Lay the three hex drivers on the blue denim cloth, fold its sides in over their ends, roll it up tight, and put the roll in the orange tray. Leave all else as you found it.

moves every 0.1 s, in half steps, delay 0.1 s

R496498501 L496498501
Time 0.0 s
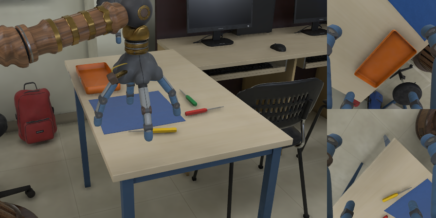C526 R480617479500600500472500596195t500390679i609500679m500609679r391500679e390553426 L445603646500600500528500404195t500610679i610500679m500390679r390500679e385540561

B502499500
B508496501
B516493503
B524490504
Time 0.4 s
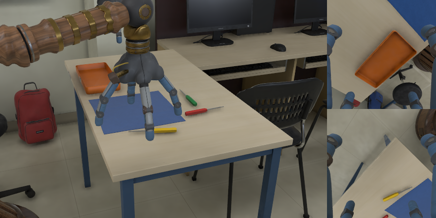C526 R482616479500600500472500596195t500390679i609500679m500609679r391500679e392554426 L447602646500600500528500404195t500610679i610500679m500390679r390500679e386540561

R504502501 B530487504
L503502501 B535484505
B540482506
B542481507
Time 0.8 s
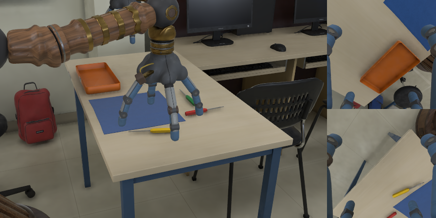C526 R499617480500600500470500596195t500390679i609500679m500609679r391500679e407553426 L461603646500600500530500405195t500610679i610500679m500390679r390500679e399540561

B543481507
B542482507
B541482506
B538484506
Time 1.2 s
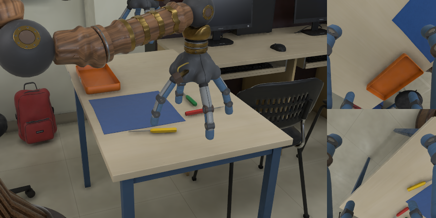C526 R520617481500600500468500595195t500390679i609500679m500609679r391500679e429553425 L479603647500600500532500405195t500610679i610500679m500390679r390500679e419540560

B533486505
B527488504
B520491503
B513494502
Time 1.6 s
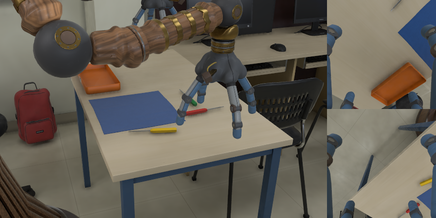C526 R536617483499600500467500594195t500390679i609500679m500609679r391500679e447554425 L492603648500600500533500406195t500610679i610500679m500390679r390500679e434540560

hold
hold
hold
hold
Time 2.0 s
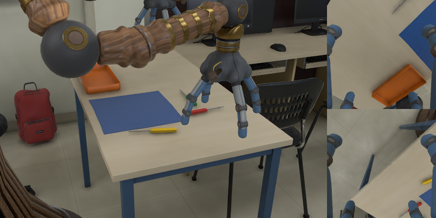C526 R537617483500600500467500594195t500390679i609500679m500609679r391500679e451554425 L494602647500600500533500406195t500610679i610500679m500390679r390500679e438541560

hold
hold
hold
L496496501
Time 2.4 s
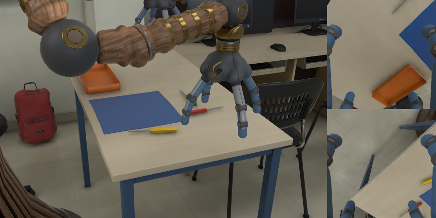C526 R538617483500600500467500594195t500390679i609500679m500609679r391500679e451553425 L494603648500600500533500406195t500610679i610500679m500390679r390500679e438540560

L497494503
R494496502 L501494504501498497500e501502508
L506492504e499504511
L510490505501498497500e500504513
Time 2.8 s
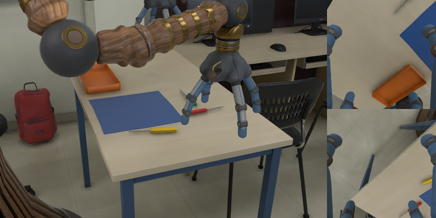C526 R538617483500600500467500594195t500390679i609500679m500609679r391500679e451553425 L495602648500600501534500406195t500610679i610500679m500390679r390500679e438541560

L513488506503496497500e500504513
L513486508503496495500e501506515
L515484506503496495500e499506517
L516484505503496495500e497508518
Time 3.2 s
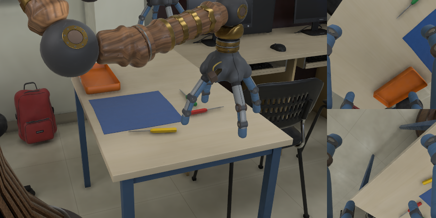C526 R538617483500600500467500594195t500390679i609500679m500609679r391500679e451553425 L498599649503600502537501407195t500610679i610500679m500390679r390500679e437542562

L518482505503496495500e498510520
L520482502503496495500e496510520
L521482501503496495500e496510520
L523482499503496495500e495512523
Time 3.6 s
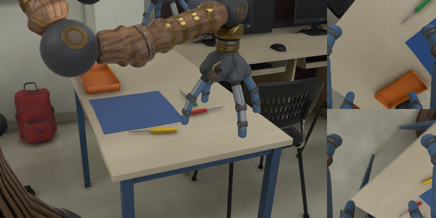C526 R538617483500600500467500594195t500390679i609500679m500609679r391500679e451553425 L503595650506600505540502408195t500610679i610500679m500390679r390500679e436544565

L524482496503496495500e493514523
L523482493500496494500e491512524
L522486489500496494500e491514524
L522488484501496496500e489516525
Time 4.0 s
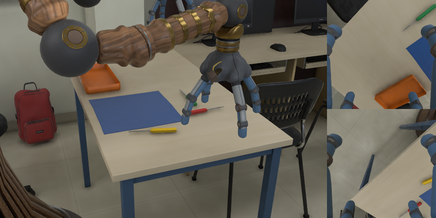C526 R538617483500600500467500594195t500390679i609500679m500609679r391500679e451553425 L509592648509599506543502410195t500610679i610500679m500390679r390500679e433548570

L520492479e487516525
L520494477e487514523
L517498475501502497500e485516524
L516500472501508497500e485516524
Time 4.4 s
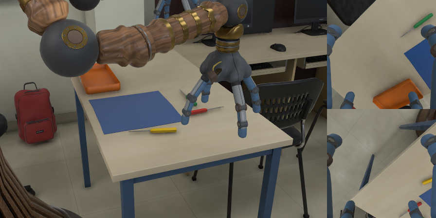C526 R538617483500600500467500594195t500390679i609500679m500609679r391500679e451553425 L514590643510599508544503410195t500610679i610500679m500390679r390500679e430551575

L513504470499514498500e483516526
L513506468500518500500e484516528
L510514465501520502500e483516526
L508518460501522502500e483516525
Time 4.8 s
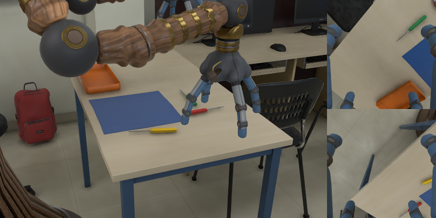C526 R538617483500600500467500594195t500390679i609500679m500609679r391500679e451553425 L518592636510599508534504406195t500610679i610500679m500390679r390500679e426556580

L505522456501526502500e480516523
L501526458501534504500e480514523
L502530461503546503500e481512525
L503530465503558503500e483512526
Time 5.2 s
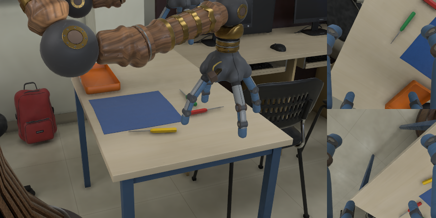C526 R538617483500600500467500594195t500390679i609500679m500609679r391500679e451554425 L519597627509599508511507401195t500610679i610500679m500390679r390500679e421560585

L507524470504564501500e488508527
L510518478504564501500e492504526
L513508481504564501500e499500523
L516500484504562499500e504498524
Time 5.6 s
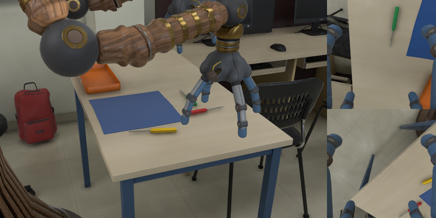C526 R538617483500600500467500594195t500390679i609500679m500609679r391500679e451553425 L522602620511599507464511407195t500610679i610500679m500390679r390500679e417562590

L519490487506562498500e506494525
L520484489506562498500e509490529
L518482492505560496500e509490529
L517484494505560496500e510490530
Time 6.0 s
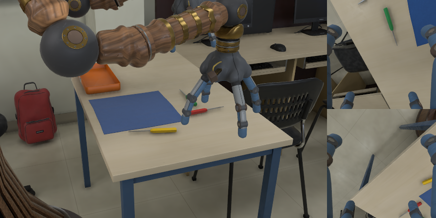C526 R538617483500600500467500594195t500390679i609500679m500609679r391500679e451554425 L527601617514599506425515436195t500610679i610500679m500390679r390500679e417562596

L515484493508560498500e510488530
L513488494508560499500e510488530
L509492495508560499500e510490530
L508494498508560499500e508490531
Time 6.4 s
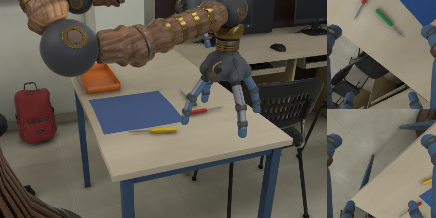C526 R538617483500600500467500594195t500390679i609500679m500609679r391500679e451553425 L531598615518598505404518477195t500610679i610500679m500390679r390500679e418560602

L506494498509558501500e506488532
L501498497509556501500
L497502499509556501500e502492531
L496504499509556501500
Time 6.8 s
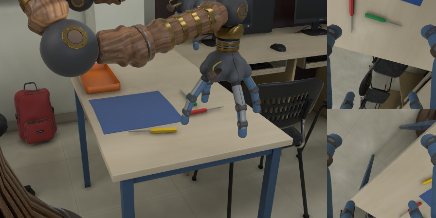C526 R538617483500600500467500594195t500390679i609500679m500609679r391500679e451553425 L532598615519598504404517522195t500610679i610500679m500390679r390500679e419559608

L492506502508554504500e500490534
L489510499508554504500e501488535
L489512504508552504500e500490532
L486514502506550504500e499490528
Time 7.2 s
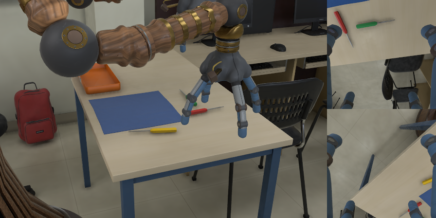C526 R538617483500600500467500594195t500390679i609500679m500609679r391500679e451553425 L531600614517598503422512561195t500610679i610500679m500390679r390500679e417558616

L484514503506548504500e499490528
L483516506506546504500e499492528
L481518506506546504500e498492526
L481518506506544504500e498492526
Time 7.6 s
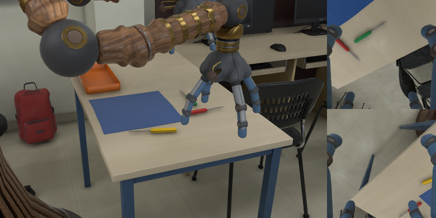C526 R538617483500600500467500594195t500390679i609500679m500609679r391500679e451554425 L528604615515599502449506586195t500610679i610500679m500390679r390500679e416557621

L478518505504542505500e497490524
L477520506502540508500e497492524
L477520507502538506500e497492522
L477520507504536505500e496494520
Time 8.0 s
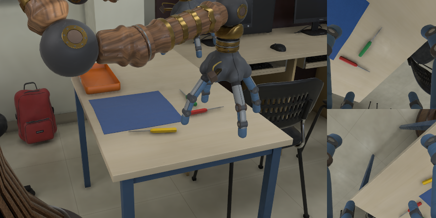C526 R538617483500600500467500594195t500390679i609500679m500609679r391500679e451553425 L524608616511599501479501598195t500610679i610500679m500390679r390500679e414556627

L477518507502534506500e496492520
L477518507502530506500e498492520
L477518507502528506500e497492518
L477518507500528506500e497494516
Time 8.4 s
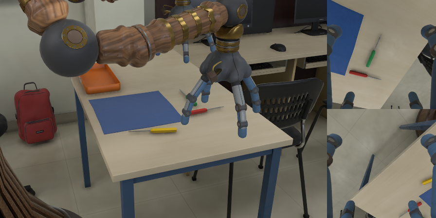C526 R538617483500600500467500594195t500390679i609500679m500609679r391500679e451554425 L519613617507600501504498600195t500610679i610500679m500390679r390500679e411555631

L477516507499526504500e496494514
L479514507499522504500e497494511
L481512506499520504500e499494511
L480512504501518504500e499496511
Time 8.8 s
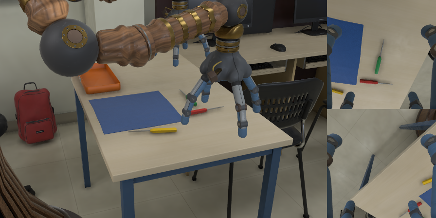C526 R538617483500600500467500594195t500390679i609500679m500609679r391500679e451553425 L515617619503600500523499597195t500610679i610500679m500390679r390500679e409555634

L483510506501516504500e499494511
L487508504499514503500e502494508
L489508504499510503500e502494506
L489506504501508502500
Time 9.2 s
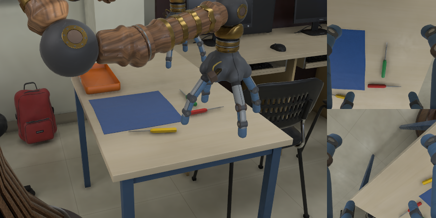C526 R538617483500600500467500594195t500390679i609500679m500609679r391500679e451553425 L512619619501600500535500594195t500610679i610500679m500390679r390500679e408554636

L490504503501506502500
L492502502500504500500
hold
hold
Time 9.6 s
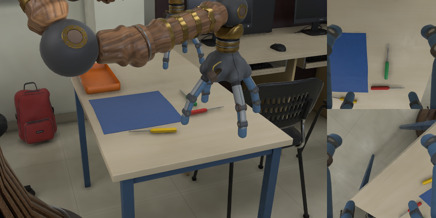C526 R538617483500600500467500594195t500390679i609500679m500609679r391500679e451553425 L510620620500600500539500592195t500610679i610500679m500390679r390500679e407554637

hold
hold
hold
L494496502
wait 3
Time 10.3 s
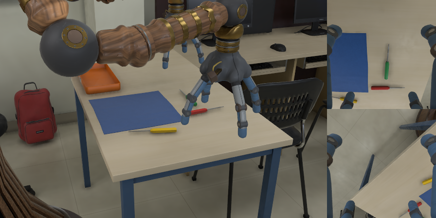C526 R538617483500600500467500594195t500390679i609500679m500609679r391500679e451553425 L510620620500600500539499592195t500610679i610500679m500390679r390500679e407555637

R494500506500498500500t500505500i495500500m500495500r505500500 L499500498t500495500i495500500m500505500r505500500
R487502513500496500500t500510500i490500500m500490500r510500500 L501502496t500489500i489500500m500511500r511500500
R480504521500494500500t500511500i489500500m500489500r511500500 L504504492t500489500i488500500m500512500r512500500
R476504529500492500500t500509500i489500500m500489500r511500500 L505504490498502501500t500491500i489500500m500511500r511500500
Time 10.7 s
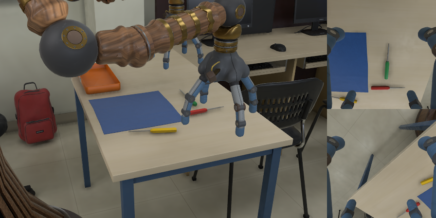C526 R536617485500600500465500594184t500398679i602500679m500602679r398500679e450554425 L511621619500600500539500592183t500601679i601500679m500399679r399500679e407555637

R473504532500490500500t500506500i489500500m500489500r511500500 L506504487t500494500i489500500m500511500r511500500
R473506532500490500500t500505500i489500500m500489500r511500500 L506504487t500495500i489500500m500511500r511500500
R473506532500492500500t500506500i489500500m500489500r511500500 L506504487t500495500i489500500m500511500r511500500
R471506535500492500500t500507500i489500500m500489500r511500500 L506504487t500493500i489500500m500511500r511500500
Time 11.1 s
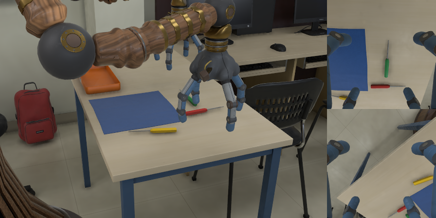C526 R531619491500600500458500591161t500407679i588500679m500588679r412500679e449556427 L513622616500600500539501592161t500593679i588500679m500412679r412500679e409554636

R471506533500490500500t500508500i489500500m500489500r511500500 L505504488t500492500i489500500m500511500r511500500
R473506532500490500500t500508500i489500500m500489500r511500500 L505504488t500491500i489500500m500511500r511500500
R473506532500490500500t500509500i489500500m500489500r511500500 L506504487500502500500t500491500i488500500m500512500r512500500
R473506532500490500500t500509500i489500500m500489500r511500500 L508506487t500491500i488500500m500512500r512500500
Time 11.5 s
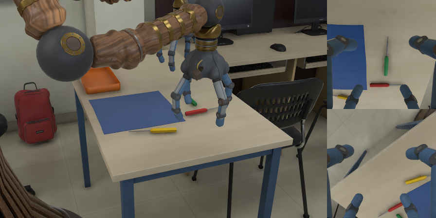C526 R525621499500600500452500588138t500417679i575500679m500575679r425500679e447558429 L515623614499600500540501592138t500583679i575500679m500425679r425500679e412553634

R473508532500492500500t500509500i488500500m500488500r512500500 L506506487t500491500i488500500m500512500r512500500
R473506532500492500500t500509500i488500500m500488500r512500500 L506504487t500491500i488500500m500512500r512500500
R471506533500490500500t500509500i488500500m500488500r512500500 L506502487t500490500i488500500m500512500r512500500
R471506533500490500500t500511500i488500500m500488500r512500500 L506504487t500488500i489500500m500511500r511500500
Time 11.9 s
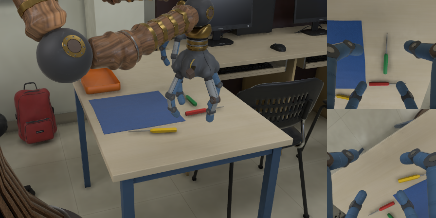C526 R520622506500600500446500584112t500429679i561500679m500561679r439500679e446559431 L517625611499600500540501592112t500571679i560500679m500440679r440500679e414552632

R473506532502490499500t500512500i494500500m500494500r506500500 L506506487499502498500t500488500i494500500m500506500r506500500
R473506532502490499500t500512500i495500500m500495500r505500500 L506504487t500488500i496500500m500504500r504500500
R473506532500492500500i498500500m500498500r502500500 L506504487t500498499i497500499m500503499r503500499
R473506532500492500500t500503499i493500498m500493498r507500498 L506504487t500497499i492500498m500508498r508500498
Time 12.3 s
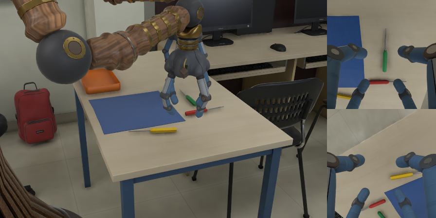C526 R514624513500600500440500580089t500443679i552500679m500552679r448500679e445561433 L519626608500600499541501591088t500556679i552500679m500448679r448500679e416552631

R473508532500490500500t500503500i499500500m500499500r501500500 L506504487t500495500i499500500m500501500r501500500
R473508532500490500500t500503499i498500499m500498499r502500499 L506504487t500497500i498500500m500502500r502500500
R473506532500490500500t500506499i495500499m500495499r505500499 L506504487500502500500t500494499i495500499m500505499r505500499
R473506532500490500500t500501500i501500500m500501500r499500500 L506506487t500499500i502500500m500498500r498500500
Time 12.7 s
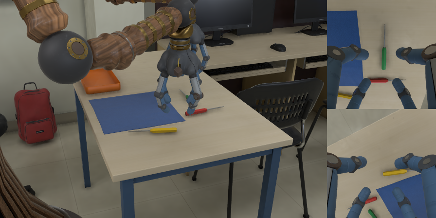C526 R509626520500600500434500575082t500447679i549500678m500549678r451500678e446562436 L521627605500600499541501591081t500553679i548500678m500452678r452500678e419551629

R473506532500492500500t500501501i503500501m500503501r497500501 L506506487t500498501i504500501m500496501
R473506532500492500500 L506504487t500500501m500495501r495500501
R472506530500490500500 L506504487
R471506533500490500500 L506504487
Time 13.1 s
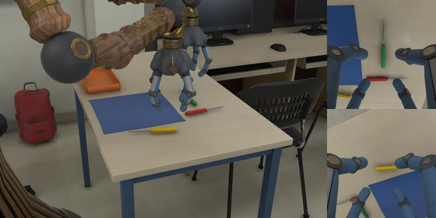C526 R503628527500600500429500571081t500449679i550500679m500550679r450500679e446563439 L523629602499600500542501591081t500551679i550500679m500450679r450500678e421550627

R471506533502490499500 L508504487
R474506530502492499500 L506504487500502500500
R480504523500494500500 L503502491
R484504516500496500500 L502500493
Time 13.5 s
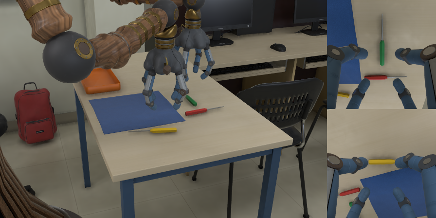C526 R498629533500600500425500566081t500449679i550500679m500550679r450500679e446564442 L525630599499600500542501591082t500551679i551500679m500449679r450500679e424549625

R492500507
R496498501
hold
hold
hold
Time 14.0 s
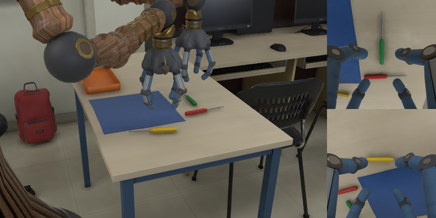C526 R496630535500600500424500565081t500449679i550500679m500550679r450500679e446564443 L525630598499600500542501591082t500551679i551500679m500449679r450500679e425548624

hold
R496498501
hold
R496498499
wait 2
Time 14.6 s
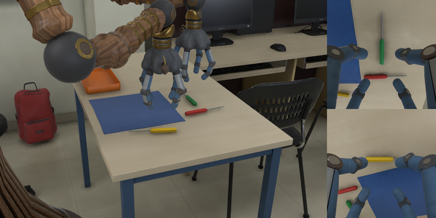C526 R496630535500600500424500565081t500449679i550500679m500550679r450500679e446564443 L525630598499600500542501591082t500551679i551500679m500449679r450500679e425548624

R498512501t500504500i497500500m500497500r503500500 L496512501t500496500i497500500m500503500r502500500
R498530501t500509500i491500500m500491500r509500500 L498530501t500491500i491500500m500508500r508500500
R497554499500498500500t500509500 L497554499t500488500i488500500m500512500r511500500
R499572498t500504498i494500498m500494498r506500498 L497570499t500494500i494500500m500510500r510500500
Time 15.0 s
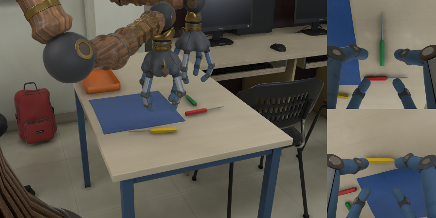C526 R496633535500600500424500565074t500453679i548500679m500548679r452500679e445564443 L525634598499600499543501590075t500547679i548500679m500452679r452500679e425549623

R499572498t500502500i498500500m500498500r502500500 L497570499t500495500i494500500m500505500r505500500
R497562499t500501500i499500500m500499500r501500500 L498560501t500498499i497500499
R498548501t500504499i496500499m500496499r504500499 L496546499t500494498i492500498m500505498r505500498
R498536501t500502500i499500500m500499500r501500500 L496534499t500499500i499500500m500501500r502500500
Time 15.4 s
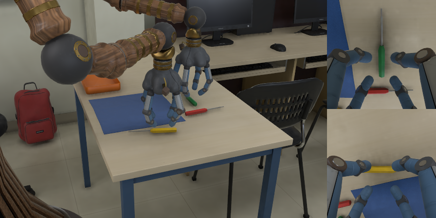C526 R497648534499600500423499564064t500459679i542500679m500542679r458500679e444566445 L525649598499600499542501591058t500538679i539500679m500461679r461500679e427549618

R497530499i499500500m500499500r501500500 L496528501
R496526501t500503499i496500499m500496499r504500499 L498526501t500502501r499500501
R496520501t500499500i501500500m500501500r499500500 L498520501
R498512501t500502499i497500499m500497499r503500499 L498512501
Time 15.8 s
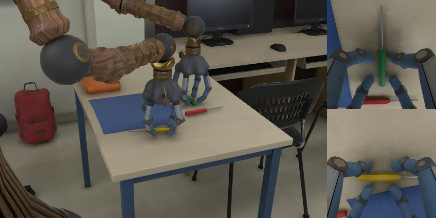C526 R496656535500600500423500564059t500461678i539500678m500539678r461500678e443567447 L525656598499600499542501591055t500537679i537500679m500462679r463500679e429548615

R498508501t500503500i495500499m500495499r505500499
Lt500502501
Lr499501501
Rt500503500i498500500m500497500
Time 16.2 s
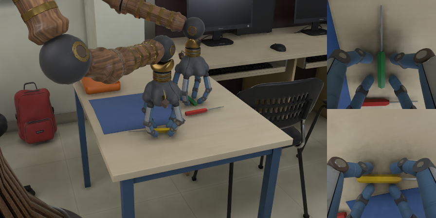C526 R497657534501600500423501564051t500464677i535500677m500535677r465500677e443567447 L526656598500600500542500591054t500536678i538500679m500463679r463500678e430548614

R494506502i498500500r502500500 Lt500499501i498500501m500502501r501501501
R494504502m500498500 L494506500t500496500i495500500m500504500r504501500
R495504504501502502500t500503500i498500500r502500500 L494504500m500505500
Rm500498500 Lt500495500i494500500m500506500r505500500
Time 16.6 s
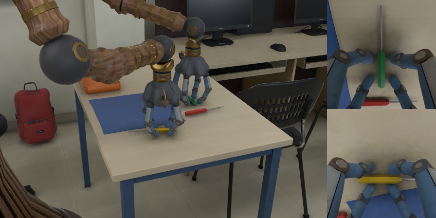C526 R497657534501600500424501564046t500466677i532500677m500532677r468500677e443567447 L526656598499600500542500591050t500534679i536500679m500464679r465500679e430548614

R493502504t500503500i498500500r502500500 Lt500496500i495500500m500505500r504500500
Rm500498500 L494504500t500496500i495500500m500505500r504500500
Rt500502500i498500500r502500500 L494504500t500495500i495500500m500505500r505500500
Rt500502500m500498500 Li495500500m500505500
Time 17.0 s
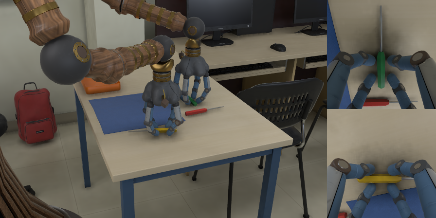C526 R497657535501600499424501565042t500468677i530500677m500530677r470500677e443567448 L526656598499600500542500591040t500530679i530500679m500470679r470500679e429548614

Ri498500499r502500499 Lt500496500i495500500m500505500r504500500
Rt500503499 Lt500495500i495500500m500505500r505500500
Rt500502500m500499500r502500500 Li495500500m500505500
Rt500502500i499500500r501500500 Lt500501500i498500500m500505500r505500500
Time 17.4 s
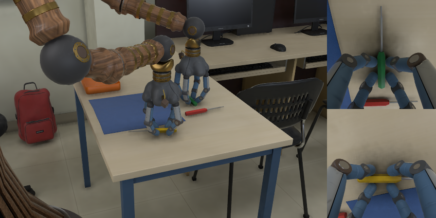C526 R497657535501600500424501565038t500470677i528500676m500528676r471500676e443567448 L526656598499600500542500591030t500525679i525500679m500475679r475500679e429548614

Rm500499500r501500500 Lt500498499i496500498m500504498r503500498
Ri499500500r501500500 Lt500495497i492500496m500507496r507499496
Rt500501500i499500500 Lt500494497i493500496m499506496
Rt500501500i499500500m500499500r501500500 Lt500495498i494501497
Ri499500500r501500500
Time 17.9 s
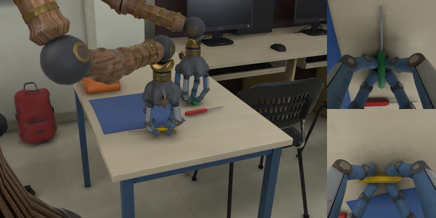C526 R497657535500600500424501565036t500472677i527500676m500527676r473500676e443567448 L526657598500600500542500591026t500524678i522499678m501478678r477501678e429548614

Rt500501500i499500500 Li495502498
Ri499500500m500499500r501500500
Rt500501500i499500500
hold
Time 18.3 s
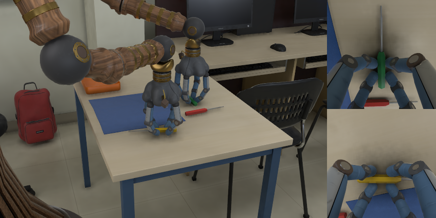C526 R497657535500600500424501565034t500472676i527500676m500526676r474500676e443567447 L526656598500600500542500591026t500524678i523499678m501478678r477501678e429548615

Ri499500500r501500500 Li495503498m498505498r505498498
Rm500499500
hold
Rt500501501i499500500
Li495504497m497505497
Rt500502500m500499499r501500500
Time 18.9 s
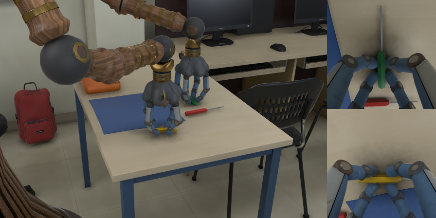C526 R497657535500600500424500565033t500473677i526500676m500526676r475500676e443567447 L526656598500600500543500591026t500524678i523499678m501478678r477501678e429548614

Ri498500500
Rm500498500r502500500
hold
Rt500502500m500498500
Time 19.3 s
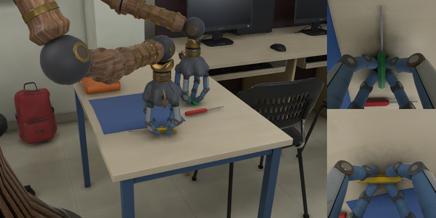C526 R497657535501600500424501565031t500474677i525500676m500525676r475500676e443567447 L526656598500600500542500591026t500524678i522499678m501478678r477501678e429548614

Ri498500499
hold
Rm500498499r502500499 Li495505498m497504498r506497497
hold
hold
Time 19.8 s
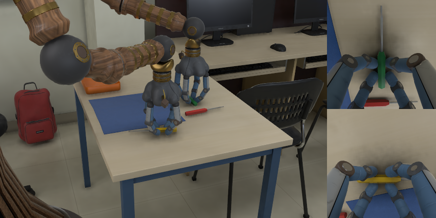C526 R497657535500600500424501565030t500475677i524500676m500525677r476500677e443567447 L526656598500600500543500591026t500524678i522500678m501478678r477501678e429548614

R496500501
hold
R496498501
hold
Rt500502499m501498499
hold
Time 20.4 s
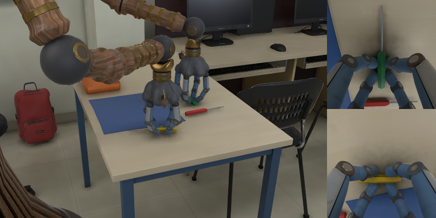C526 R496657535500600500424500565029t500475677i524500676m500524676r476501676e443567447 L526656598500600500542500591026t500524678i523500678m501478678r477501678e429549615

Ri498501499r502499499 Lm496504498
hold
R498496501 L494500500
R498486501 L494490500
R497472499 L494472500
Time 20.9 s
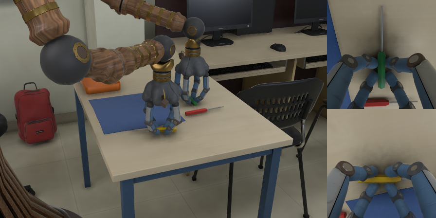C526 R496657535500600500424500565029t500476677i524500676m500524676r476501676e443567447 L526656598500600500543500591026t500524678i523500678m501478678r477501678e429549615

R496450499500502500500 L496446501500498500500t500495497e494496525
R491434505500506500500 L492428502500492500500e488498533
R477438526500528500500 L470430512496468501500
R458452552500554500500 L442444523493442504500t500495498m496504499
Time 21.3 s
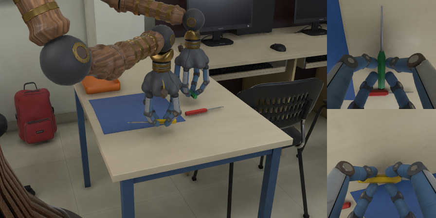C526 R496647535500600500425500567029t500476677i524500676m500524676r476501676e443566445 L525646599500600500540500592026t500524678i523500678m501478678r477501678e425550620

R440472574498574501500 L422468532491422505500
R432490583498586501500i498502500 L414486534491410505500
R434500581500584500500 L416496534494412506500
R438502573499578498500 L424496531494418506500
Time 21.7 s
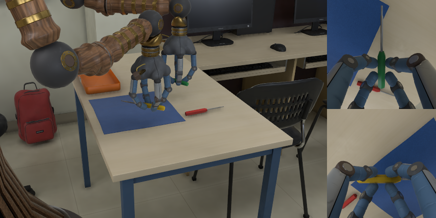C526 R485640550500600500468500595029t500476677i524500676m500524676r476501676e431574460 L510638604500600494487506599026t500524678i523500678m501478678r477501678e407561624

R441504565499574498500i498501499 L426498526494420506500
R445510564500570500500 L426498526494420506500
R453518555500562500500 L425498527493420504500
R469540535502538499500 L419498529494416502500
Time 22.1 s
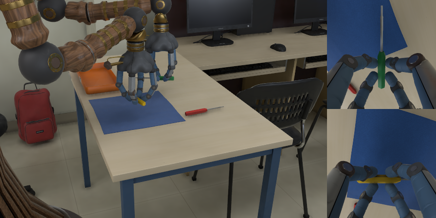C526 R472641565500600500525501597029t500476677i524500677m500524676r476500676e421578475 L494637611502599488432510573026t500524678i523500678m501478678r477501678e389572616

R486556515502516499500 L414496528494410502500
R496552501 L414496528496410499500
R499536498 L416496527497412497500
R501522496502500499500m501498500 L418498527498414494500
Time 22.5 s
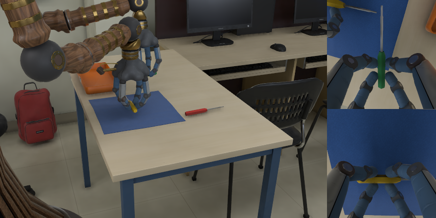C526 R468652570500600499542501591029t500476677i524500677m500524676r476501676e420578478 L477636617511599487402513516026t500524678i523500678m501478678r477501678e370579597

R499514498 L418498527498414494500e446498385
L418496527498414494500e457490386
R499500498r501499500 L418496527498414494500i495504498m495505498e466484389
L420498526498414494500e475480397
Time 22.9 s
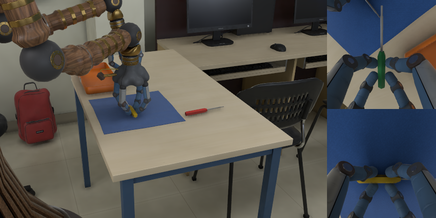C526 R468655570500600500542500591029t500476677i524500677m500524677r476501676e420577478 L460635624523597495414518453026t500524678i523500678m501478678r477501678e357579571

L426496524499420496500e485476408
Rr502499499 L444496516499440496500e496478430
L463498510499462498500e509484449
L483500506500482500500e510492474
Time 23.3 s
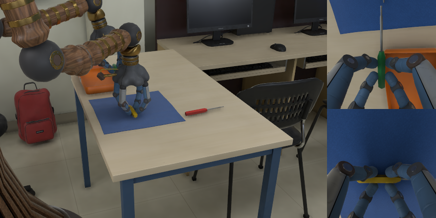C526 R468655570500600500542500591029t500476677i524500677m500524677r476500677e420577478 L446635629526596507453519414026t500523678i523500678m500478678r477501678e353574551

hold
Rm502498499
L497500499503500501500
hold
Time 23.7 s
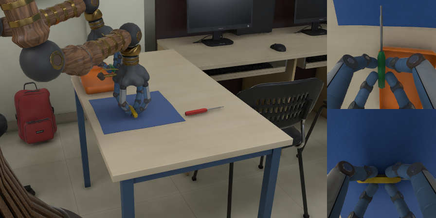C526 R468655570500600500542500591029t500476677i524500677m500524677r476501676e420578478 L444635630526596508460519410026t500523678i523500678m500478678r477501678e355573548

L497498499500500500500
hold
hold
hold
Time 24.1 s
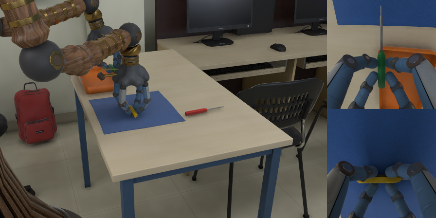C526 R468655570500600500542500591029t500476677i524500677m500524677r476501676e420578478 L444635630525596509460519410026t500523678i523500678m500478678r477501678e355573547

Rr501500500
L499500496r505496498
hold
Rm501497498
hold
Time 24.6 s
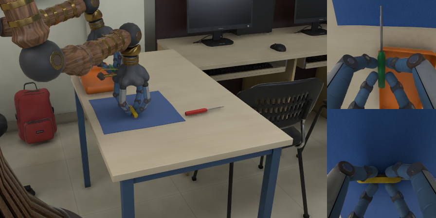C526 R468655570500600500542500591029t500476677i524500677m500524677r476501677e420578478 L444635630525596509460519410026t500523678i522500678m500478679r477501678e355573547

Rr502499499
Rt500501500m501498499
R499496498i499500500m500499500r501500500
R499494498t500499500i501500500m500501500r499500500
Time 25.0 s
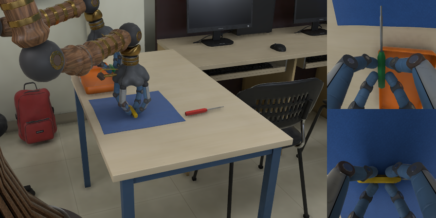C526 R468655570500600500542500591028t500476677i524500677m500524676r476501677e420578478 L444635630525596509460519410026t500523678i522500678m500478679r477500678e355573547

R497486499m500501500
R497474499t500498500i502500500m500502500r498500500e507498496
R504450499500504500500t500497500i503500500m500503500r497500500e515496495
R515428499500512500500t500490501i510500501m500510501r490500501e527494498
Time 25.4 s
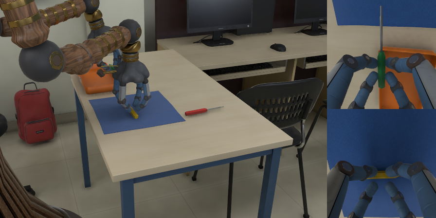C526 R468651570500600500543500590032t500474677i526500677m500526677r475501677e420578478 L444635630525596509460519410026t500523678i522500678m500478679r477500678e355573547

R546426500500536500500t500485502i516500502m500516502r484499502e554486504 L501500485e506496485
R583438502500562500500t500481502i520500502m500520502r480499502e582476511 L507502462e513486462
R608450503500576500500t500485501i517500501m500517501r483499501e590470517 L514506432e526466424
R610460502501580502500t500491500e581468522 L519510410e542444392
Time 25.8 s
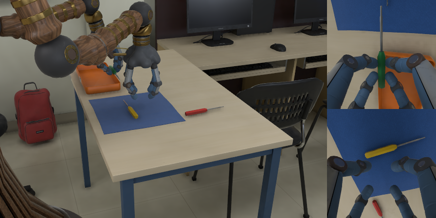C526 R482636571501600500570500571067t500456679i543500679m500543679r457500679e430575478 L445636625525596509460519410026t500523678i522499678m500478679r477500678e356572543

R605466499501578502500t500496500e571468523 L523510396e544432385
R599474499502574499500e562468524 L522508394e544424391
R597482502501570497500t500499500r499500500 L520508399e541420400
R600490503501570497500 L520510401e535422413
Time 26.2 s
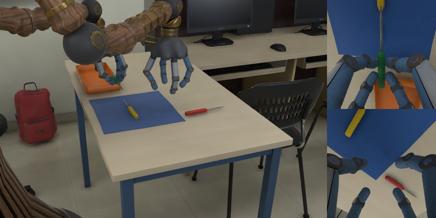C526 R505630571499600500598501520081t500450679i550500679m500550679r450500679e446568484 L450638602525596509460519410026t500523678i522499678m500478679r477500678e365558520

R602496503501570497500 L522512400e530424425
R589498503499562498500 L521526417e529440448
R568498503499548498500 L523548448e524476484
R540498502501530497500 L520560477e518508511
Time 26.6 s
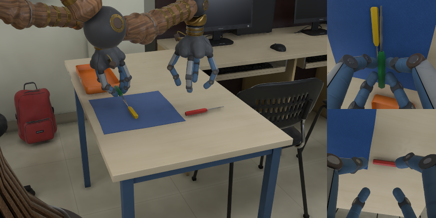C526 R526629571499600499596501471081t500449679i551500679m500550679r450500679e459559491 L455643583525596509460519410026t500523678i522499678m500478679r477500678e371542503

R513498502501512497500 L513554496e515520520
L505538503
L501522504i496504498m496506497r506496497
L501510502
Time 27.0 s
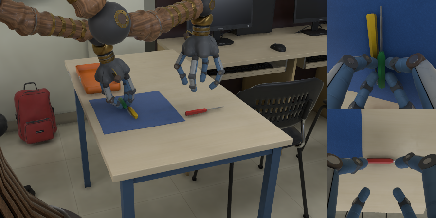C526 R530629572500600500593500463081t500449679i551500679m500550679r450500679e461557493 L458654582525596509460519410026t500523678i522499678m500478679r477500678e374544506

hold
hold
hold
hold
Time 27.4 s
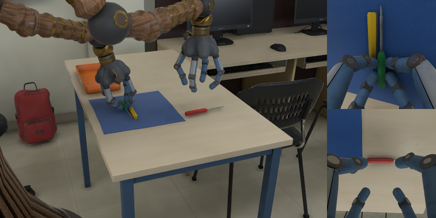C526 R530630572500600500593500463081t500449679i551500679m500550679r450500679e461557493 L459655582525596509460519410026t500523678i522499678m500478678r477500678e374545507

hold
hold
hold
L497500503
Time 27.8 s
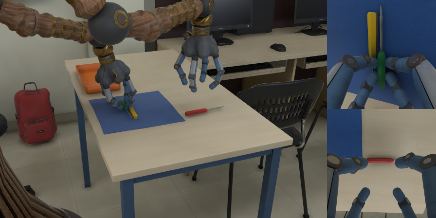C526 R530629572500600500593500463081t500449679i551500679m500550679r450500679e461557493 L459655582525596509460519410026t500523678i522499678m500478678r477500678e374545507

hold
hold
L498498501
R498500501t500503500i498500500m500498500r503500500 Lt500496499i497503499m497504498r505497498
R497514499t500508500i492500500m500492500r508500500 L498496501t500499499i499501499m499501499r502499499
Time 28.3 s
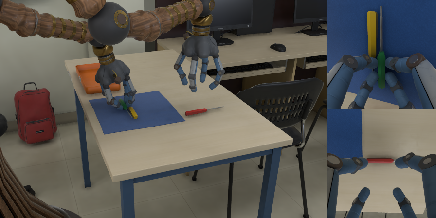C526 R530630572500600500593500463081t500449679i551500679m500550679r450500679e461557493 L459655582525596509460519410026t500523678i522499678m500478678r477500678e374545507

R499530498t500512500i488500500m500489500r512500500 L498492501t500501500i501500500m500499500r499500500
R499552498t500504500i496500500m500497500r503500500 L496484499i501500500m500499500r498500500
R501568497t500504499i495500499m500495499r506500499 L491472499t500502500i502501500m499498500r498500500
R499570498t500502500i498500500m500498500r502500500 L485454499500504500500t500503500i503501500m499497500r497499500
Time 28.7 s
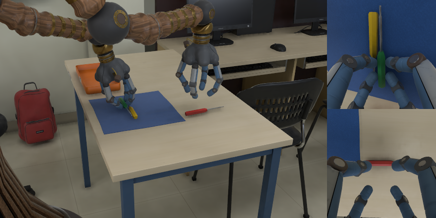C526 R530639571500600500593500463064t500459679i542500679m500543679r458500679e461557494 L458652582525596509460519410029t500525678i524499678m501476679r475501678e374544506

R498558501t500504500i496500500m500496500r504500500 L479438507501510502500t500506500i507501500m500493500r494499500
R498544501t500499500i500500501m500500501r499500500 L477436533500532506500t500511500i512500500m500488500r489499500e487524519
R498534501t500503499i495500499m500496499r505500499 L477444558499556511500t500515500i516500500m500484500r484500500e489562558
R498530501t500501500i498500500m500498500r501500500 L479456576500568513500t500518501i518500501m500481501r482500501e492586593
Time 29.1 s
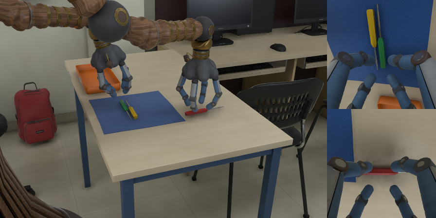C526 R530651571500600500593500463060t500461679i540500679m500540679r461500679e461557497 L454640586524597505445518419046t500534678i532500678m500468678r467500678e370544505

R499526503t500502500i497500499m500497499r503500499 L480464582500572513500i514500501r486500501e495592613
R497520503t500504499i494500498m500494498r506500498 L481474584501576515500t500507500e497590627
R496512501t500500501i501500501m500500501r499500501 L482480586502578514500e495584638
R497504499t500499501i502500501 L478490587504578513500e490574642
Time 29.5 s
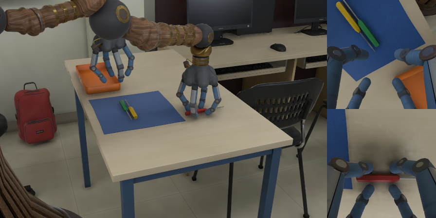C526 R531657571500600500593500463051t500465678i535500677m500535677r466500677e461556499 L450633603514599496409511461078t500549679i548500679m500452679r452500679e367562527

Rt500497501 L477500590506578511500e486562639
Rt500497501 L479510589508578510500e487546628
Ri502500501m501502501 L481514584508574510500e489532609
R497502497t500497501 L485512564506558506500
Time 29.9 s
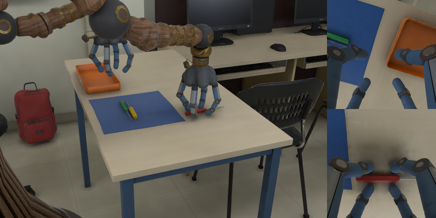C526 R531656571500600500593500463053t500463679i537500679m500536679r464500678e461556499 L445633622503600497402503519078t500549679i549500679m500451679r451500679e364575555

Rm501503501r498500501 L488508542506538504500
Rr497500501 L492502520503518503500
hold
Ri502500501 L500498500
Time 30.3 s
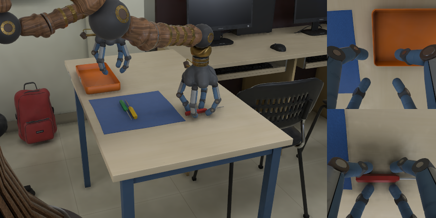C526 R531656571500600500593500463055t500462679i537500679m500537679r463500679e461556499 L443635630499600499410499543078t500549679i549500679m500451679r451500679e363578566

hold
Rt500502500i498500500m500498500r501500500
Rt500505500i495500500m500495500r504500500
R497500497r505500500
Rt500505500i495500500m500495500r505500500
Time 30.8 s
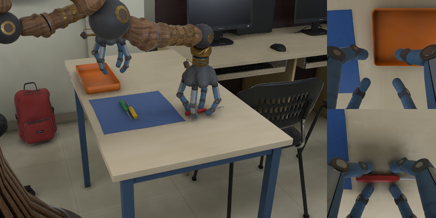C526 R531656571500600500593500463052t500464679i536500679m500536679r464500679e461556499 L444635630499600499409499542078t500549679i549500679m500451679r451500679e363578567

R499502496t500505500i495500500m500495500r505500500
Rt500505500i495500500m500495500r505500500
Rt500505500i495500500m500495500r505500500
Rt500505500i495500500m500495500r505500500
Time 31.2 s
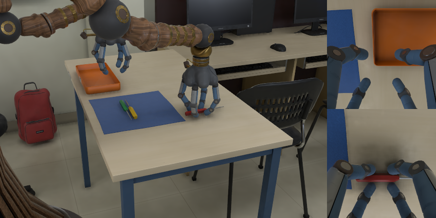C526 R531656571500600500593500463040t500470679i530500679m500530679r470500679e461556499 L444635630499600499409499542078t500549679i549500679m500451679r451500679e363578567

Rt500505500i495500500m500495500r505500500
Rt500505500i495500500m500495500r505500500
Rt500505500i495500500m500495500r505500500
R497504497t500501499i498500499m500498499r502500499
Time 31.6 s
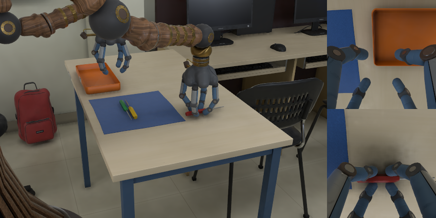C526 R531656571500600500593500463030t500476679i525500679m500525679r475500679e461556499 L444635630499600499409499542078t500549679i549500679m500451679r451500679e363578567

Rt500504497i494501496m500494496r506500496
Rt500505496i492501495m500492495r508500495
Rt500505498i493501497m500493497r507500497
Rr506498498
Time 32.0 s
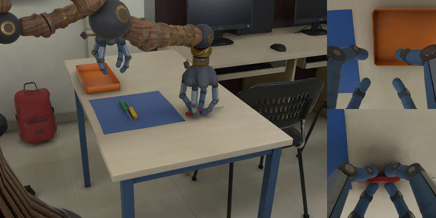C526 R531657571500600500593500463026t500477678i523499678m499523678r477501678e461556499 L444635630499600499409499542078t500549679i549500679m500451679r451500679e363578567

Rm502494498
hold
R497502499
Re492502513
Re483506520
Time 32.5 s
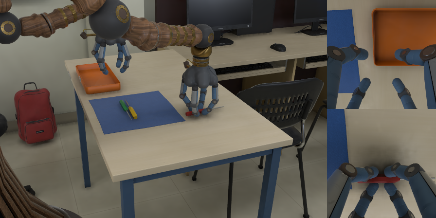C526 R531657571500600500593500463026t500477678i522499678m499523678r477501678e461556499 L444635630499600499409499542078t500549679i549500679m500451679r451500679e363578567

Re483506520
Ri495502497m503494497r506497497e487504519
Re487502519
Re487500519
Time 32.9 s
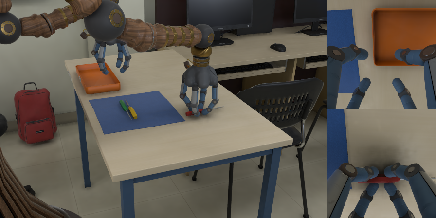C526 R531657571500600500593500463025t500478678i522499678m499523678r477501678e457558502 L444635630499600499409499542078t500549679i549500679m500451679r451500679e363578567

Re487500519
R497498497
R497488497i494503497r506496497
R497470499e492504502
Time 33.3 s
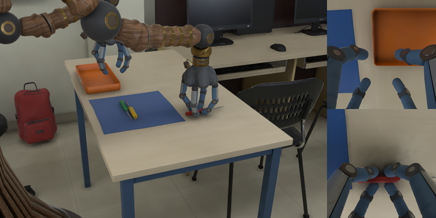C526 R531656571500600500593500463025t500477678i523499678m500523678r477501678e454559505 L444635630499600499409499542078t500549679i549500679m500451679r451500679e363578567

R496446499
R487430498499494498500
R461428496497478497500
R427438494492460496500
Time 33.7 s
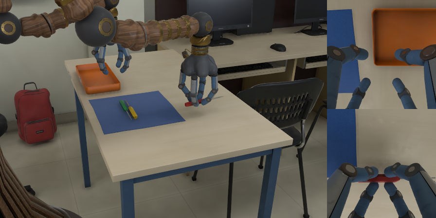C526 R529644571501600500594499467025t500477678i522499678m499522678r477501678e451562503 L444635630499600499409499542078t500549679i549500679m500451679r451500679e363578567

R399454495491444492500
R384468494491434492500t500504498i495504498m503495498r505495498
R377480492491432490500
R377488492491432490500
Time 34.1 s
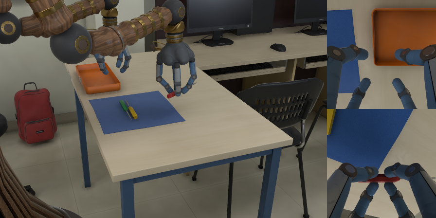C526 R507635569508600497599492509025t500477678i522499678m499522678r477500678e435571494 L444635630499600499409499542078t500549679i549500679m500451679r451500679e363578567

R375498490491430490500
R377506490494430489500
R377516490496432489500
R377522490496432487500
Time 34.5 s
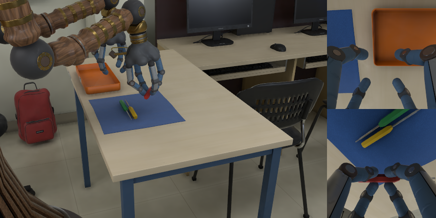C526 R481635567518598499580485558025t500477678i522499678m499522678r477500678e412579485 L444635630499600499409499542078t500549679i549500679m500451679r451500679e363578567

R381526488498434486500m504495497
R398534489498440488500
R441552494499460492500
R482564502501482497500
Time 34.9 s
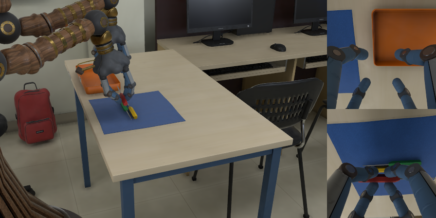C526 R458642566526596508544481588025t500477678i522499678m499522678r477500678e385580474 L443635630499600499409499542078t500549679i549500679m500451679r451500679e363578567

R503556503500494500500
R509542503
R506526500
R502514499
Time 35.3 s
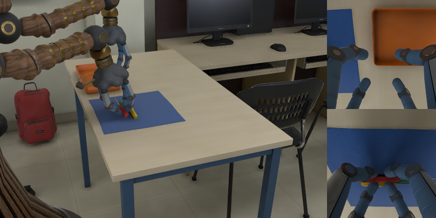C526 R459653567526596509539481590025t500477678i522499678m499522678r477500678e383580473 L444635630499600499409499542078t500549679i549500679m500451679r451500679e363578567

hold
hold
hold
hold
Rt499505497i496504498m505495498r506496497
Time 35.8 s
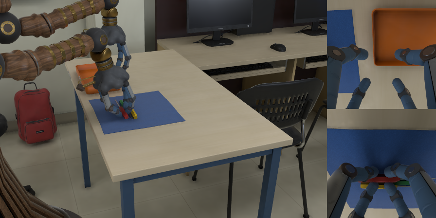C526 R459654567526596509540480590025t500477678i522499678m499522678r477500678e384580473 L444635630499600499409499542078t500549679i549500679m500451679r451500679e363578567

Rt500504498i497503499m503497499r504497498
R497496499t500501500i499501500m501499500r501499500
R497492499t500499500i501500500m500501500r499500500
R495482497t500498500i501500500r498499500
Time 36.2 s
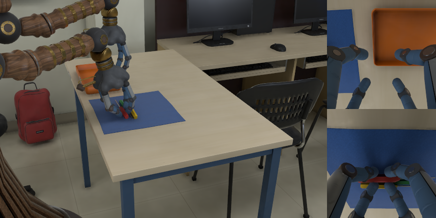C526 R459654567526596509540481590026t500477678i523499678m499523678r477501678e383580473 L444635630499600499409499542078t500549679i549500679m500451679r451500679e363578567

R492470496t500498500i502500500m500502500r498499500
R491448492t500497500i503501500m500503500r497499500
R491438490t500493500i507501500m500507500r494500500
R494460494t500488500i512501500m501512500r488500500 Le494502506
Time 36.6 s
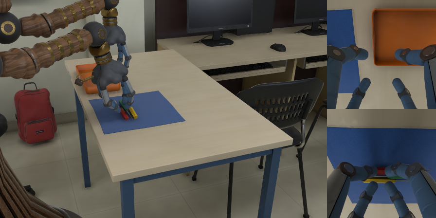C526 R458647566526596510540480590030t500475679i525499678m499525678r475500678e382579473 L444635630499600499409499542078t500549679i549500679m500451679r451500679e363578567

Rt500485500i517501500m501517500r484500500 Le487502513
R500498500t500483501i519500501m501519501r482500501 L497500499e485504518
Rt500487500i514500501r486500501 Le482504523
Rt500493500 Le485504520
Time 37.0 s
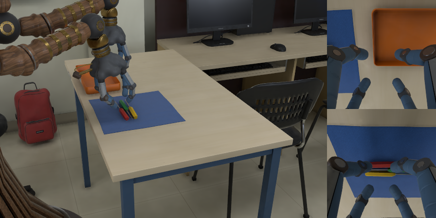C526 R458642565526596509540480590063t500458679i541500678m500541678r459500679e381579472 L443635630499600500409499542078t500549679i549500679m500451679r451500679e361579569

Le489504518
hold
Le492502515
Le489502518
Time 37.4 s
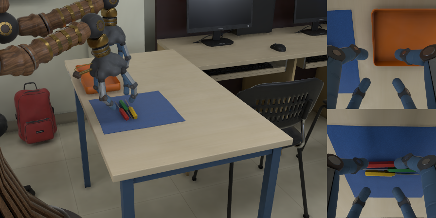C526 R457642565526596509540481590078t500451679i549500679m500549679r451500679e381579472 L443635630499600500409499542078t500549679i549500679m500451679r451500679e359579572

hold
Le492502513
hold
Le492502515
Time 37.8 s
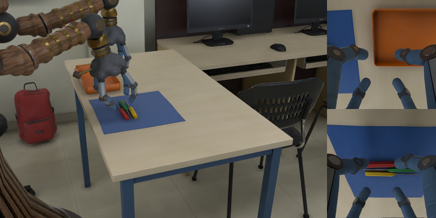C526 R458642565526596509540481590078t500451679i549500679m500549679r451500679e381579472 L443635630499600499409499542078t500549679i549500679m500451679r451500679e357580575

hold
R512492498501500502500 L499496492e492500509
R549474495499500504500 L498496475e486500502
R583458490496500508500 L498494450
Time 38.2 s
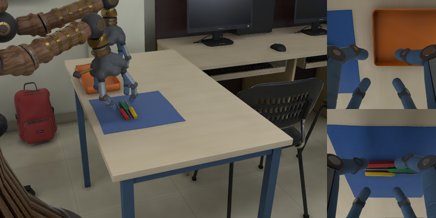C526 R459642566525596510540481590078t500451679i549500679m500549679r451500679e382579473 L443635630499600499409500542078t500549679i549500679m500451679r451500679e355580577

R604458489497500509500 L498492417
R612466489497500509500 L499488393499500503500
R613478486497500509500 L497486381
R612492489497500509500 L495488382499502503500
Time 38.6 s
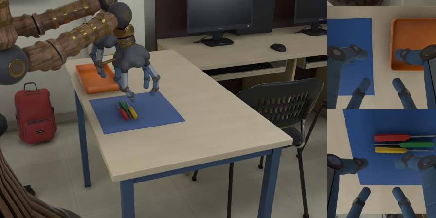C526 R480634564520598507541485590078t500451679i549500679m500549679r451500679e399580480 L443633613498600499409499542078t500549679i549500679m500451679r451500679e350579572

R612508489496500508500 L495492382499502504500
R608518490498500507500 L496496385
R594524492498500507500 L498502398497500503500
R584526494498500507500 L497506406e493500504
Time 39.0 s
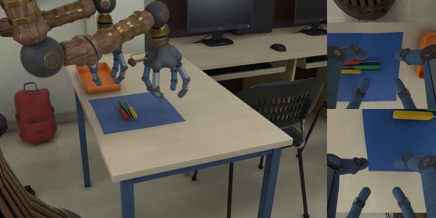C526 R504635561513599504542491590078t500451679i549500679m500549679r451500679e421577486 L443632588496600500410497543078t500549679i549500679m500451679r451500679e345578567

R570522494499500504500 L496508403
R553516495501500502500 L496512392497500503500
R530510495500500500500 L495518388
L497522387
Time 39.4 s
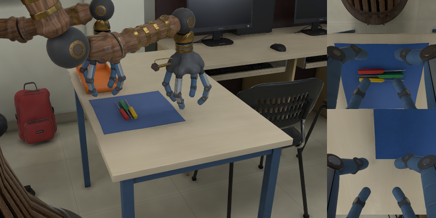C526 R520641560508600503542494591078t500451679i549500679m500549679r451500679e435572490 L443634566494600498410495543078t500549679i549500679m500451679r451500679e343578568

R498498501 L496524385496500501500
L497526387497500503500
L497522408
L498516435
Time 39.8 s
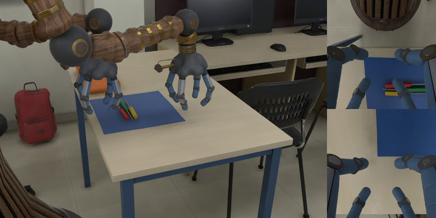C526 R522641560508600503542494591078t500451679i549500679m500549679r451500679e436571490 L442639540492600498410493542078t500549679i549500679m500451679r451500679e348579570

L499508465
L500502487
Le500500494
hold
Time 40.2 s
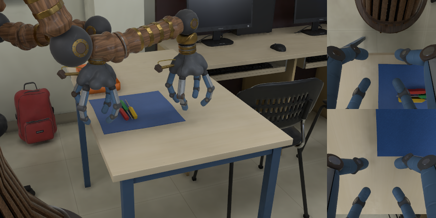C526 R522641560508600503542494591078t500451679i549500679m500549679r451500679e436572490 L442641531491600498410493543078t500549679i549500679m500451679r451500679e352579573

L498498501498500501500
hold
Rt500501500i499500500m500499500r502500500 Li499500500m500502500r501500500
R496506501500502500500t500505500i494500500m500494500r506500500 L499508504t500495500i494500500m500506500r506500500
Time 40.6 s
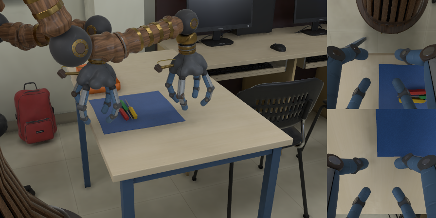C526 R522641560508600503542494591078t500451679i549500679m500549679r451500679e436572490 L442641531491600497410493543078t500549679i549500679m500451679r451500679e351579572

R492518502 L501518508500502500500
R490530503500502500500t500505500i494500500m500494500r506500500 L502528512t500495500i494500500m500506500r506500500
R492536502t500505500i494500500m500494500r506500500 L504538511500502500500t500495500i494500499m500506499r506500499
R494540502t500505500i494500500m500494500r506500500 L503542510t500495501i494500500m500506500r506500500
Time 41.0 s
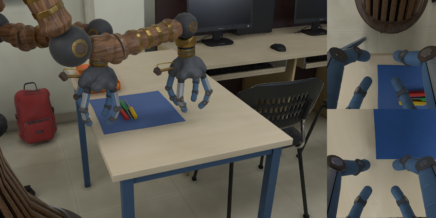C526 R521645560508600503543494590067t500456679i543500679m500543679r456500679e436572491 L443645533491600497410493543068t500544679i543500679m500457679r456500679e351579572

R495540504t500505500i494500500m500494500r506500500e508496499 L501540510t500495500i494500500m500506500r505500500
R493534504t500505500i494500500m500494500r506500500 L501534508t500495500i495500500m500505500r505500500
R492528501t500505500i494500500m500494500r506500500 L501528508t500494500i494500500m500506500r505500500
R490518503t500505500i494500500m500494500r506500500 L500518506t500495500i495500500m500506500r505500500
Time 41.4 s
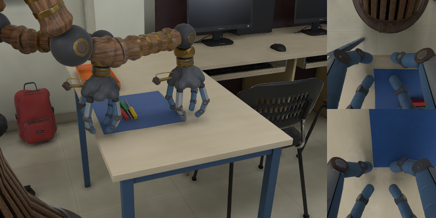C526 R520654561508600503543494590054t500463679i536500679m500536679r463500679e436571491 L444654535491600497410493544055t500538679i537500679m500464679r463500679e352579572

R490506503t500505500i494500500m500494500r506500500 L501506504t500495500i495500500m500506500r505500500
R492504502t500505500i495500500m500494499r507500499 L499504504t500494500i494500500m499505500r504499500
R492504502t500504500i495500500m500494499r507500499 L500504506500500500500t500495500i494500500m499505500r504499500
R492504502t500504500i495500500m500494499r506500499 L500504506t500494500i494500500m499505500r504499501
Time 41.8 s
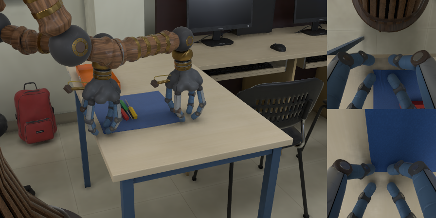C526 R518656562508600503543494590040t500469679i529500679m500529679r471500679e436571491 L444656536491600497410494544041t500531679i531500679m501471679r469501678e352579573

R492504502t500504500m500495500r505500500 L500504506t500494500i494500500m499504501r503499501
R492504502t500504500i496500500m500496500r505500500 L500504506t500494500i494500500m499504501r503499501
R492504502t500504500i496500500m500496500r505500500 L500504506t500494500i494500500m499504501r504499501
R492504502t500504501i496500501m500495500r505500500 L500504506t500494499i494500499m499505500r504499500
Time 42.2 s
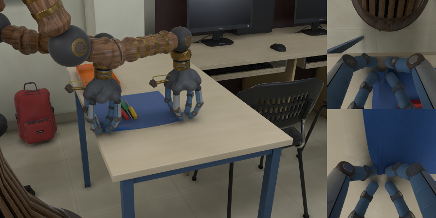C526 R517656562508600503543494590029t500475678i523500678m500523679r477500679e435572491 L445656537492600497410494544027t500524679i524500679m501477679r475501678e352579573

R492504502t500503501i497500501r505500500 L500504506t500494499i494500499m499505500r504499500
R492504502t500504501i496500501m500495500r505500500 L500504506t500495500i494500500m499505500r504499501
R492504502t500504500i496500500m500495500r505500500 L500504506t500496500i495500500m499504500r503499501
R492504502t500504500i496500500m500495500r506500500 L499504504t500496501i495500500m499504501r503499501
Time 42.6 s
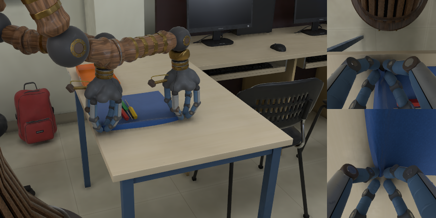C526 R516656563508600503543494590019t500480679i518500678m500518679r483500679e434572491 L446656539492600497410494544013t500517679i517500679m501484678r481501678e353579573

R493504504t500505500i496499500m500495500r506500500 L497504505t500495500i494500500m499504501r504499501
Ri496499501m500495500r506500500 L497504505t500495500i494500500m498505500
R496504501t500504501i496500501m500494500r506500500 Lt500494499i493500499m498506499r505499500
Rt500499500i498500500m500494499r508500501 Lt500494499i491500500m498506499r505499499
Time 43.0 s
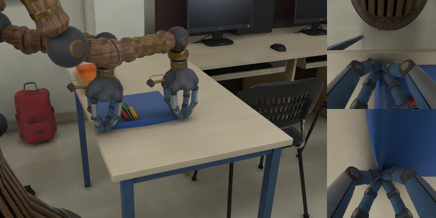C526 R515656563508600503543494590008t500485679i514500679m500513680r489500680e434572491 L446656539492600497410494544005t500512680i513500681m502487679r485501679e353579573

Ri500500499m500492500r509500500 Lt500493499i490500500m498503500r501499500
Rt500500499m499490500r509500498 Lt500495497i491500496m498506497r505499497
Ri500500499m498489498 Lt500490495i486501493m499513493r513499494
Rt500505498i493501497m498491494r509502496 Lt500486492i479501489m500519489r519499490
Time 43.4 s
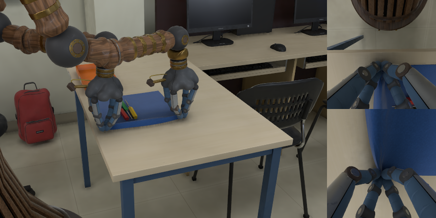C526 R515656564509600503543493590007t500484679i514499679m502510683r493498683e434572491 L446656540492600496410494544003t500510681i509499683m500487681r484501680e353579573

Rt500509495i487501494m498487489r516503492 Lt500485492i478501488m500521488r520499489
Rt500513493i482501490m498482485r522504488 Lt500486492i478501488
hold
Rm498480488
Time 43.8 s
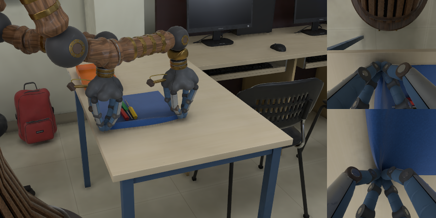C526 R515656564509600503543493590005t500485679i513500679m502510681r494497682e434572491 L446656540491600496410494544002t500509680i509499683m501488681r487502680e353579573

Rr520502489
hold
Le506502513
hold
Le507502515
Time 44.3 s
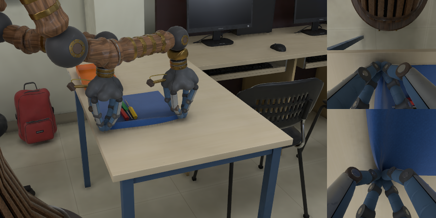C526 R515656564509600503543493590005t500485679i513500679m502510681r494498682e434572491 L446656540491600496410494544002t500509680i509499683m501488681r487502680e353579574

R496504499 L497506503r518498490
R494496502498500501500 L495500504500500500500
R492486509496500499500 L492488507496500499500
R493470517491502497500 L487472513492500496500
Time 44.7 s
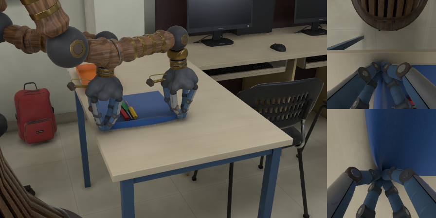C526 R514656564509600502543495590005t500485679i513500679m502510681r494498682e434572491 L446655540491600495410494544002t500509680i509499683m501488681r487502680e353580575

R492462526486502496500 L480466523488498495500
R487470538483500493500 L478474535484498495500
R486486547484500495500 L476488543485500494500
R487502551 L478504547
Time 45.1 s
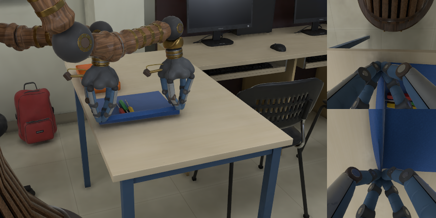C526 R513649570513599491544502590005t500485679i513500679m502510681r494498682e436570496 L442649546495599485410503544002t500509680i509499683m501487681r487502680e343578570

R492514539504500501500 L483516537505500503500
R495524518516498505500 L491524518516500505500
R501522504521498508500 L494524500521500506500
R503516495518500505500 L498518492519502506500
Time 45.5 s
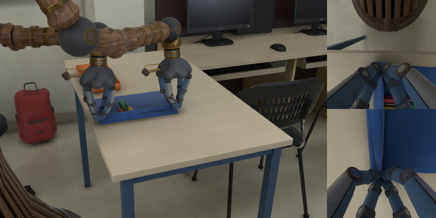C526 R511653577510599495543500590005t500485679i513500679m502510681r494498682e439568500 L439653553494599490410499544002t500509680i509499683m501488681r487501680e339577568

R503508495513500502500 L498512494512502505500
R501504497
hold
hold
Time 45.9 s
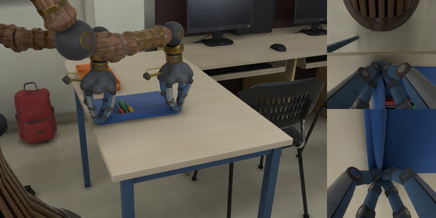C526 R511655577508600503543494590005t500485679i513500679m502510681r494498682e438569497 L440655552492600497410494544002t500509680i509499683m501488681r487501680e342578570

hold
R507496502507500502500t500509495i486500492m498483489r518502490 L491500497505500503500t500489493i480501489m499518489r515499491
R510494505511500503500t500501497i496500496m498495494r503502496 L484498495512500505500t500500497i495501495m499506494r505499495
R511494507514500504500t500492499i509500499m498511497r486502499 L484498495515500506500t500513499i511502496m500491498r491499498
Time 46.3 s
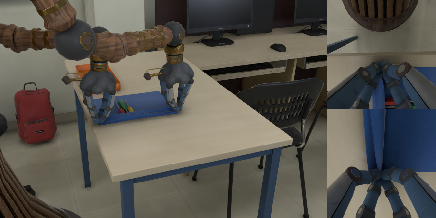C526 R512655578507600506543492590005t500485679i513499679m502510681r494498682e438570497 L439655552491600499410493544002t500509680i509498683m500487681r487501680e342578570

R509496503514500504500t500489500i515501501m499521501r480502499 L488500495513500506500t500517500i518502497m500485499r486499500
R504500499509498503500m499515500r480502499 L493502498509500503500t500514500i518501498m500485499r485498501
R499504498507498502500r487501499 L497504497507500502500t500508500i512500500m500491500r491499501
R499502498504500501500 L497502499505500503500
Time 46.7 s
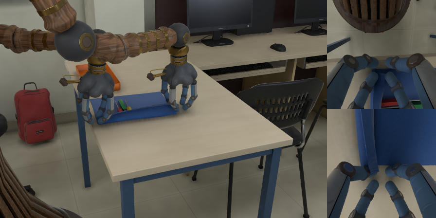C526 R513655579504599514543486589032t500474679i526500679m500526679r476500680e438570496 L436655552488599507411486543031t500525679i525500679m500474678r474500679e343578571

R499496498504500501500t500499500i501500500 L500498500505500503500
R499484498 L499486498m500499501
R497476497 L499474498
R490470495499500503500 L506470500499502498500
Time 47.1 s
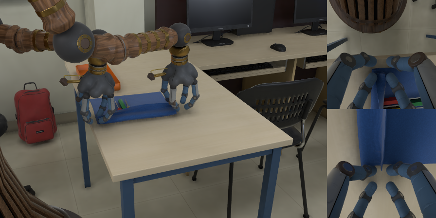C526 R514653579504599516543484589035t500473679i527500679m500527679r473500679e437570495 L437653552487599510411484543035t500527679i527500679m500473679r472500679e345579572

R480472492499500504500 L516474503501502496500
R464480486498500507500 L535482512503500491500
R450494483495500512500 L550494519505500488500
R446506482495500510500 L553506521503500491500
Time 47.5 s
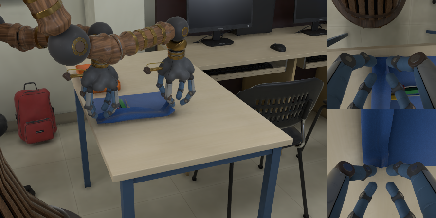C526 R508648576500599515544487589035t500473679i527500679m500527679r473500679e434572493 L443648554492599512411487543035t500527679i527500679m500472679r472500678e347579573

R453516486497500505500 L545516517
R470526491 L526524510
R488528495 L509528503
R497522499 L497522497
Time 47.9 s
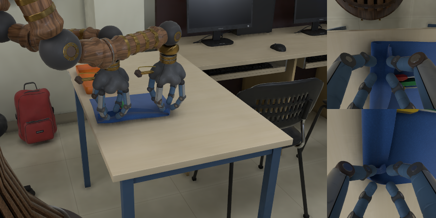C526 R500653574496599513544490589035t500473679i527500679m500527679r473500679e429574491 L451653557494599513410489543035t500527679i527500679m500472679r472500679e355580577

R503514501 L492514496
R504506501 L491506497
R504498501 L491500499
R504488501 L493488498
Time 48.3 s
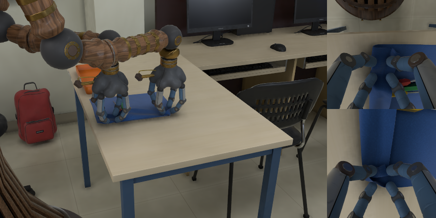C526 R500655574496599513544490589034t500473678i527500679m500527679r473500679e430574491 L450655556494599513410490543035t500527679i527500679m500472679r472500679e354580577

R503476501 L496476499m500501500
R501466502 L498466501
R498464501 L498466501
R497476499 L498478501
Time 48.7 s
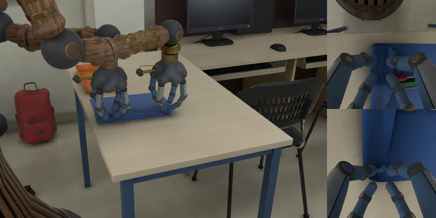C526 R501650574496599513544490589035t500473679i527500679m500527679r473500679e430574491 L450650556495599512410490543035t500527679i527500679m500473679r472500679e353580576

hold
hold
Lm500499500
hold
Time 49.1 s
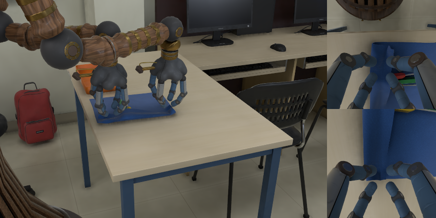C526 R501648574496599513544490589035t500473679i527500679m500527679r473500679e430574491 L450648556495599513410490543034t500527679i527500679m500473679r472500679e353580577

hold
hold
R498486501t500497500i503500500m500503500r497500500 L497486499t500503500i503500500m500497500r497500500
R497472505497500499500t500492500i508500500m500508500r492500500 L495474504497500499500t500509500i509500500m500492500r492500500
R496466533497500497500t500487500i513500500m500513500r487500500 L480466528494500500500t500514500i514500500m500487500r487500500
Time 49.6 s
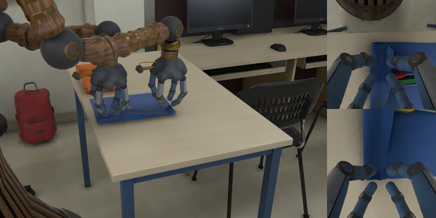C526 R501647574496599513544490589036t500472679i528500679m500528679r472500679e430574491 L450647556494599513410490543036t500528679i528500679m500472679r472500678e353580577

R494466567496500493500t500484500i517500500m500517500r483500500 L461466555492500502500t500516500i517500500m500483500r483500500
R493478595493500492500t500486500i515500500m500515500r485500500 L443480577492500502500t500514500i515500500m500485500r485500500
R492492612494500494500t500491500m500510500 L432494589492500502500t500508500
R492498616494500494500i505500500r495500500 L430502594492500502500
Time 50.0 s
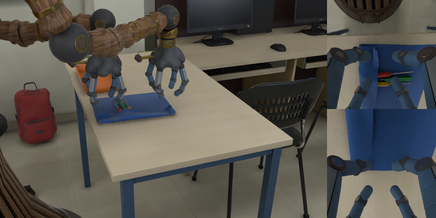C526 R501641587500600510544491589070t500455679i544500679m500544679r456500679e436570498 L442641567494600507410492544071t500546679i545500679m500455679r455500678e343578571

R493498614496500493500 L432502594492500502500e449488487
R492500612498500492500 L431502592492500502500e457490497
R494498609498500492500 L432502589492498502500e466492500
R492496587498500494500 L445500570
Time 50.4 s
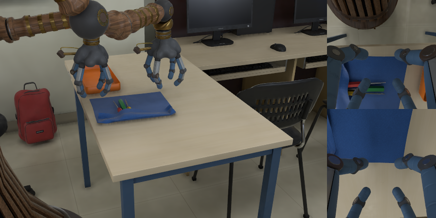C526 R500641612505600505544494590078t500451679i549500679m500549679r451500679e445558518 L428641587493600500411494544078t500549679i549500679m500451679r451500678e330575567

R494496559499500496500 L465498547499500503500
R498498526 L482500521
L495498504
hold
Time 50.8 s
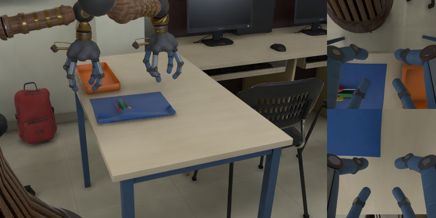C526 R499641626508600502544495590078t500451679i549500679m500549679r451500679e448547533 L419642599492600496410494544079t500549679i549500679m500451679r451500678e326574566

hold
L499500498
hold
L499500498
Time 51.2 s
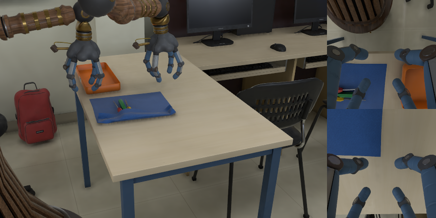C526 R499641626508600503544494590078t500451679i549500679m500549679r451500679e448548533 L419641598491600497410494544079t500549679i549500679m500451679r451500678e326574566

hold
L501500496
hold
hold
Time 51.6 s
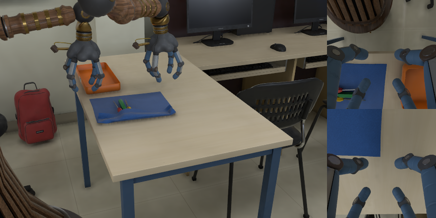C526 R499641626508600503544494590078t500451679i549500679m500549679r451500679e448548533 L419642598491600497410494544079t500549679i549500679m500451679r451500678e326574566

R497498499
R498504494499504498500t500505500i495500500m500495500r505500500 L499504498500504500500t500495500i496500500m500505500r504500500
R498516488499510498500 L503514497500510500500
R498528482500512500500t500505500i495500500m500495500r505500500 L506526498500512500500t500495500i496500500m500505500
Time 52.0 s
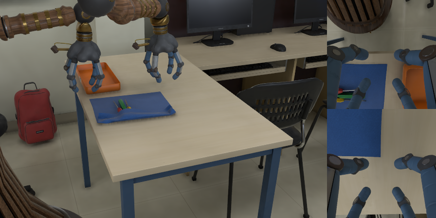C526 R499642626509600502545494589074t500453679i547500679m500547679r453500679e448548533 L419643598491600497411494546074t500546679i548500679m500453679r452500678e326574567

R501534479t500505500i495500500m500495500r505500500 L504534501t500495500i496500500m500505500r504500500
R503538478t500505500i495500500m500495500r505500500 L503538501t500495500i496500500m500505500r504500500
R502540480t500505500i495500500m500495500r505500500 L503538501t500495500i496500500m500505500r504500500
R499536484t500505500i495500500m500495500r505500500 L502536499t500495500i496500500m500505500r504500500
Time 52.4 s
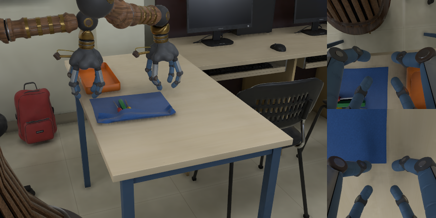C526 R499651622508600502549494587061t500460679i541500679m500541679r459500679e447549532 L421651599491600497413493550061t500540679i543500679m500459679r457500678e328575568

R496528489t500505500i495500500m500495500r505500500 L503530497t500495500i496500500m500505500r504500500
R495520491t500505500i495500500m500495500r505500500 L505518496t500495500i496500500m500505500r504500500
R496508493t500505500i495500500m500495500r506500500 L504506494t500495500i496500500m500505500r504500500
R495504491t500504500i495500500m500495500r506500500 L504504494t500495500i496500500m500504500r504500500
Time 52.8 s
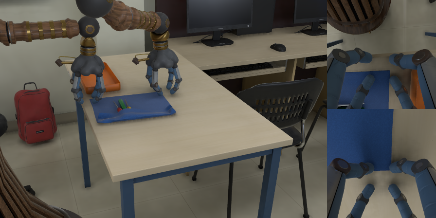C526 R499656620508600502549494587049t500466678i535500679m500535679r465500679e446549533 L422656599491600497413494550049t500534679i538500679m500465678r462500678e329575569

R495504491t500504501i495499500m500495500r506500500 L504504494t500495500i496500500m500504500r504500500
R495504491t500504501i495499500m500495500r506500500 L503504495t500495500i496500500m500503501r503500501
R495504491t500504501i495499500m500494500r506500500 L503502495t500495500i496500500m499503501r503499501
R495504491t500504500i495500500m500494499r506500499 L504502492t500495500i496500500m499503501r503499501
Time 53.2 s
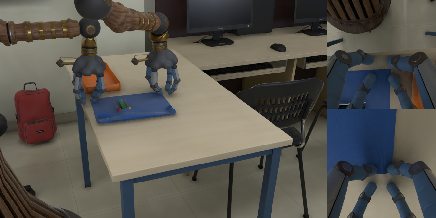C526 R498656619508600502549495587037t500473679i529500679m500529679r472500679e446550531 L423656598492600498413494550037t500527679i534500679m501471678r466502678e330576569

R495504491t500504500i495500500m500494499r506500499 L504504492t500495500i495500500m499504500r504499500
R497504490t500504500i495500500m500495500r506500500 L504504492t500495500i495500500m499504501r504498500
R497504490t500504500i495499500m500496500 L504504492t500495500i495500500m499503501r504498501
R497504490t500504501i495499500m500496500r505500500 L502502493t500495500i495500500m499503501r503498501
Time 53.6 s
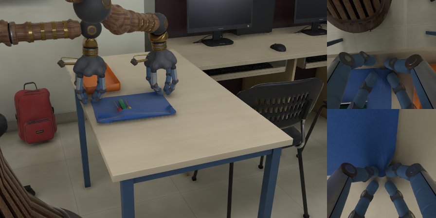C526 R497656617508600502549494587025t500478678i523501679m500523679r479500679e445552529 L424656597492600498413494549025t500521679i528500679m501477678r471502678e330576570

R497504490t500503501i496499500m500495500r506500500 L503502495t500495500i495500500m499503501r503499501
R495504491t500503501i496499500m500495500r506500500 L504504494t500495500i495500500m499504501r504499500
R495504491t500504501i495499500m500495500r506500500 L504504494t500495500i495500500m500504501r504498501
R497504490t500504501i495499500m500495500r506500500 L502504493t500494500i495500500m499504501r504498501
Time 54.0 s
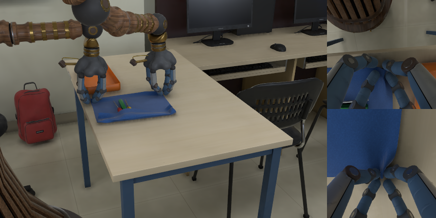C526 R497656616508600502549494587014t500484678i519501679m500518679r485500679e445554527 L426656597492600498413494550013t500515679i523500679m501483678r476502678e331576570

Rt500505500i494498500m500495500r506500499 L501504496t500494500i495500500m499504501r504498501
Rt500501500i494499500m500494500r507500499 L499504496t500494499i495500499m499504500r505498500
Rt500499500i494499500m500494500r508500501 Lt500494499i494500500m499505500r505498500
Ri493499499m500493499r508500501 Lt500494500i495500500m500505500r505499500
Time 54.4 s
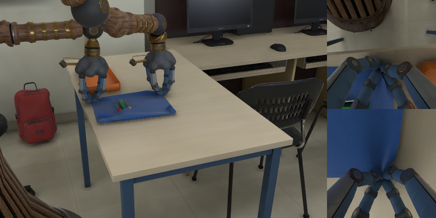C526 R496656616508600502549494587007t500487679i515501680m500513680r489500680e444554526 L426656596492600498413494550002t500509679i517500679m500487679r481501679e332576570

Ri498499498m500491500r509500498 Lt500493500i495500500m500499500r505499500
Ri498500498m499490499 Lt500495499i493500499m500499499r501499499
Rt500503499i495500498m498489498r505501498 Lt500499497i493500499
Rt500507497i488500495m498489492r511502495 Li492501498
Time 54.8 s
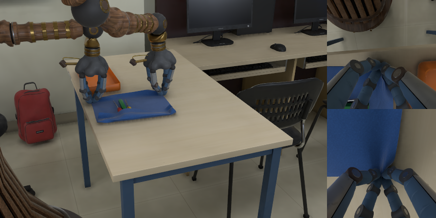C526 R497656616508600503549494587005t500484680i515500680m502509683r492497682e444554526 L426656596492600498413494550001t500507681i514499681m501486679r483500680e332576570

R498506492500500500500t500511494i482501491m498485488r518503491 L498502494t500499498i490501500
R499498490503500501500t500513492i479501488m498480485r522503488 L498494492503500501500i490501500
R500486487504500501500m499480487 L496486489505500503500i489500498
R503470482509500501500 L498474480509500503500t500492496i488501492m500506497r506500497
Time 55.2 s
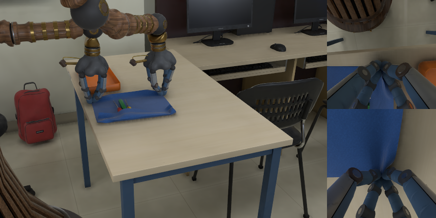C526 R497655615508600504549493587004t500486679i513500680m501510681r493498682e444556525 L426655596491600499413493549004t500510681i511499684m500486679r482500679e332577570

R506464475514498504500t500512494 L501466470516502503500t500488494i482501489m500512494r512500494
R512474458519498506500 L505474456518502505500t500486491i478501485m500516491r516500491
R516486451516500505500 L507490449516500505500t500487492i478502487r515500492
R516502451 L507504451507500502500
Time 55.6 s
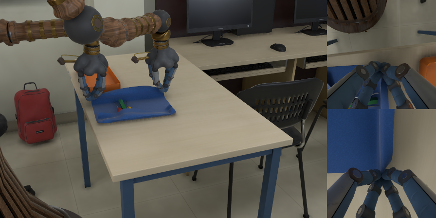C526 R499649609505599515549485586003t500487679i513501680m502510681r493499682e441563513 L427650589488599510414485549000t500507679i510498682m500488678r484500678e331576571

R514516464495500497500 L505516463494500500500
R509526482484500495500 L500524481482500495500
R503522497479502494500 L497524497479498494500
R501514502482502495500 L494518502484498495500
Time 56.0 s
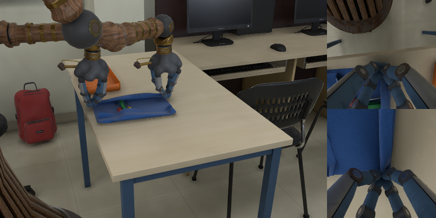C526 R501653603506599509549489587003t500486679i513501680m502510681r493499682e440565509 L428653582489599504414489549000t500506679i510497682m500488678r484500678e332577571

R499506503491500497500m498480488 L494510502489500497500
R500502500495500497500
hold
hold
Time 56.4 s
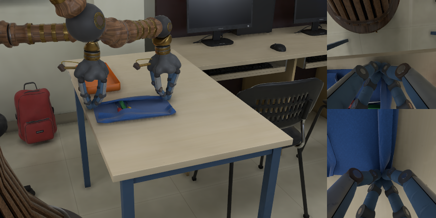C526 R501655603508600502549494587003t500486679i513501680m502510681r493498682e442562514 L428655583491600498414493550000t500506679i510497682m500488678r484500678e331576570

hold
R506496500495500497500t500510494i482499490m498483489r519501490 L490498495493500498500t500491494i480503489m500512493r512500493
R513494500491500497500t500501496i494499494m498495493r505501495 L485496492488500495500t500502497i494503493m500502496r504500496
R515494501488502495500t500490499i508500497m498511497r486502499 L485498492486498496500t500513500i510503496m500490499r493500499
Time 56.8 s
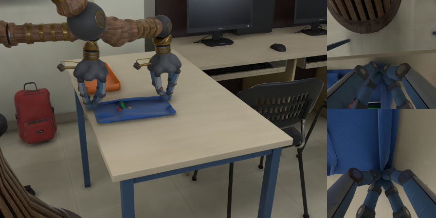C526 R502655603509600499549496587004t500486680i513500680m502509680r493498682e443561515 L427655582492600495413496550000t500507679i510497682m499488678r484500678e331576570

R511496501488502495500t500487500i514501499m498521501r485502495 L488500495487498498500t500517501i516502497m501485501r489500501
R502500499491500497500t500489501m499515500r483502497 L495502497491500497500t500517501i516501499m500484502r488500502
R499502498493500498500m500509501r486500500 L498504501493500498500i511500501m500491502r493500502
R499500498495500497500t500499500r491500501 L498502501496500499500m500497501
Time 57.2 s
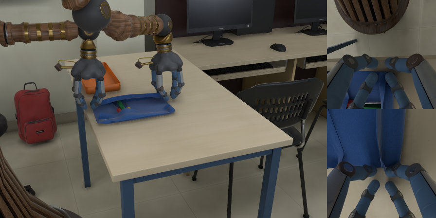C526 R504655603511599491549502587033t500473679i525500679m500526679r479500678e446557521 L426655581494599486413502550032t500525679i524500679m500473678r475500678e328575568

R498494501m500501500 L497496499496500499500
R497486499498500501500 L497486499m500501500r497500502
R497474499 L500476500r497500502e504500492
R491468499 L508470504501500497500r499500500
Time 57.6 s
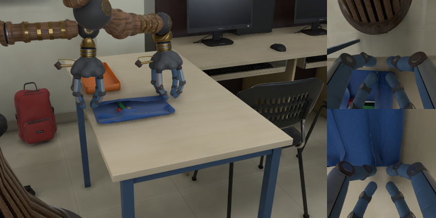C526 R504653603512599489549504587035t500473679i527500679m500527679r473500679e446555523 L426653581495599484413504549035t500527678i527500679m500472679r473500679e328575568

R482472495499500503500 L519472506501500496500
R467482490497502509500e501502491 L541482510503500491500
R457492485495502512500 L561494514505498488500
R455506483497500509500 L564506515503498491500
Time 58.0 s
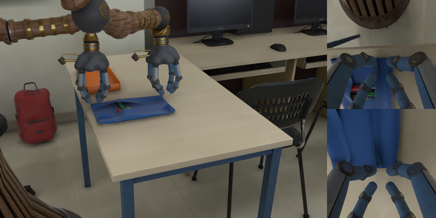C526 R499648602508599488550507586035t500473679i527500679m500527679r473500679e445557521 L432649583500599485413507549035t500527678i527500679m500473679r472500679e330576568

R458516486498500507500 L555514514
R474524492 L532524507
R490528495 L509528501
R497522499 L495522497
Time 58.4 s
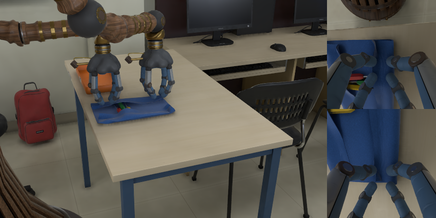C526 R492653600504599486550510586035t500473679i527500679m500527679r473500679e442560518 L442653586502599486413509549035t500527678i527500679m500473679r472500679e339578573

R502512499 L491514497
R504504499 L492506496
R504498499 L492500496r500501500
R504486499 L492488496t500500501
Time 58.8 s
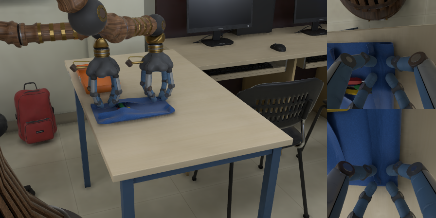C526 R492655600504599486550510586034t500473679i527500679m500527679r473500679e443559520 L441655586503599486413509549035t500527678i527500679m500473679r473499678e338578572

R504474499 L495476497
R499466498 L499466498
R499466498 L499466496
R499478496 L499478498
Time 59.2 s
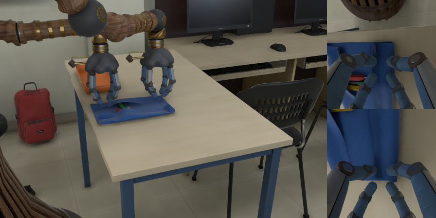C526 R493650600504599487550510586034t500473679i527500679m500527679r473500679e443559519 L441650586503599486413509549035t500527679i527500679m500473679r472500679e337578572

hold
hold
hold
hold
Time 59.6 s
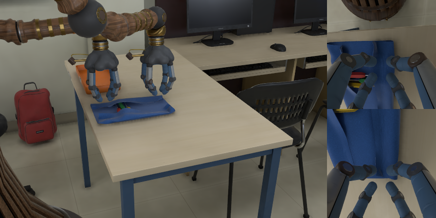C526 R493648600504599486550510586034t500473679i527500679m500527679r473500679e443560518 L441649586503599486413509549035t500527679i527500679m500473679r472500679e337578572

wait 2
R499484498t500497500i503500500m500503500r497500500 L499486496502500499500t500503500i503500500m500498500r498500500
R499470492502500499500t500492500i508500500m500509500r492500500 L496474499506500500500t500508500i508500500m500492500r492500500
R500462460504500501500t500487500i514500500m500514500r487500500 L483468518513500502500t500513500i513500500m500487500r487500500
R498462423505500503500t500484500i517500500m500517500r483500500 L471468535516500505500t500516500i517500500m500483501r483500501
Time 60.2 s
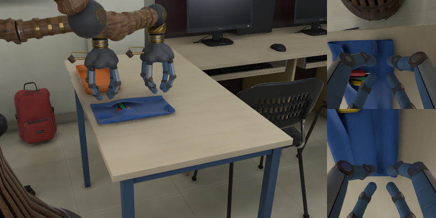C526 R493645600504599487550509586041t500469679i530500679m500530679r470500679e443560517 L441646586503599488413508549040t500530679i530500679m500471679r470500678e336577572

R498470391505500503500t500486500i515500500m500515500r485500500 L469478535515500506500t500514500i515500500m500484501r485500501
R495482375504500501500 L474492530512500505500m500490500r490500500
R484488373503500501500 L485500518
R469490378503500501500 L494500506
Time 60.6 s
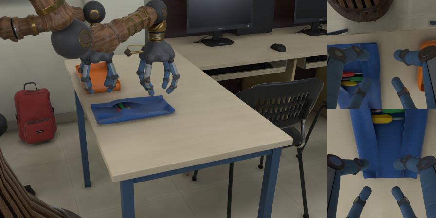C526 R493639579503600492549506587076t500452679i547500679m500547679r453500679e433571498 L435642594500600498413501549076t500548679i547500679m500453679r453500679e333577571

R443494388503500501500 Lm500499500
R422498401503500501500
R402502418503502501500
R388506435503502501500
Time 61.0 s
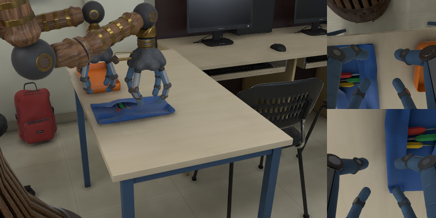C526 R482637555502600496549502587078t500451679i549500679m500549679r451500679e409579483 L434642595499600499413500549078t500549679i549500679m500451679r451500679e333577571

R382514461503500503500
R385520483
R409518498501500502500
R438512503
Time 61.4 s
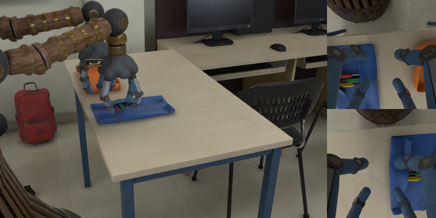C526 R457640546501600499549500587078t500451679i549500679m500549679r451500679e384580474 L434642595499600499413500549078t500549679i549500679m500451679r451500679e333577571

R472506503
R489502499
R497500499
R497500499502500499500
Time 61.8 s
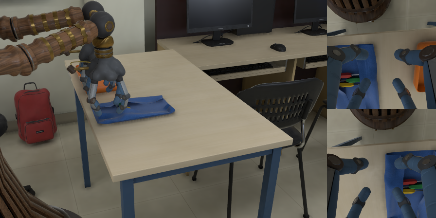C526 R449641547500600499550500587078t500451679i549500679m500549679r451500679e378579471 L434642595499600499413500549078t500549679i549500679m500451679r451500679e333577571

hold
hold
hold
hold
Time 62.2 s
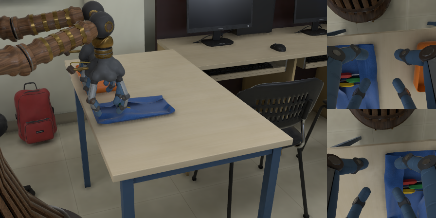C526 R449641547500600500550500587078t500451679i549500679m500549679r451500679e377579471 L434642595499600499413500549078t500549679i549500679m500451679r451500679e333577571

R496514499500494500500t500505500i495500500m500496500r504500500 L497514497500496500500t500494500i495500500m500505500r505500500
R493528498500490500500 L493528492500490500500
R487536494500492500500t500505500i495500500m500496500r504500500 L484536489t500494500i495500500m500505500
R482538489t500505500i495500500m500496500r504500500 L477538488t500494500i495500500m500505500r505500500
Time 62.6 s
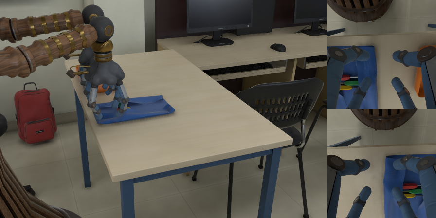C526 R448646547500600500545500589071t500455679i545500679m500546679r454500679e377579471 L433646594499600499411500545069t500543679i545500679m500455679r455500679e333577571

R482540491t500505500i495500500m500496500r504500500 L480538490t500494500i495500500m500505500r505500500
R488538495t500505500i495500500m500496500r504500500 L487536492t500494500i495500500m500505500r505500500
R496532499t500505500i495500500m500496500r504500500 L496532495t500494500i495500500m500505500r505500500
R501524502t500505500i495500500m500496500r504500500 L503524497t500494500i495500500m500505500r505500500
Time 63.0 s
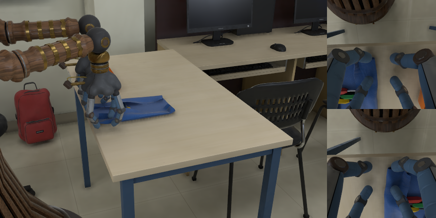C526 R445654545500600500545500589060t500461679i539500679m500542679r459500679e374578469 L430654592499600499411500546056t500536679i539500679m500461679r460500679e329576569

R502512506t500505500i495500500m500496500r504500500 L505512496t500494500i494500500m500505500r505500500
R502502506t500505500i495500500m500496501r504500500 L503504495t500494500i494500500m500505500r505500500
R501502504t500505500i495500500m500497501r504500500 L503504495t500494500i494500500r505500500
R501502504t500505500i495500500m500497501r504500500 L503504497t500494500i494500500m500504501r505500500
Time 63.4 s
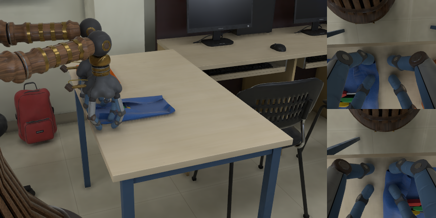C526 R446656547500600500545500589048t500468679i534500679m500536678r463500679e376578470 L431656591500600499411500546042t500529679i533500679m500467678r466500679e330576570

R502502506t500505500i494500500m500496501r505500500 L505504496t500494500i494500500m500504501r505500500
R502502506t500505500i494500500m500496501r505500500 L505504496t500494500i494500500m500504501r505500500
R501502504t500505500i494501500m500496501r505500500 L505504496t500494500i494500500m500504501r505500500
R501504504t500505500i494501500m500496501r505500500 L503504497t500494500i494500500m500504501r505500500
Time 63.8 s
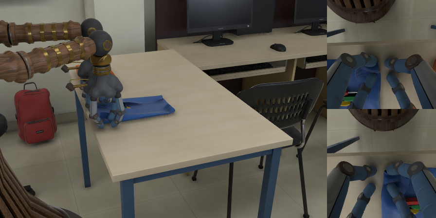C526 R447656548500600500545499589036t500474679i528499679m500530678r469500679e377579470 L432656591500600499411500546029t500521679i527500680m500472678r472500679e331576570

R501504504t500505500i494501500m500496501r505500500 L503504497t500494500i494500500m500504501r505500500
R501504504t500505500i494501500m500496501r505500500 L505504496t500494499i493500499m500504500r505500499
R501504504t500505500i494501500m500496501r505500500 L505504496t500494499i493500499m500505500r506500499
R501504504t500505500i494501500m500496501r505500500 L503504497t500494500i494499500m500504501r505500500
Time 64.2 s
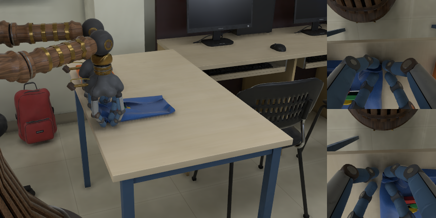C526 R447656549500600501545499589024t500480679i521499679m500524679r474500679e378579471 L434656590500600499411500546015t500514679i519501679m500479678r477500679e332576571

R501504504t500505500i494501500m500496501r505500500 L501504497i495499500m500503501r504500500
R501504504t500506500i494501500m500496501r505500500 L501504497t500495500i495499500m500504501r504500500
Rt500506500i494501500m500496501r505500500 L499504498t500494499i494499499m500504500r505500500
Rt500506499i494501499m500495500r506500499 Lt500493500i493499499m500505500r505500500
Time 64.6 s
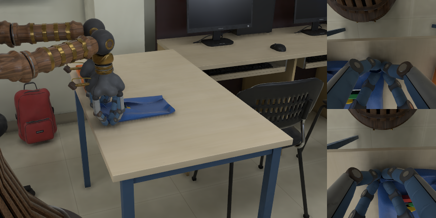C526 R448656551500600501545499589011t500487679i514499680m500518679r480500679e380579472 L435656589500600499411500546006t500509680i515501680m500483679r483500679e333577571

Rt500506500i493501499m500497500r506500500 Lt500496500i497500499m500500499r505500500
Rt500506500i492501500m500500499r505500500 Lt500499498m500500499r506500500
Rt500507499i492501500r505500500 Lr507500499
Rt500508499i497501498r507500499 Lr508500499
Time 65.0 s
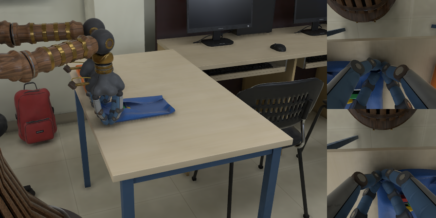C526 R448656551500600501545499589007t500491681i511500682m499518680r485500680e380579472 L435656590500600499411500546006t500508681i514500680m500482679r486500680e333577571

Rr508500499 Lr509500500
Rm501498499r508500499 Lr509500501
Rr510499500 Lr510500499
Rr511499499 Lt500492496i491499495m500506497r510500493
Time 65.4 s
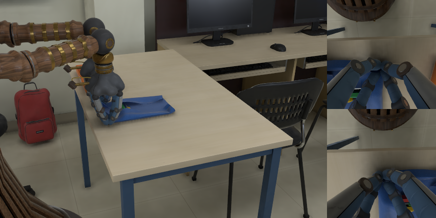C526 R448656550500600500545500589007t500493682i513502681m500520680r488501682e380579472 L435655590500600500411500545009t500511681i514501680m500482679r490500683e333577571

R498508501t500509496i490498495m500493497r509499494 Lt500488493i485499492m500512494r515500488
R499502498503500501500t500515493i484499491m500488494r514499489 L499502496498500501500t500485491i481499489m500515491r519500485
R499490498t500519490i479499488m500483491r520500485 L499488498496500499500i483499490r519501487
R504468501505500503500i480499488 L505468503496500499500m501514492e507500496
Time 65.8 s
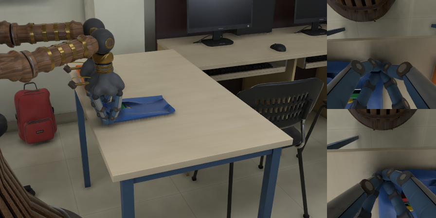C526 R448655550500600501545499589005t500493682i512501681m499518679r489502682e380579472 L435656589500600499411500545005t500509679i512500679m499484678r491498680e333577571

R510450505 L513450506496500499500t500488493e516502499
R523448507501500504500 L526448510494500502500
R535456512500500506500 L538456513496500506500
R549468516498500513500 L549470516496500514500
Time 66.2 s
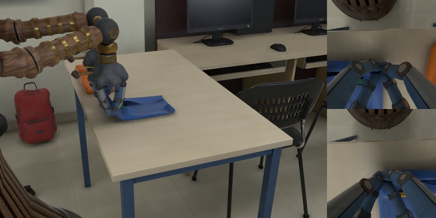C526 R452646552498600503545499589004t500494682i511502681m499518679r489503681e382579473 L439646591500600496411502545005t500509679i512500679m499484678r491498680e336578571

R556478517494500519500 L556480517494500519500
R559492519491500524500 L559492519493500523500
R559504519492500526500 L559504519492500526500
R554514516492500528500 L552514517490500526500
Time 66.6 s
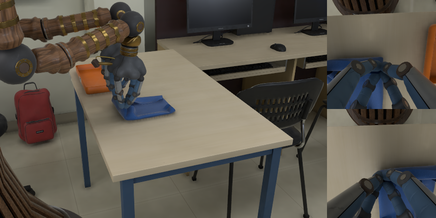C526 R463642556483599498544510589004t500494682i512502681m499518679r489503681e401580480 L451643595484598492412490546005t500509679i512500679m499484678r491498680e356580582

R544522513492498528500m501484491 L545522515490502526500
R533528510494498525500 L533530510491502524500
R523532505494500521500 L521532508494500519500
R511528503496502514500 L509526503496500514500
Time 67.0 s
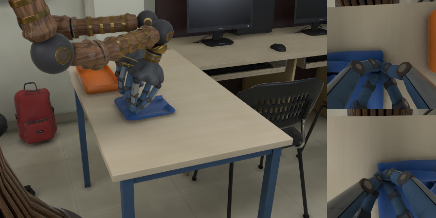C526 R472648559464593491540524588004t500494682i512501681m499518679r489503681e424576488 L460648598465593485415476547005t500509679i512500679m499484678r491498680e378578595

R504518501498500507500 L503518501498500507500
R499508498 L499508498
hold
hold
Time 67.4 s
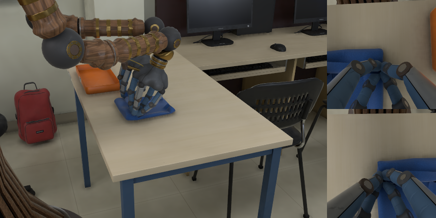C526 R473651559459590490539528588004t500494682i512501681m499518679r489503681e430573492 L460652598460590484417472548005t500509679i512500679m499484678r491498680e385576598

hold
R503504497r520497488 L501502504
R507506496t500510494i486499491m501489493r514497490 L502504508t500493495i489500493m501510494r512502491
R504506494t500500496i501499496m501499497r499497495 L501504504t500507499i502500497m501499498r497502496
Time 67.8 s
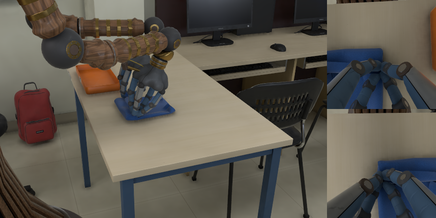C526 R474651559459591490539527588004t500494682i512501681m499517679r489503681e430573491 L461652599461591484417472548005t500509679i512500679m499484678r491498680e385576598

Rt500481499i513499498m501508500r482497500 L498504501t500515501i513500500m501490501r481502501
Rt500479498i516499499m501510501r483498499 L498498501t500517501i516499501m501488502r481502501
R497494499503500495500t500482499i516500500m501510502r487499500 L497492499501500496500t500513500r486501501
R497480499505502488500t500493499i509500501m501505501 L497480499503500489500
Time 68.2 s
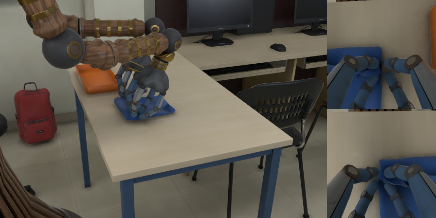C526 R474652558459591490539527588028t500476680i523500678m500524678r475500679e431573491 L461652599461591484417473548029t500524679i524500679m500475679r476500679e385576598

R497468497505502484500i502500501 L496468499505498484500t500502500i502500500m500499500
R501460496505500482500 L499460504506498481500
R510458497506500479500 L506458506506500481500
R523464499506500481500i499500500 L519464513506500481500
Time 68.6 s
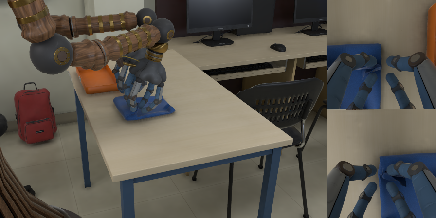C526 R475645558471596494543518589035t500472679i528500679m500528679r472500678e423576488 L461646600473595487413482546035t500528679i527500679m500473679r473500679e378578595

R530472501505500484500 L526472517507500483500
R521484501503500489500 L518484511
R506494500 L505494503501500497500
hold
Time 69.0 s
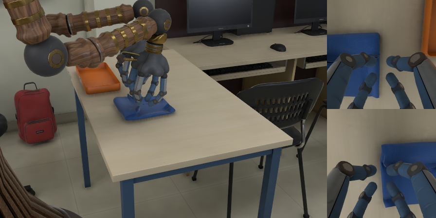C526 R480640558481598498544511589035t500472679i528500679m500528679r472500678e420577486 L466641603482598490412488546035t500527679i527500679m500473679r473500679e375578594

hold
hold
hold
hold
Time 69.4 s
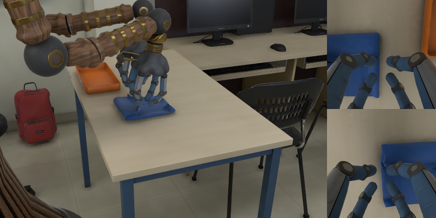C526 R480640558481598497544511589035t500472679i528500679m500528679r472500678e420577486 L466641603482598490412489546035t500527679i527500679m500473679r473500679e375578593

R511500501501500497500t500495500i505500500m500505500r495500501 L509500503501500497500t500505500i505500500m500495500r495500500
R527500506501500496500t500489500i511500500m500511500r489500501 L523500507503500495500t500511500i511500500m500489500r489500500
R545500510501500491500t500484500i516500500m500516500r484500500 L542500514504500492500t500515500i516500500m500484500r484500500
R564500515503500489500t500483500i518500500m500518500r483500500 L559500519505500490500t500517500i518500500m500482500r482500500
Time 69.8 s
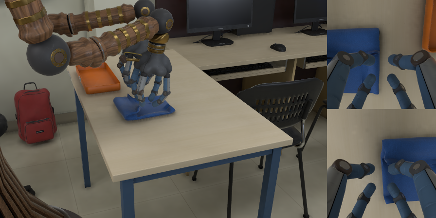C526 R485640559483599498544510589050t500465679i534500679m500534679r466500679e422576487 L470641604485598492412490546049t500535679i534500679m500466679r466500679e377578594

R571502517502500487500 L564500523506500487500
R573500518501500485500i507500500e548482512 L564500523506500487500
R569500518503500484500e545482510 L564500521506500487500
R566498514504500486500e539484510 L561500518506500487500
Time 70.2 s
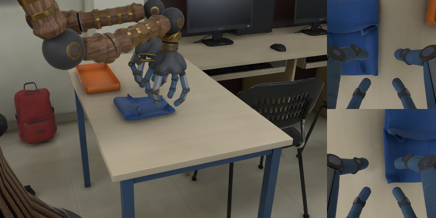C526 R501641563493600499545505589079t500451679i549500679m500549679r452500679e431573490 L485642610493600496411495545078t500549679i549500679m500451679r451500679e385576598

R550498511503500489500 L547500514506500487500
R532498507501500491500 L528500510
R513500502 L512498505503500495500
hold
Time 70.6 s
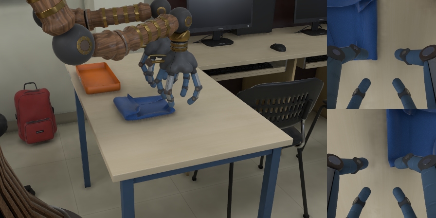C526 R511642566500600500545500589079t500451679i549500679m500550679r451500679e437571491 L494642613499600499411499545079t500549679i549500679m500451679r451500679e391574601

hold
hold
hold
hold
R492512501t500506500i495500500m500495500r506500500 L497512497t500494500i495500500m500505500r505500500
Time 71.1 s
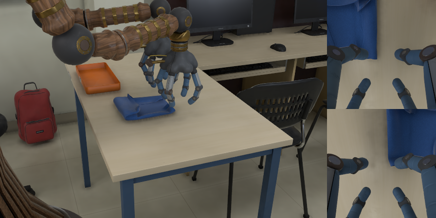C526 R511641566500600500545500589079t500451679i549500679m500550679r451500679e437571491 L494642613500600500411500545079t500549679i549500679m500451679r451500679e390574601

R485528501 L492526494
R483536499t500506500i495500500m500495500r506500500 L488534495t500494500m500505500
R482538497t500506500i495500500m500495500r506500500 L489536497t500494500i495500500m500505500r505500500
R484540497t500506500i495500500m500495500r506500500 L489538499t500494500i495500500m500505500r505500500
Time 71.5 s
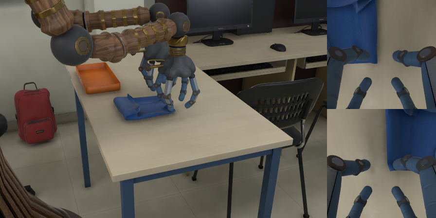C526 R509647566500600500545500589069t500456679i545500679m500545679r457500679e436571491 L493647612499600500411500545069t500543679i545500679m500455679r455500679e389574600

R487540498t500506500i495500500m500495500r506500500 L491536497t500494500i495500500m500505500r505500500
R489532499t500506500i495500500m500495500r506500500 L492530496t500494500i495500500m500505500r505500500
R492522501t500506500i495500500m500495500r506500500 L496522493t500494500i495500500m500505500r505500500
R492510502t500506500i495500500m500495500r506500500 L496510493t500494500i495500500m500505500r505500500
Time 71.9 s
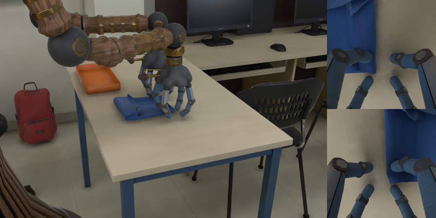C526 R506655566500600500545500589056t500464679i539500679m500539679r463500679e434572491 L491655612499600500411500545055t500536679i539500679m500461679r461500679e388575599

R492504502t500506500i496500501m500495500r506500500 L496502493t500494500i496500501m500505500r505500500
R492504501t500506500i496500501m500495500r506500500 L496502493t500494500i496500501m500505500r505500500
R492504501t500506500i496500501m500495500r506500500 L496504493t500494500i496500501m500505500r505500500
R492504502t500506500i496500501m500495500r506500500 L496504493t500494500i496500501m500505500r505500500
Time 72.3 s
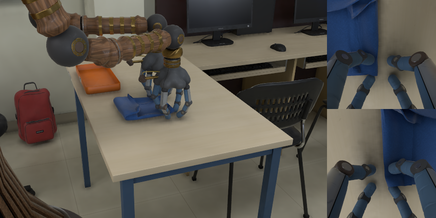C526 R505656567500600500545500589042t500472679i533500678m500534679r470500679e434572492 L491656610499600500411500545042t500528679i533500678m500467679r467500679e388575599

R492504502t500506500i496500501m500494500r506500500 L496504493t500494500i496500501m501505500r505500500
R494504500t500506500i496500501m500494500r506500500 L496504493t500494500i496500501m501506500r505500500
R494504500t500506499i496501500m500494499r506500499 L494504494t500494500i496499501m501506500r505500500
R492504501t500506499i495501500m500494499r506500499 L494504494t500494500i496499501m500506500r505500500
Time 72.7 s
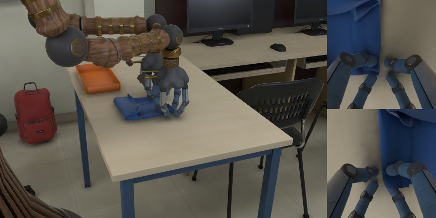C526 R504656567500600500545500589029t500479679i527499679m500528679r477500679e433572492 L490656609499600499411500545029t500521679i527501678m500472679r472500679e387575598

R492504501t500506500m500494500r506500500 L496504493t500494500i496500501m500506500r505500500
R494502502i497500501r505500500 L496504493t500494500i496500501m501506500r505500500
R494502502t500505500i497500501m500495500r505500500 L496504493t500494499i495500500m501506499r506500499
R492502501t500505500i496500501m500494500r506500500 L496504493t500494499i495499500m501506499r506500499
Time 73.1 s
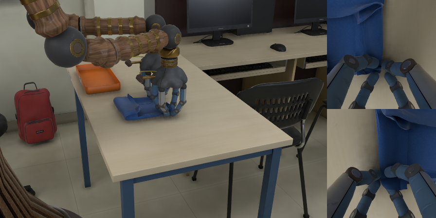C526 R503656568500600500545500589016t500486679i521500678m500522679r484500679e433573492 L489656608500600499411500545015t500513679i521501679m499479679r478500679e386576598

R494502500t500505500i496501501m500494500r505500500 L494504496t500494500i496499501m501506500r505500500
R496504499t500506500i496501501m500494500r506500500 L495504497t500495500i501499500r504500500
Rt500506499i495501500m500493499r507500499 Lt500494501m501507499r505500500
Rt500508500i494501500m500492499r509500501 Lm501508499r506500500
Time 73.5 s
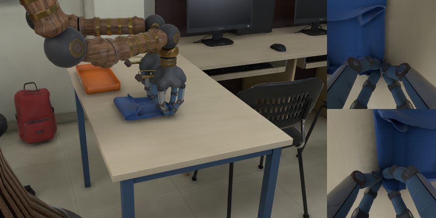C526 R502656569500600500545500589007t500491680i517499679m500517680r488500680e432573492 L489656607500600499411500545004t500507680i517501679m499483680r483500679e386576597

Ri493500499m500491498r510500499 Lr506501499
Ri492500499m499496498r509500498 L497506499m501504498r508501499
Ri492500498 Lr509501498
Rt500510495i493500496m498488494r511499495 Lr510501499
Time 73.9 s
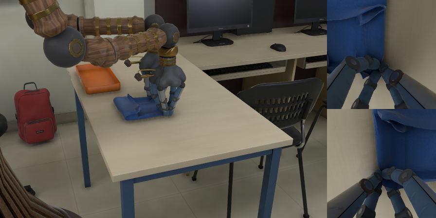C526 R502655569500600500545500589006t500491683i514500681m502517682r490501684e432573492 L489656607500600500411500545000t500505682i519500678m499485681r485499681e386576597

Rt500515493i488500493m498482492r517499492 Lr511501499
Rt500519490i483500489m499477488r523499488 Lr511501498
Rt500520490i483500489m499477487r524500487 Lt500491496i495500498m500509496r511501493
R497508497m499477487 L495510497t500486493i490500495m500514492r517501488
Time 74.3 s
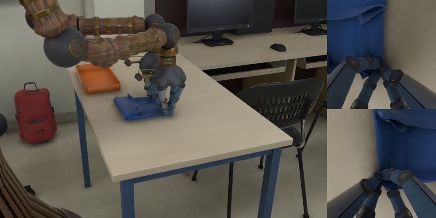C526 R502655569501600500545500589005t500491683i512499680m501516682r491500684e432573492 L489655607500600500411500545001t500507682i519500678m500486680r489499684e386576597

R491498499 L492500494t500482491i486500493m500518490r521501485
R485484501 L487482487
R475458500 L482456483
R468434498 L473436481
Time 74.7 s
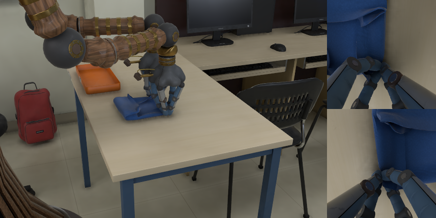C526 R501654569500600500545500589004t500491683i511500679m501515682r490501684e431573491 L488654606500600500411500545000t500505682i515501677m500488679r488498682e384576597

R460430492 L463432483
R454436488 L455436483
R448444483 L448444483
R443452481 L443454481
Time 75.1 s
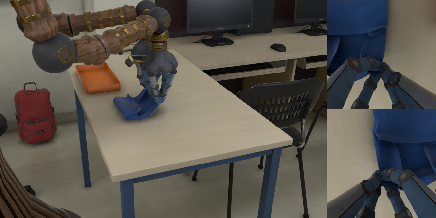C526 R492640568501600501545499589004t500491683i511500679m501515682r490501684e424576488 L481640602500600500411500545000t500505682i514501677m500488679r488498682e377578593

R436464477 L436466477
R429476475 L429476477
R425490476 L425490476
R425504476 L425506476
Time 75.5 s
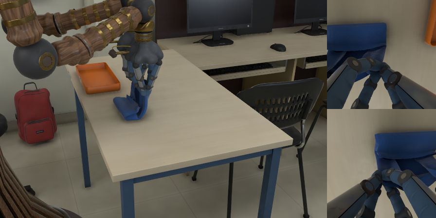C526 R479632563501600501545499589004t500491683i511500679m501515682r490501684e412579484 L467632598500600500411500545000t500505682i514501676m500488679r488498682e365580587

R427518475 L429520477
R431530476 L434530477
R436540479 L438538478
R441548481 L441546479e444492464
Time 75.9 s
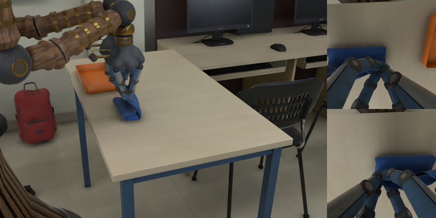C526 R463635558500600500545500589004t500491683i511500679m501515682r490501684e397580479 L452636593500600500411500545000t500505682i514501676m500488679r488498682e350580579

R446554482 L446552482
R450554483 L451554484
R464552486 L462554487
R479548492 L477548493
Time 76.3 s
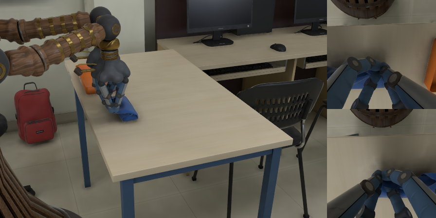C526 R451647554500600500545500589004t500491683i511500679m501515682r490501684e385580474 L440647589500600500411500545000t500505682i514501676m500488679r488498682e338578572

R491536497 L491534497
R497520499 L499520498
R500508500
L499502498
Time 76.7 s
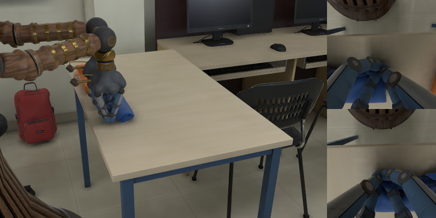C526 R449655553500600500545500589004t500491683i511500679m501515682r490500684e382579473 L437655588499600500411500545000t500505682i514501676m500488679r488498682e335577571

hold
hold
hold
hold
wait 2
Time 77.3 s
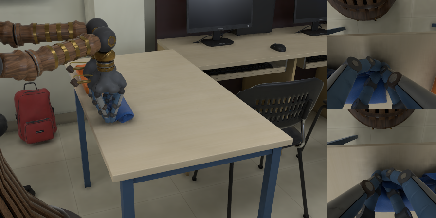C526 R449655553500600500545500589004t500491683i511500679m501515682r490500684e382579473 L438655588500600500411500545000t500505682i514501676m500488679r488498682e335577571

hold
R496502495 L494500500
R494504494t500508496i495500495m499489492r512500494 L492500501t500497499i500499498m500506495r510502493
R493504492t500484501i522500501m499517498r483499500 L492500502t500519503i523499502m500479500r476502502
R493504492t500460499i541500502m499538498r458500498 L492500502t500543501i540499503m500461501r460502499
R496502493t500452496i543500501m499537499r453499496 L492500502t500553496i538499503m500454501r456502498
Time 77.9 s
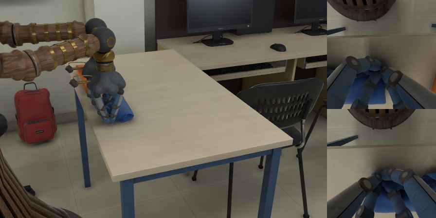C526 R448655552500600500545500589008t500489683i514500678m501517680r489501684e381579473 L437656588500600500411500545002t500507682i518501676m500486678r485498681e334577571

R496500493t500460495i532500500m499540498r463500496 L490502503t500545493i527500501m500467500r469501497
R496498493t500479495m500530497r480500497 L490500503t500525493m501477498
R493494492t500494498i507500499m500524496 L490496501t500506499m501485499
R489484491t500501500m500515497 L487484500t500498502m501489499
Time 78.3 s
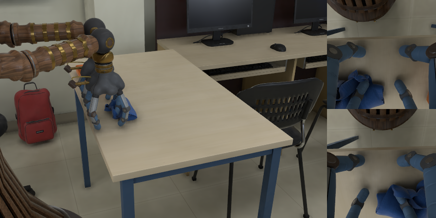C526 R448655551500600500545500589101t500440679i557500679m500561678r444500679e380579472 L435656589500600500411500545101t500563677i557500679m500442679r443500679e333577570

R487472492t500502501m500507500 L485472499t500495502
R489458493m500501502 L489458497m500501501
R494450496m500490503 L496450499m500507501
R504452499m500487503 L505450503
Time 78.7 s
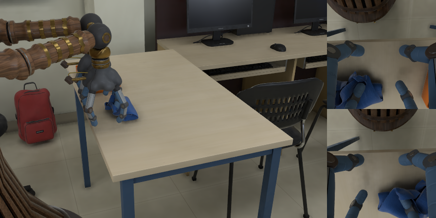C526 R446650549500600500545500589115t500440679i559500679m500574676r440500679e377579471 L432650589500600500411500545108t500560679i559500679m500432678r441500679e331576569

R515458501m500488502 L513458508m500505500
R527468504 L523470513
R535480505 L528480516
R537490503 L531488517m500501500
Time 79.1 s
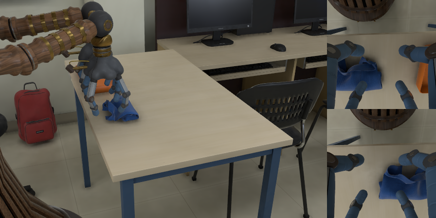C526 R449640550500600500545500589101t500440679i559500679m500561679r440500679e380579472 L435641591500600500411500545101t500560679i559500679m500439679r441500679e334577571

R535492503 L531494517
R533494504 L531496517
R535494503 L530494515
R537494503 L531492517
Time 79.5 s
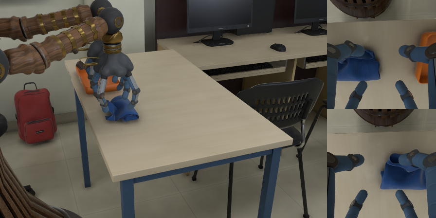C526 R457639551500600500545500589100t500440679i559500679m500560679r440500679e387580475 L443639595499600500411500545100t500560679i559500679m500440679r441500679e341579575

R535494503 L528496516
R524496503 L523496512
R515496501 L515496508
R506498500
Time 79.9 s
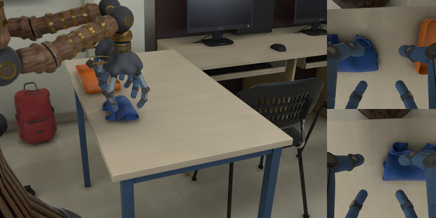C526 R464638552500600500545500589100t500440679i559500679m500560679r440500679e393580477 L449638598499600500411499545100t500560679i559500679m500440679r441500679e348580578

hold
hold
hold
R502510499 L502510499
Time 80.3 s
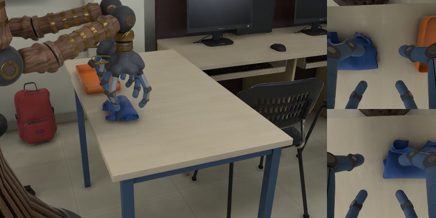C526 R465638552500600500545500589100t500440679i559500679m500560679r440500679e394580477 L450638599499600500411500545100t500560679i559500679m500440679r441500679e349580579

R506522500 L504522501
R511536501500498500500 L508534499500498500500
R511544501 L508544499
R508544499 L504544499
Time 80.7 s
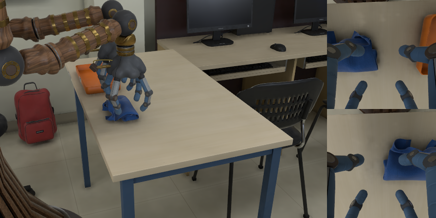C526 R467642552500600500544500590100t500440679i559500679m500560679r440500679e395580477 L451643599499600500411499545100t500560679i559500679m500440679r441500679e349580579

R504540499 L500540500
R499538498 L497536499
R497534499 L497534499
R497526499 L499526498
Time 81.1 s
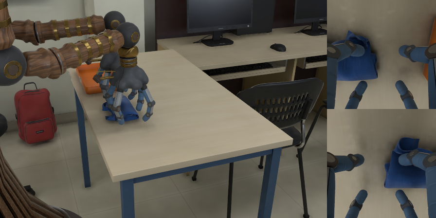C526 R468652552500600500544500590100t500440679i559500679m500560679r440500679e395580478 L452652599499600500410499544100t500560679i559500679m500440679r441500679e350580579

R497518499 L499516498
hold
L497502499i501499500
Li502499500
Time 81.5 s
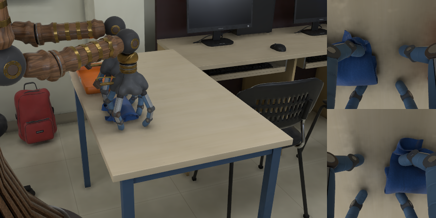C526 R468656552500600500544500590100t500440679i559500678m500560679r440500679e395580478 L452656599499600499410500544100t500560679i558501679m500440679r441500679e350580580

Ri501500501
Li502499501
Rt500503500i498500501m500497500r503500500 Lt500498500i499499501m500502500r503500500
R499500503t500505500i495500500m500495500r506500500 L499502496t500495500i496500501m500505500r505500500
R497500505t500505500m500495500 L500502494
R497502505t500505500i495500500m500495500r506500500 L500502494t500495500i496499500m500505500r505500500
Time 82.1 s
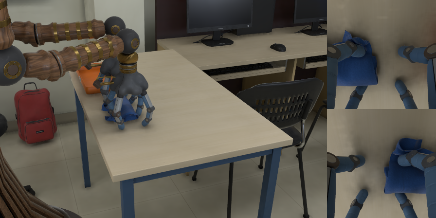C526 R468656553500600500544500590094t500444679i556500679m500557679r444500679e395580478 L452656599499600499410500544094t500557679i557501678m500443679r444500679e350580580

R497500503t500505500i495500500m500495500r506500500 L501502496t500495500i496499500m500505500r505500500
R497500503t500505500m500495500r506500500 L501502496t500495500i496498500m500505500r505500500
R497500503t500505500i495501500m500495500r506500500 L500500494t500496500i496499501m500505500r505500500
R497500503t500505500i495501500m501495500r506500500 Lt500496500i496498501m500505500r505500500
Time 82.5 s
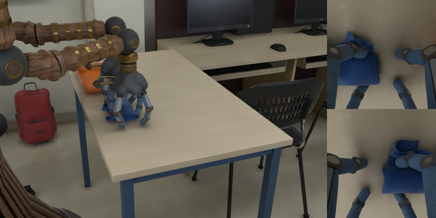C526 R467656554500600500544500590082t500450679i552499679m499552679r450500679e396580478 L452656598499600499410500544083t500550679i553501678m500448679r449500679e351580580

R497500503t500505500m501495500r506500500 L498502494t500496500i496498500m500505500r505500500
R497500503t500505500i496501500m501494500r506500500 L500502494t500496500i495498500m500505500r505500500
R497500503t500505500i496501500m501494500r506500500 Lt500496500m501505500r505500500
R497500505t500505500i496501500m501494500r506500500 L501500496t500496500i496498501m501505500r505500500
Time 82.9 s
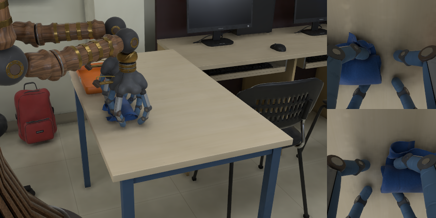C526 R467656554500600500544500590071t500456679i547499679m499547679r457500679e396580478 L453656597499600499410500545074t500546679i549502678m499452679r455500679e351580580

Rt500505500i496502500m501494499r506500499 L500500494t500496500m501506499r505500500
R497500503t500505500i495502500m502493499r506500499 L500502494t500496500i496497500m501506499r505500500
R497500503t500505500m502493499r505500500 L500502494t500496500i495497500m501506500r505500500
R497502505t500505500i495503500r504500500 Lt500496500r505500500
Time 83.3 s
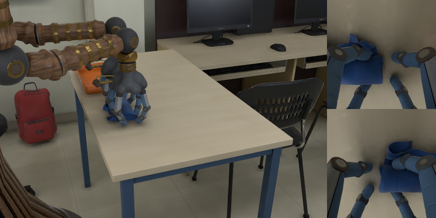C526 R467656555500600500544500590061t500463679i545497679m498543679r464500678e397580478 L453656596499600499410500544064t500540679i545503678m499456679r461500679e351580580

R497502505t500505500i495503500m502494499r504500500 L500502494t500496500i496497500m502506500r505500500
R497500503t500505500i495504500m503494499r505500500 Lt500496500i496497500m502507499r505500500
R497500503t500505500i495504500m503499500r505500500 L500502494t500496500i496497500m501507499r505500500
R497500505t500505500i495504500r505500500 Lt500496501i496498501m501506500r505500500
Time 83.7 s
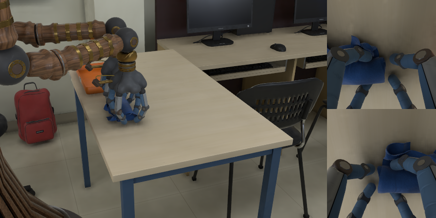C526 R466656556500600500544500590051t500469679i541496679m497539679r469500679e397580479 L453656595499600499410500544054t500535679i541502678m499462679r467500679e351580580

Rt500505500i495504500r505500500 L500500494t500496500m501505500r505500500
R499502504t500505500i495504500r505500500 Lt500495500i497498501m501505500r505500500
R499502504t500505500i494504500r505500500 L501502496t500494500i496497501m501506500r505500500
Rt500505500i494504500r505500500 L499502496i495497500m501506500r506500500
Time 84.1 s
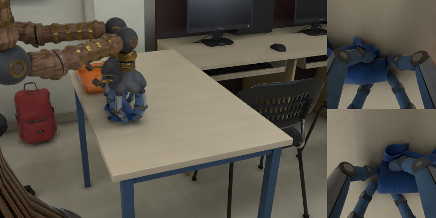C526 R466656557500600500544500590046t500475679i537496679m497541680r475500679e398580479 L454656594499600499410500545042t500530679i537503679m499468679r472500679e351580580

R498502501t500505500i499504500r505500500 Lt500495500i495497500m501506500r506500500
Rt500505500r506500500 Lt500495500i495497500m501507499r506500500
Rt500506499m503498499r506500499 Lt500494499i495498500m501507499r506500499
Rt500506499r507500499 Lt500496499i500498500m501507499r507500499
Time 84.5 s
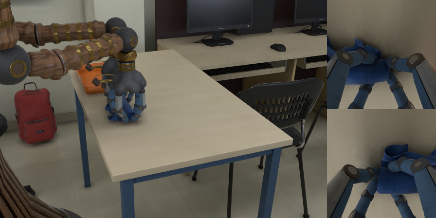C526 R466656557500600500544500590041t500480680i536496679m497542680r480500680e398580479 L454656594499600499410500545033t500526680i534502679m499473680r477500680e351580580

Rt500506499r507500499 Lt500499499m501508499r508500499
Rt500501499r507500499 Lm501508499r503500499
Rr508501499 Lt500495498i495498499m501506497r507500497
Rr508501499 Lt500491497i490497497m501509495r510500494
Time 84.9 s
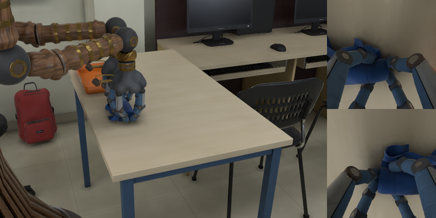C526 R466656557500600500544500590040t500482680i537497679m498542679r484499680e398580479 L454656594499600500410500544029t500526680i535503679m499477681r479500681e351580580

Rt500503499i497503499m502496499r505501497 Lt500489495i486497495m501513492r515500492
Rt500506497i492503497m502492497r509501494 Lt500490495
Rt500510495i487503495m502487495r512501491 Li487497495
Rt500510495i487503495m502485495r513501492
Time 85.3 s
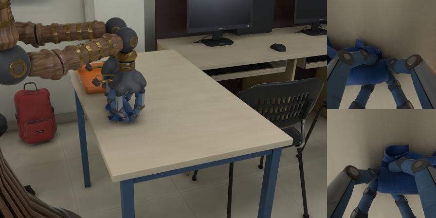C526 R466656557500600500544500590039t500483679i536497679m498542679r488498679e398580479 L454656594499600500410500545020t500520678i531504678m499481677r484500678e351580580

hold
Rr511501494 Li490496496
R498496501m503487496 L499500496m501509496
R498490501 L499492496
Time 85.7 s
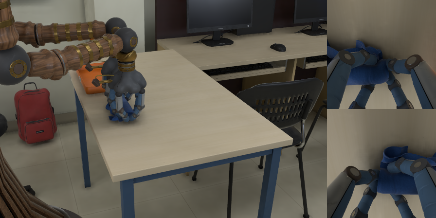C526 R466656557500600500544500590036t500485678i533497678m497541679r488499678e398580479 L454656594499600500411500545019t500520677i530504678m499481677r484500678e351580580

R498480501 L499480498
R498462501 L497464499
R498446501 L497448497
R498434501 L499432496
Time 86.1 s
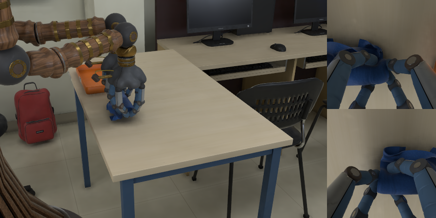C526 R466651557500600500544500590033t500486678i532497677m498539678r489500678e397580479 L454651594499600500410500545018t500519677i529504677m499481677r484501678e351580580

R495428510 L496426506499498498500
R486430534503500495500 L489432531501498496500
R477444560503498491500 L479446557503500491500
R468468584504498486500 L468468582506500485500e467496477
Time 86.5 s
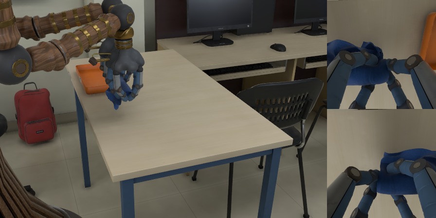C526 R465636562503600501544497590032t500486677i531497677m498538678r488499678e398580479 L452636599502600500410502544018t500519677i528504677m499482677r485501678e350580579

R463488600505500484500 L461488595505498484500e464494472
R461494605507500483500 L461496601507498483500
R461496605507498483500 L462498603507500483500
R460498603507498483500 L461498601507500483500
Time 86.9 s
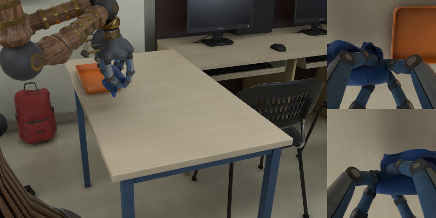C526 R458634584515599504543489590030t500488677i529497676m498538678r489498678e405579485 L445634620514599504411511544018t500519677i528505677m499482677r485501678e342579574

R461496601510498484500e546486546 L461498601507498483500
R461496601510498484500 L461498601509498482500
R463496600508498485500 L461496601509498482500
R461496601508498485500 L461496601507498483500
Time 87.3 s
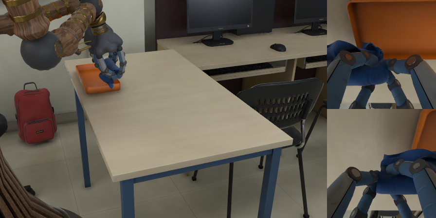C526 R450634606528596509541480589029t500488676i529498676m498537678r489497678e415576496 L437634643527596509413520544018t500519677i527505677m499482677r485501678e338578572

R461496601510498484500 L461498601507498483500
R461498601510496484500 L461498601509498482500
R462500597508496485500 L464500596508498480500
R467512585508498485500 L467512585508498480500
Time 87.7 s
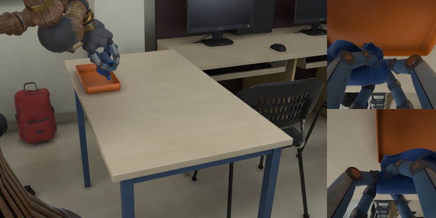C526 R443634629540591513536471588029t500488676i529498676m497537678r488498678e422569513 L430634665538591513415529545017t500519677i527505677m499482677r485501678e339578573

R473526566510498484500 L473528566509498482500
R482542535508498485500 L482544535508498485500
R490552509507498489500 L490552509506500487500e498500488
R495552497504498494500 L495552497505500490500
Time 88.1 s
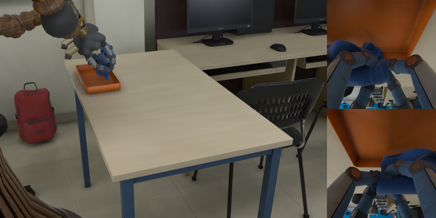C526 R438641642551584517532463587029t500488676i528498676m498537678r488498678e421563528 L425642678549586517419537546017t500519677i527505677m499482677r485501678e340578575

R494546494503498497500 L496544493
R492536494 L491534492
R483526493 L484526490
R478514490 L480516490
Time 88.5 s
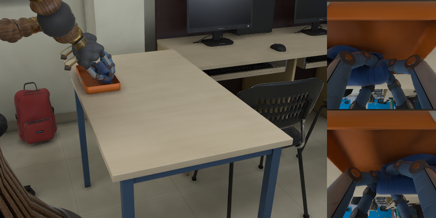C526 R437650642553583519531460586029t500488676i528498676m498537678r488498678e418563529 L424651678552584518421539546017t500519677i527505676m499482677r485501677e340578573

R477508488 L479510488
R482504491 L484504489
R489502493 L489502491
hold
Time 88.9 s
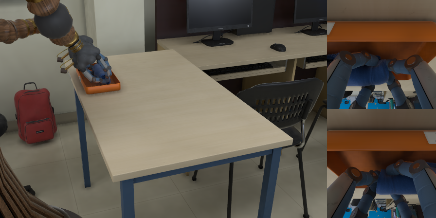C526 R433653640553583519531460586029t500488676i528498676m497537678r488498678e416564529 L420653676552584518420539546017t500519677i527505676m499482677r486501677e338578571

hold
R499496496499500503500 L497498499
R496494495497500505500t500499499i498502499m503493497r505502495 L496496499499500503500t500499499i497496499m501503498r503499497
R496494493497500505500t500484502i506502501m503499499r487502500 L494496500497498505500t500512501i507496501m501489500r487499500
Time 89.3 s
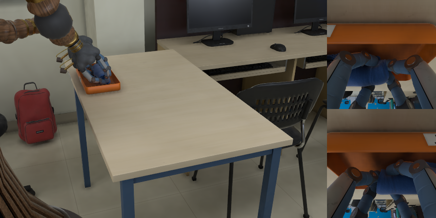C526 R433652640552584519531461587029t500488676i529498676m497537678r488498678e416564528 L419653676551584518420539546017t500518677i527504676m499482677r486501677e337578571

R496496493497500505500t500475503i514502503m503506501r475502501 L494496500498498507500t500523502i516496502m501477502r473499502
R496496493497500505500t500473502i515502502m502508501r468502502 L496496499500500506500t500524502i517497502m501475502r471500502
R498494494498500507500t500481501i513502502 L495494497499500504500i516498502m501478501
R498496492i506501501 L493496498497500505500t500512502i512499502m501491501
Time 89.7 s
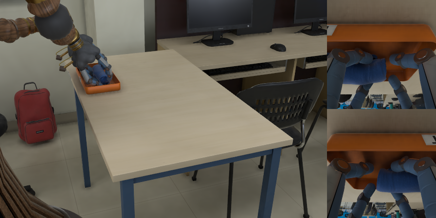C526 R432652639548586517533464587061t500462679i542500678m500543678r463500678e417564528 L418652676548586517418536546058t500538677i539500678m500460679r461500678e338578571

R496496493499500504500i501500500 L494498500497500505500t500509501i510500501m500498500
R496496493497500505500t500497500 L494498500497500505500t500508501i507501501
R498496494498500507500 L493498498498500507500i505501501
R496494493498500507500t500499500 L493498498498500507500t500505502
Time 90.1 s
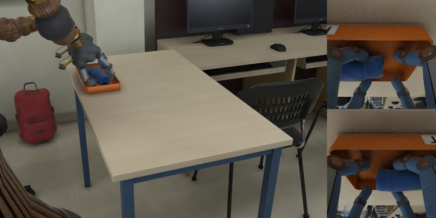C526 R431651638545588516534467588071t500455679i545500679m500545679r455500679e417565527 L417652677544588516417533545072t500546678i548499678m500455679r455500679e339578573

R496494493497500505500t500501500 L493496498497500505500i501501501
R496494493497500505500t500501500 L493494498497500505500t500502501
R496490495497500505500 L494490500497500505500t500500501i497501500
R498472492498500507500 L496472501498500507500t500497500i495500500
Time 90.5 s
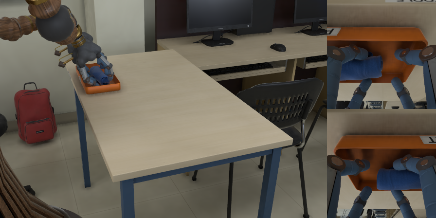C526 R430650637540590515536470588070t500455679i545500679m500545679r455500679e418565526 L416651677540591514416530544075t500549680i550500679m500455679r455500679e340578574

R499452492497500511500 L496452501497500511500t500496499
R498438492495500516500 L494436502495500516500
R497430490494500519500e524492503 L493428504494500519500t500498499
R496420487490500522500 L490420508490500522500t500499500
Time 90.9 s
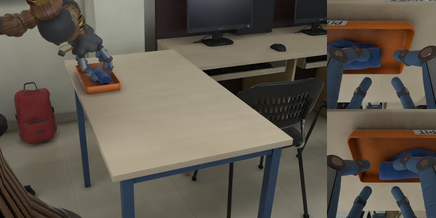C526 R429640635531594512538476589070t500455679i545500679m500545679r455500679e420566524 L414640677531594512413523543071t500546679i545500679m500455679r455500679e342579576

R494414481489500525500 L486414509490502526500
R494412481490500526500 L484412509490502528500
R494416481489500525500 L484414507490500526500
R495434485492500520500 L487432504492500520500
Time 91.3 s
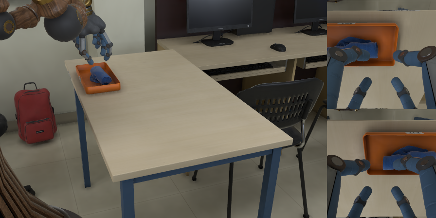C526 R428622632513599506541489590070t500455679i545500679m500545679r455500679e425564523 L411623679513599505410510543071t500545679i545500679m500455679r455500679e351580586

R494456487494500513500 L490454503494500515500
R496478493496502508500 L494476502
R497492497
R497498499498500501500
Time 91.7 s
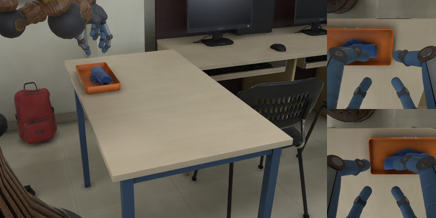C526 R427614630505600502542496591070t500455679i545500679m500545679r455500679e427563525 L409614680505600502409504542071t500545679i545500679m500455679r455500679e358580593

hold
hold
hold
L499498496
R500498494 L498498494
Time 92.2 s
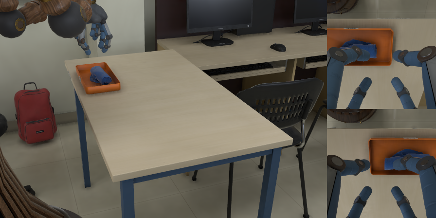C526 R427614630505600502542497591070t500455679i545500679m500545679r455500679e427562526 L409615680505600502409504542071t500545679i545500679m500455679r455500679e358580593

L498496494
hold
hold
hold
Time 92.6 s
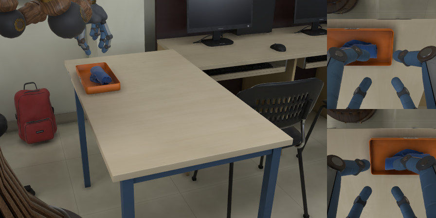C526 R427614629505600502542497591070t500455679i545500679m500545679r455500679e427562526 L409614680505600502409504542071t500545679i545500679m500455679r455500679e358580593

hold
hold
hold
hold
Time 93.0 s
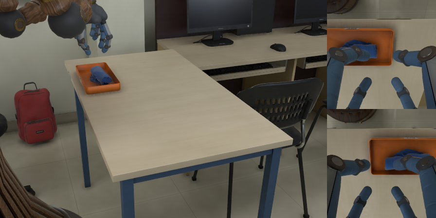C526 R427614630505600502542497591070t500455679i545500679m500545679r455500679e427562526 L409614680505600502409504542071t500545679i545500679m500455679r455500679e358580593

hold
hold
hold
hold
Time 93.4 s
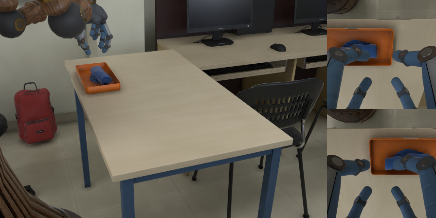C526 R427614629505600502542497591070t500455679i545500679m500545679r455500679e427562526 L409614680505600502409504542071t500545679i545500679m500455679r455500679e358580593

done
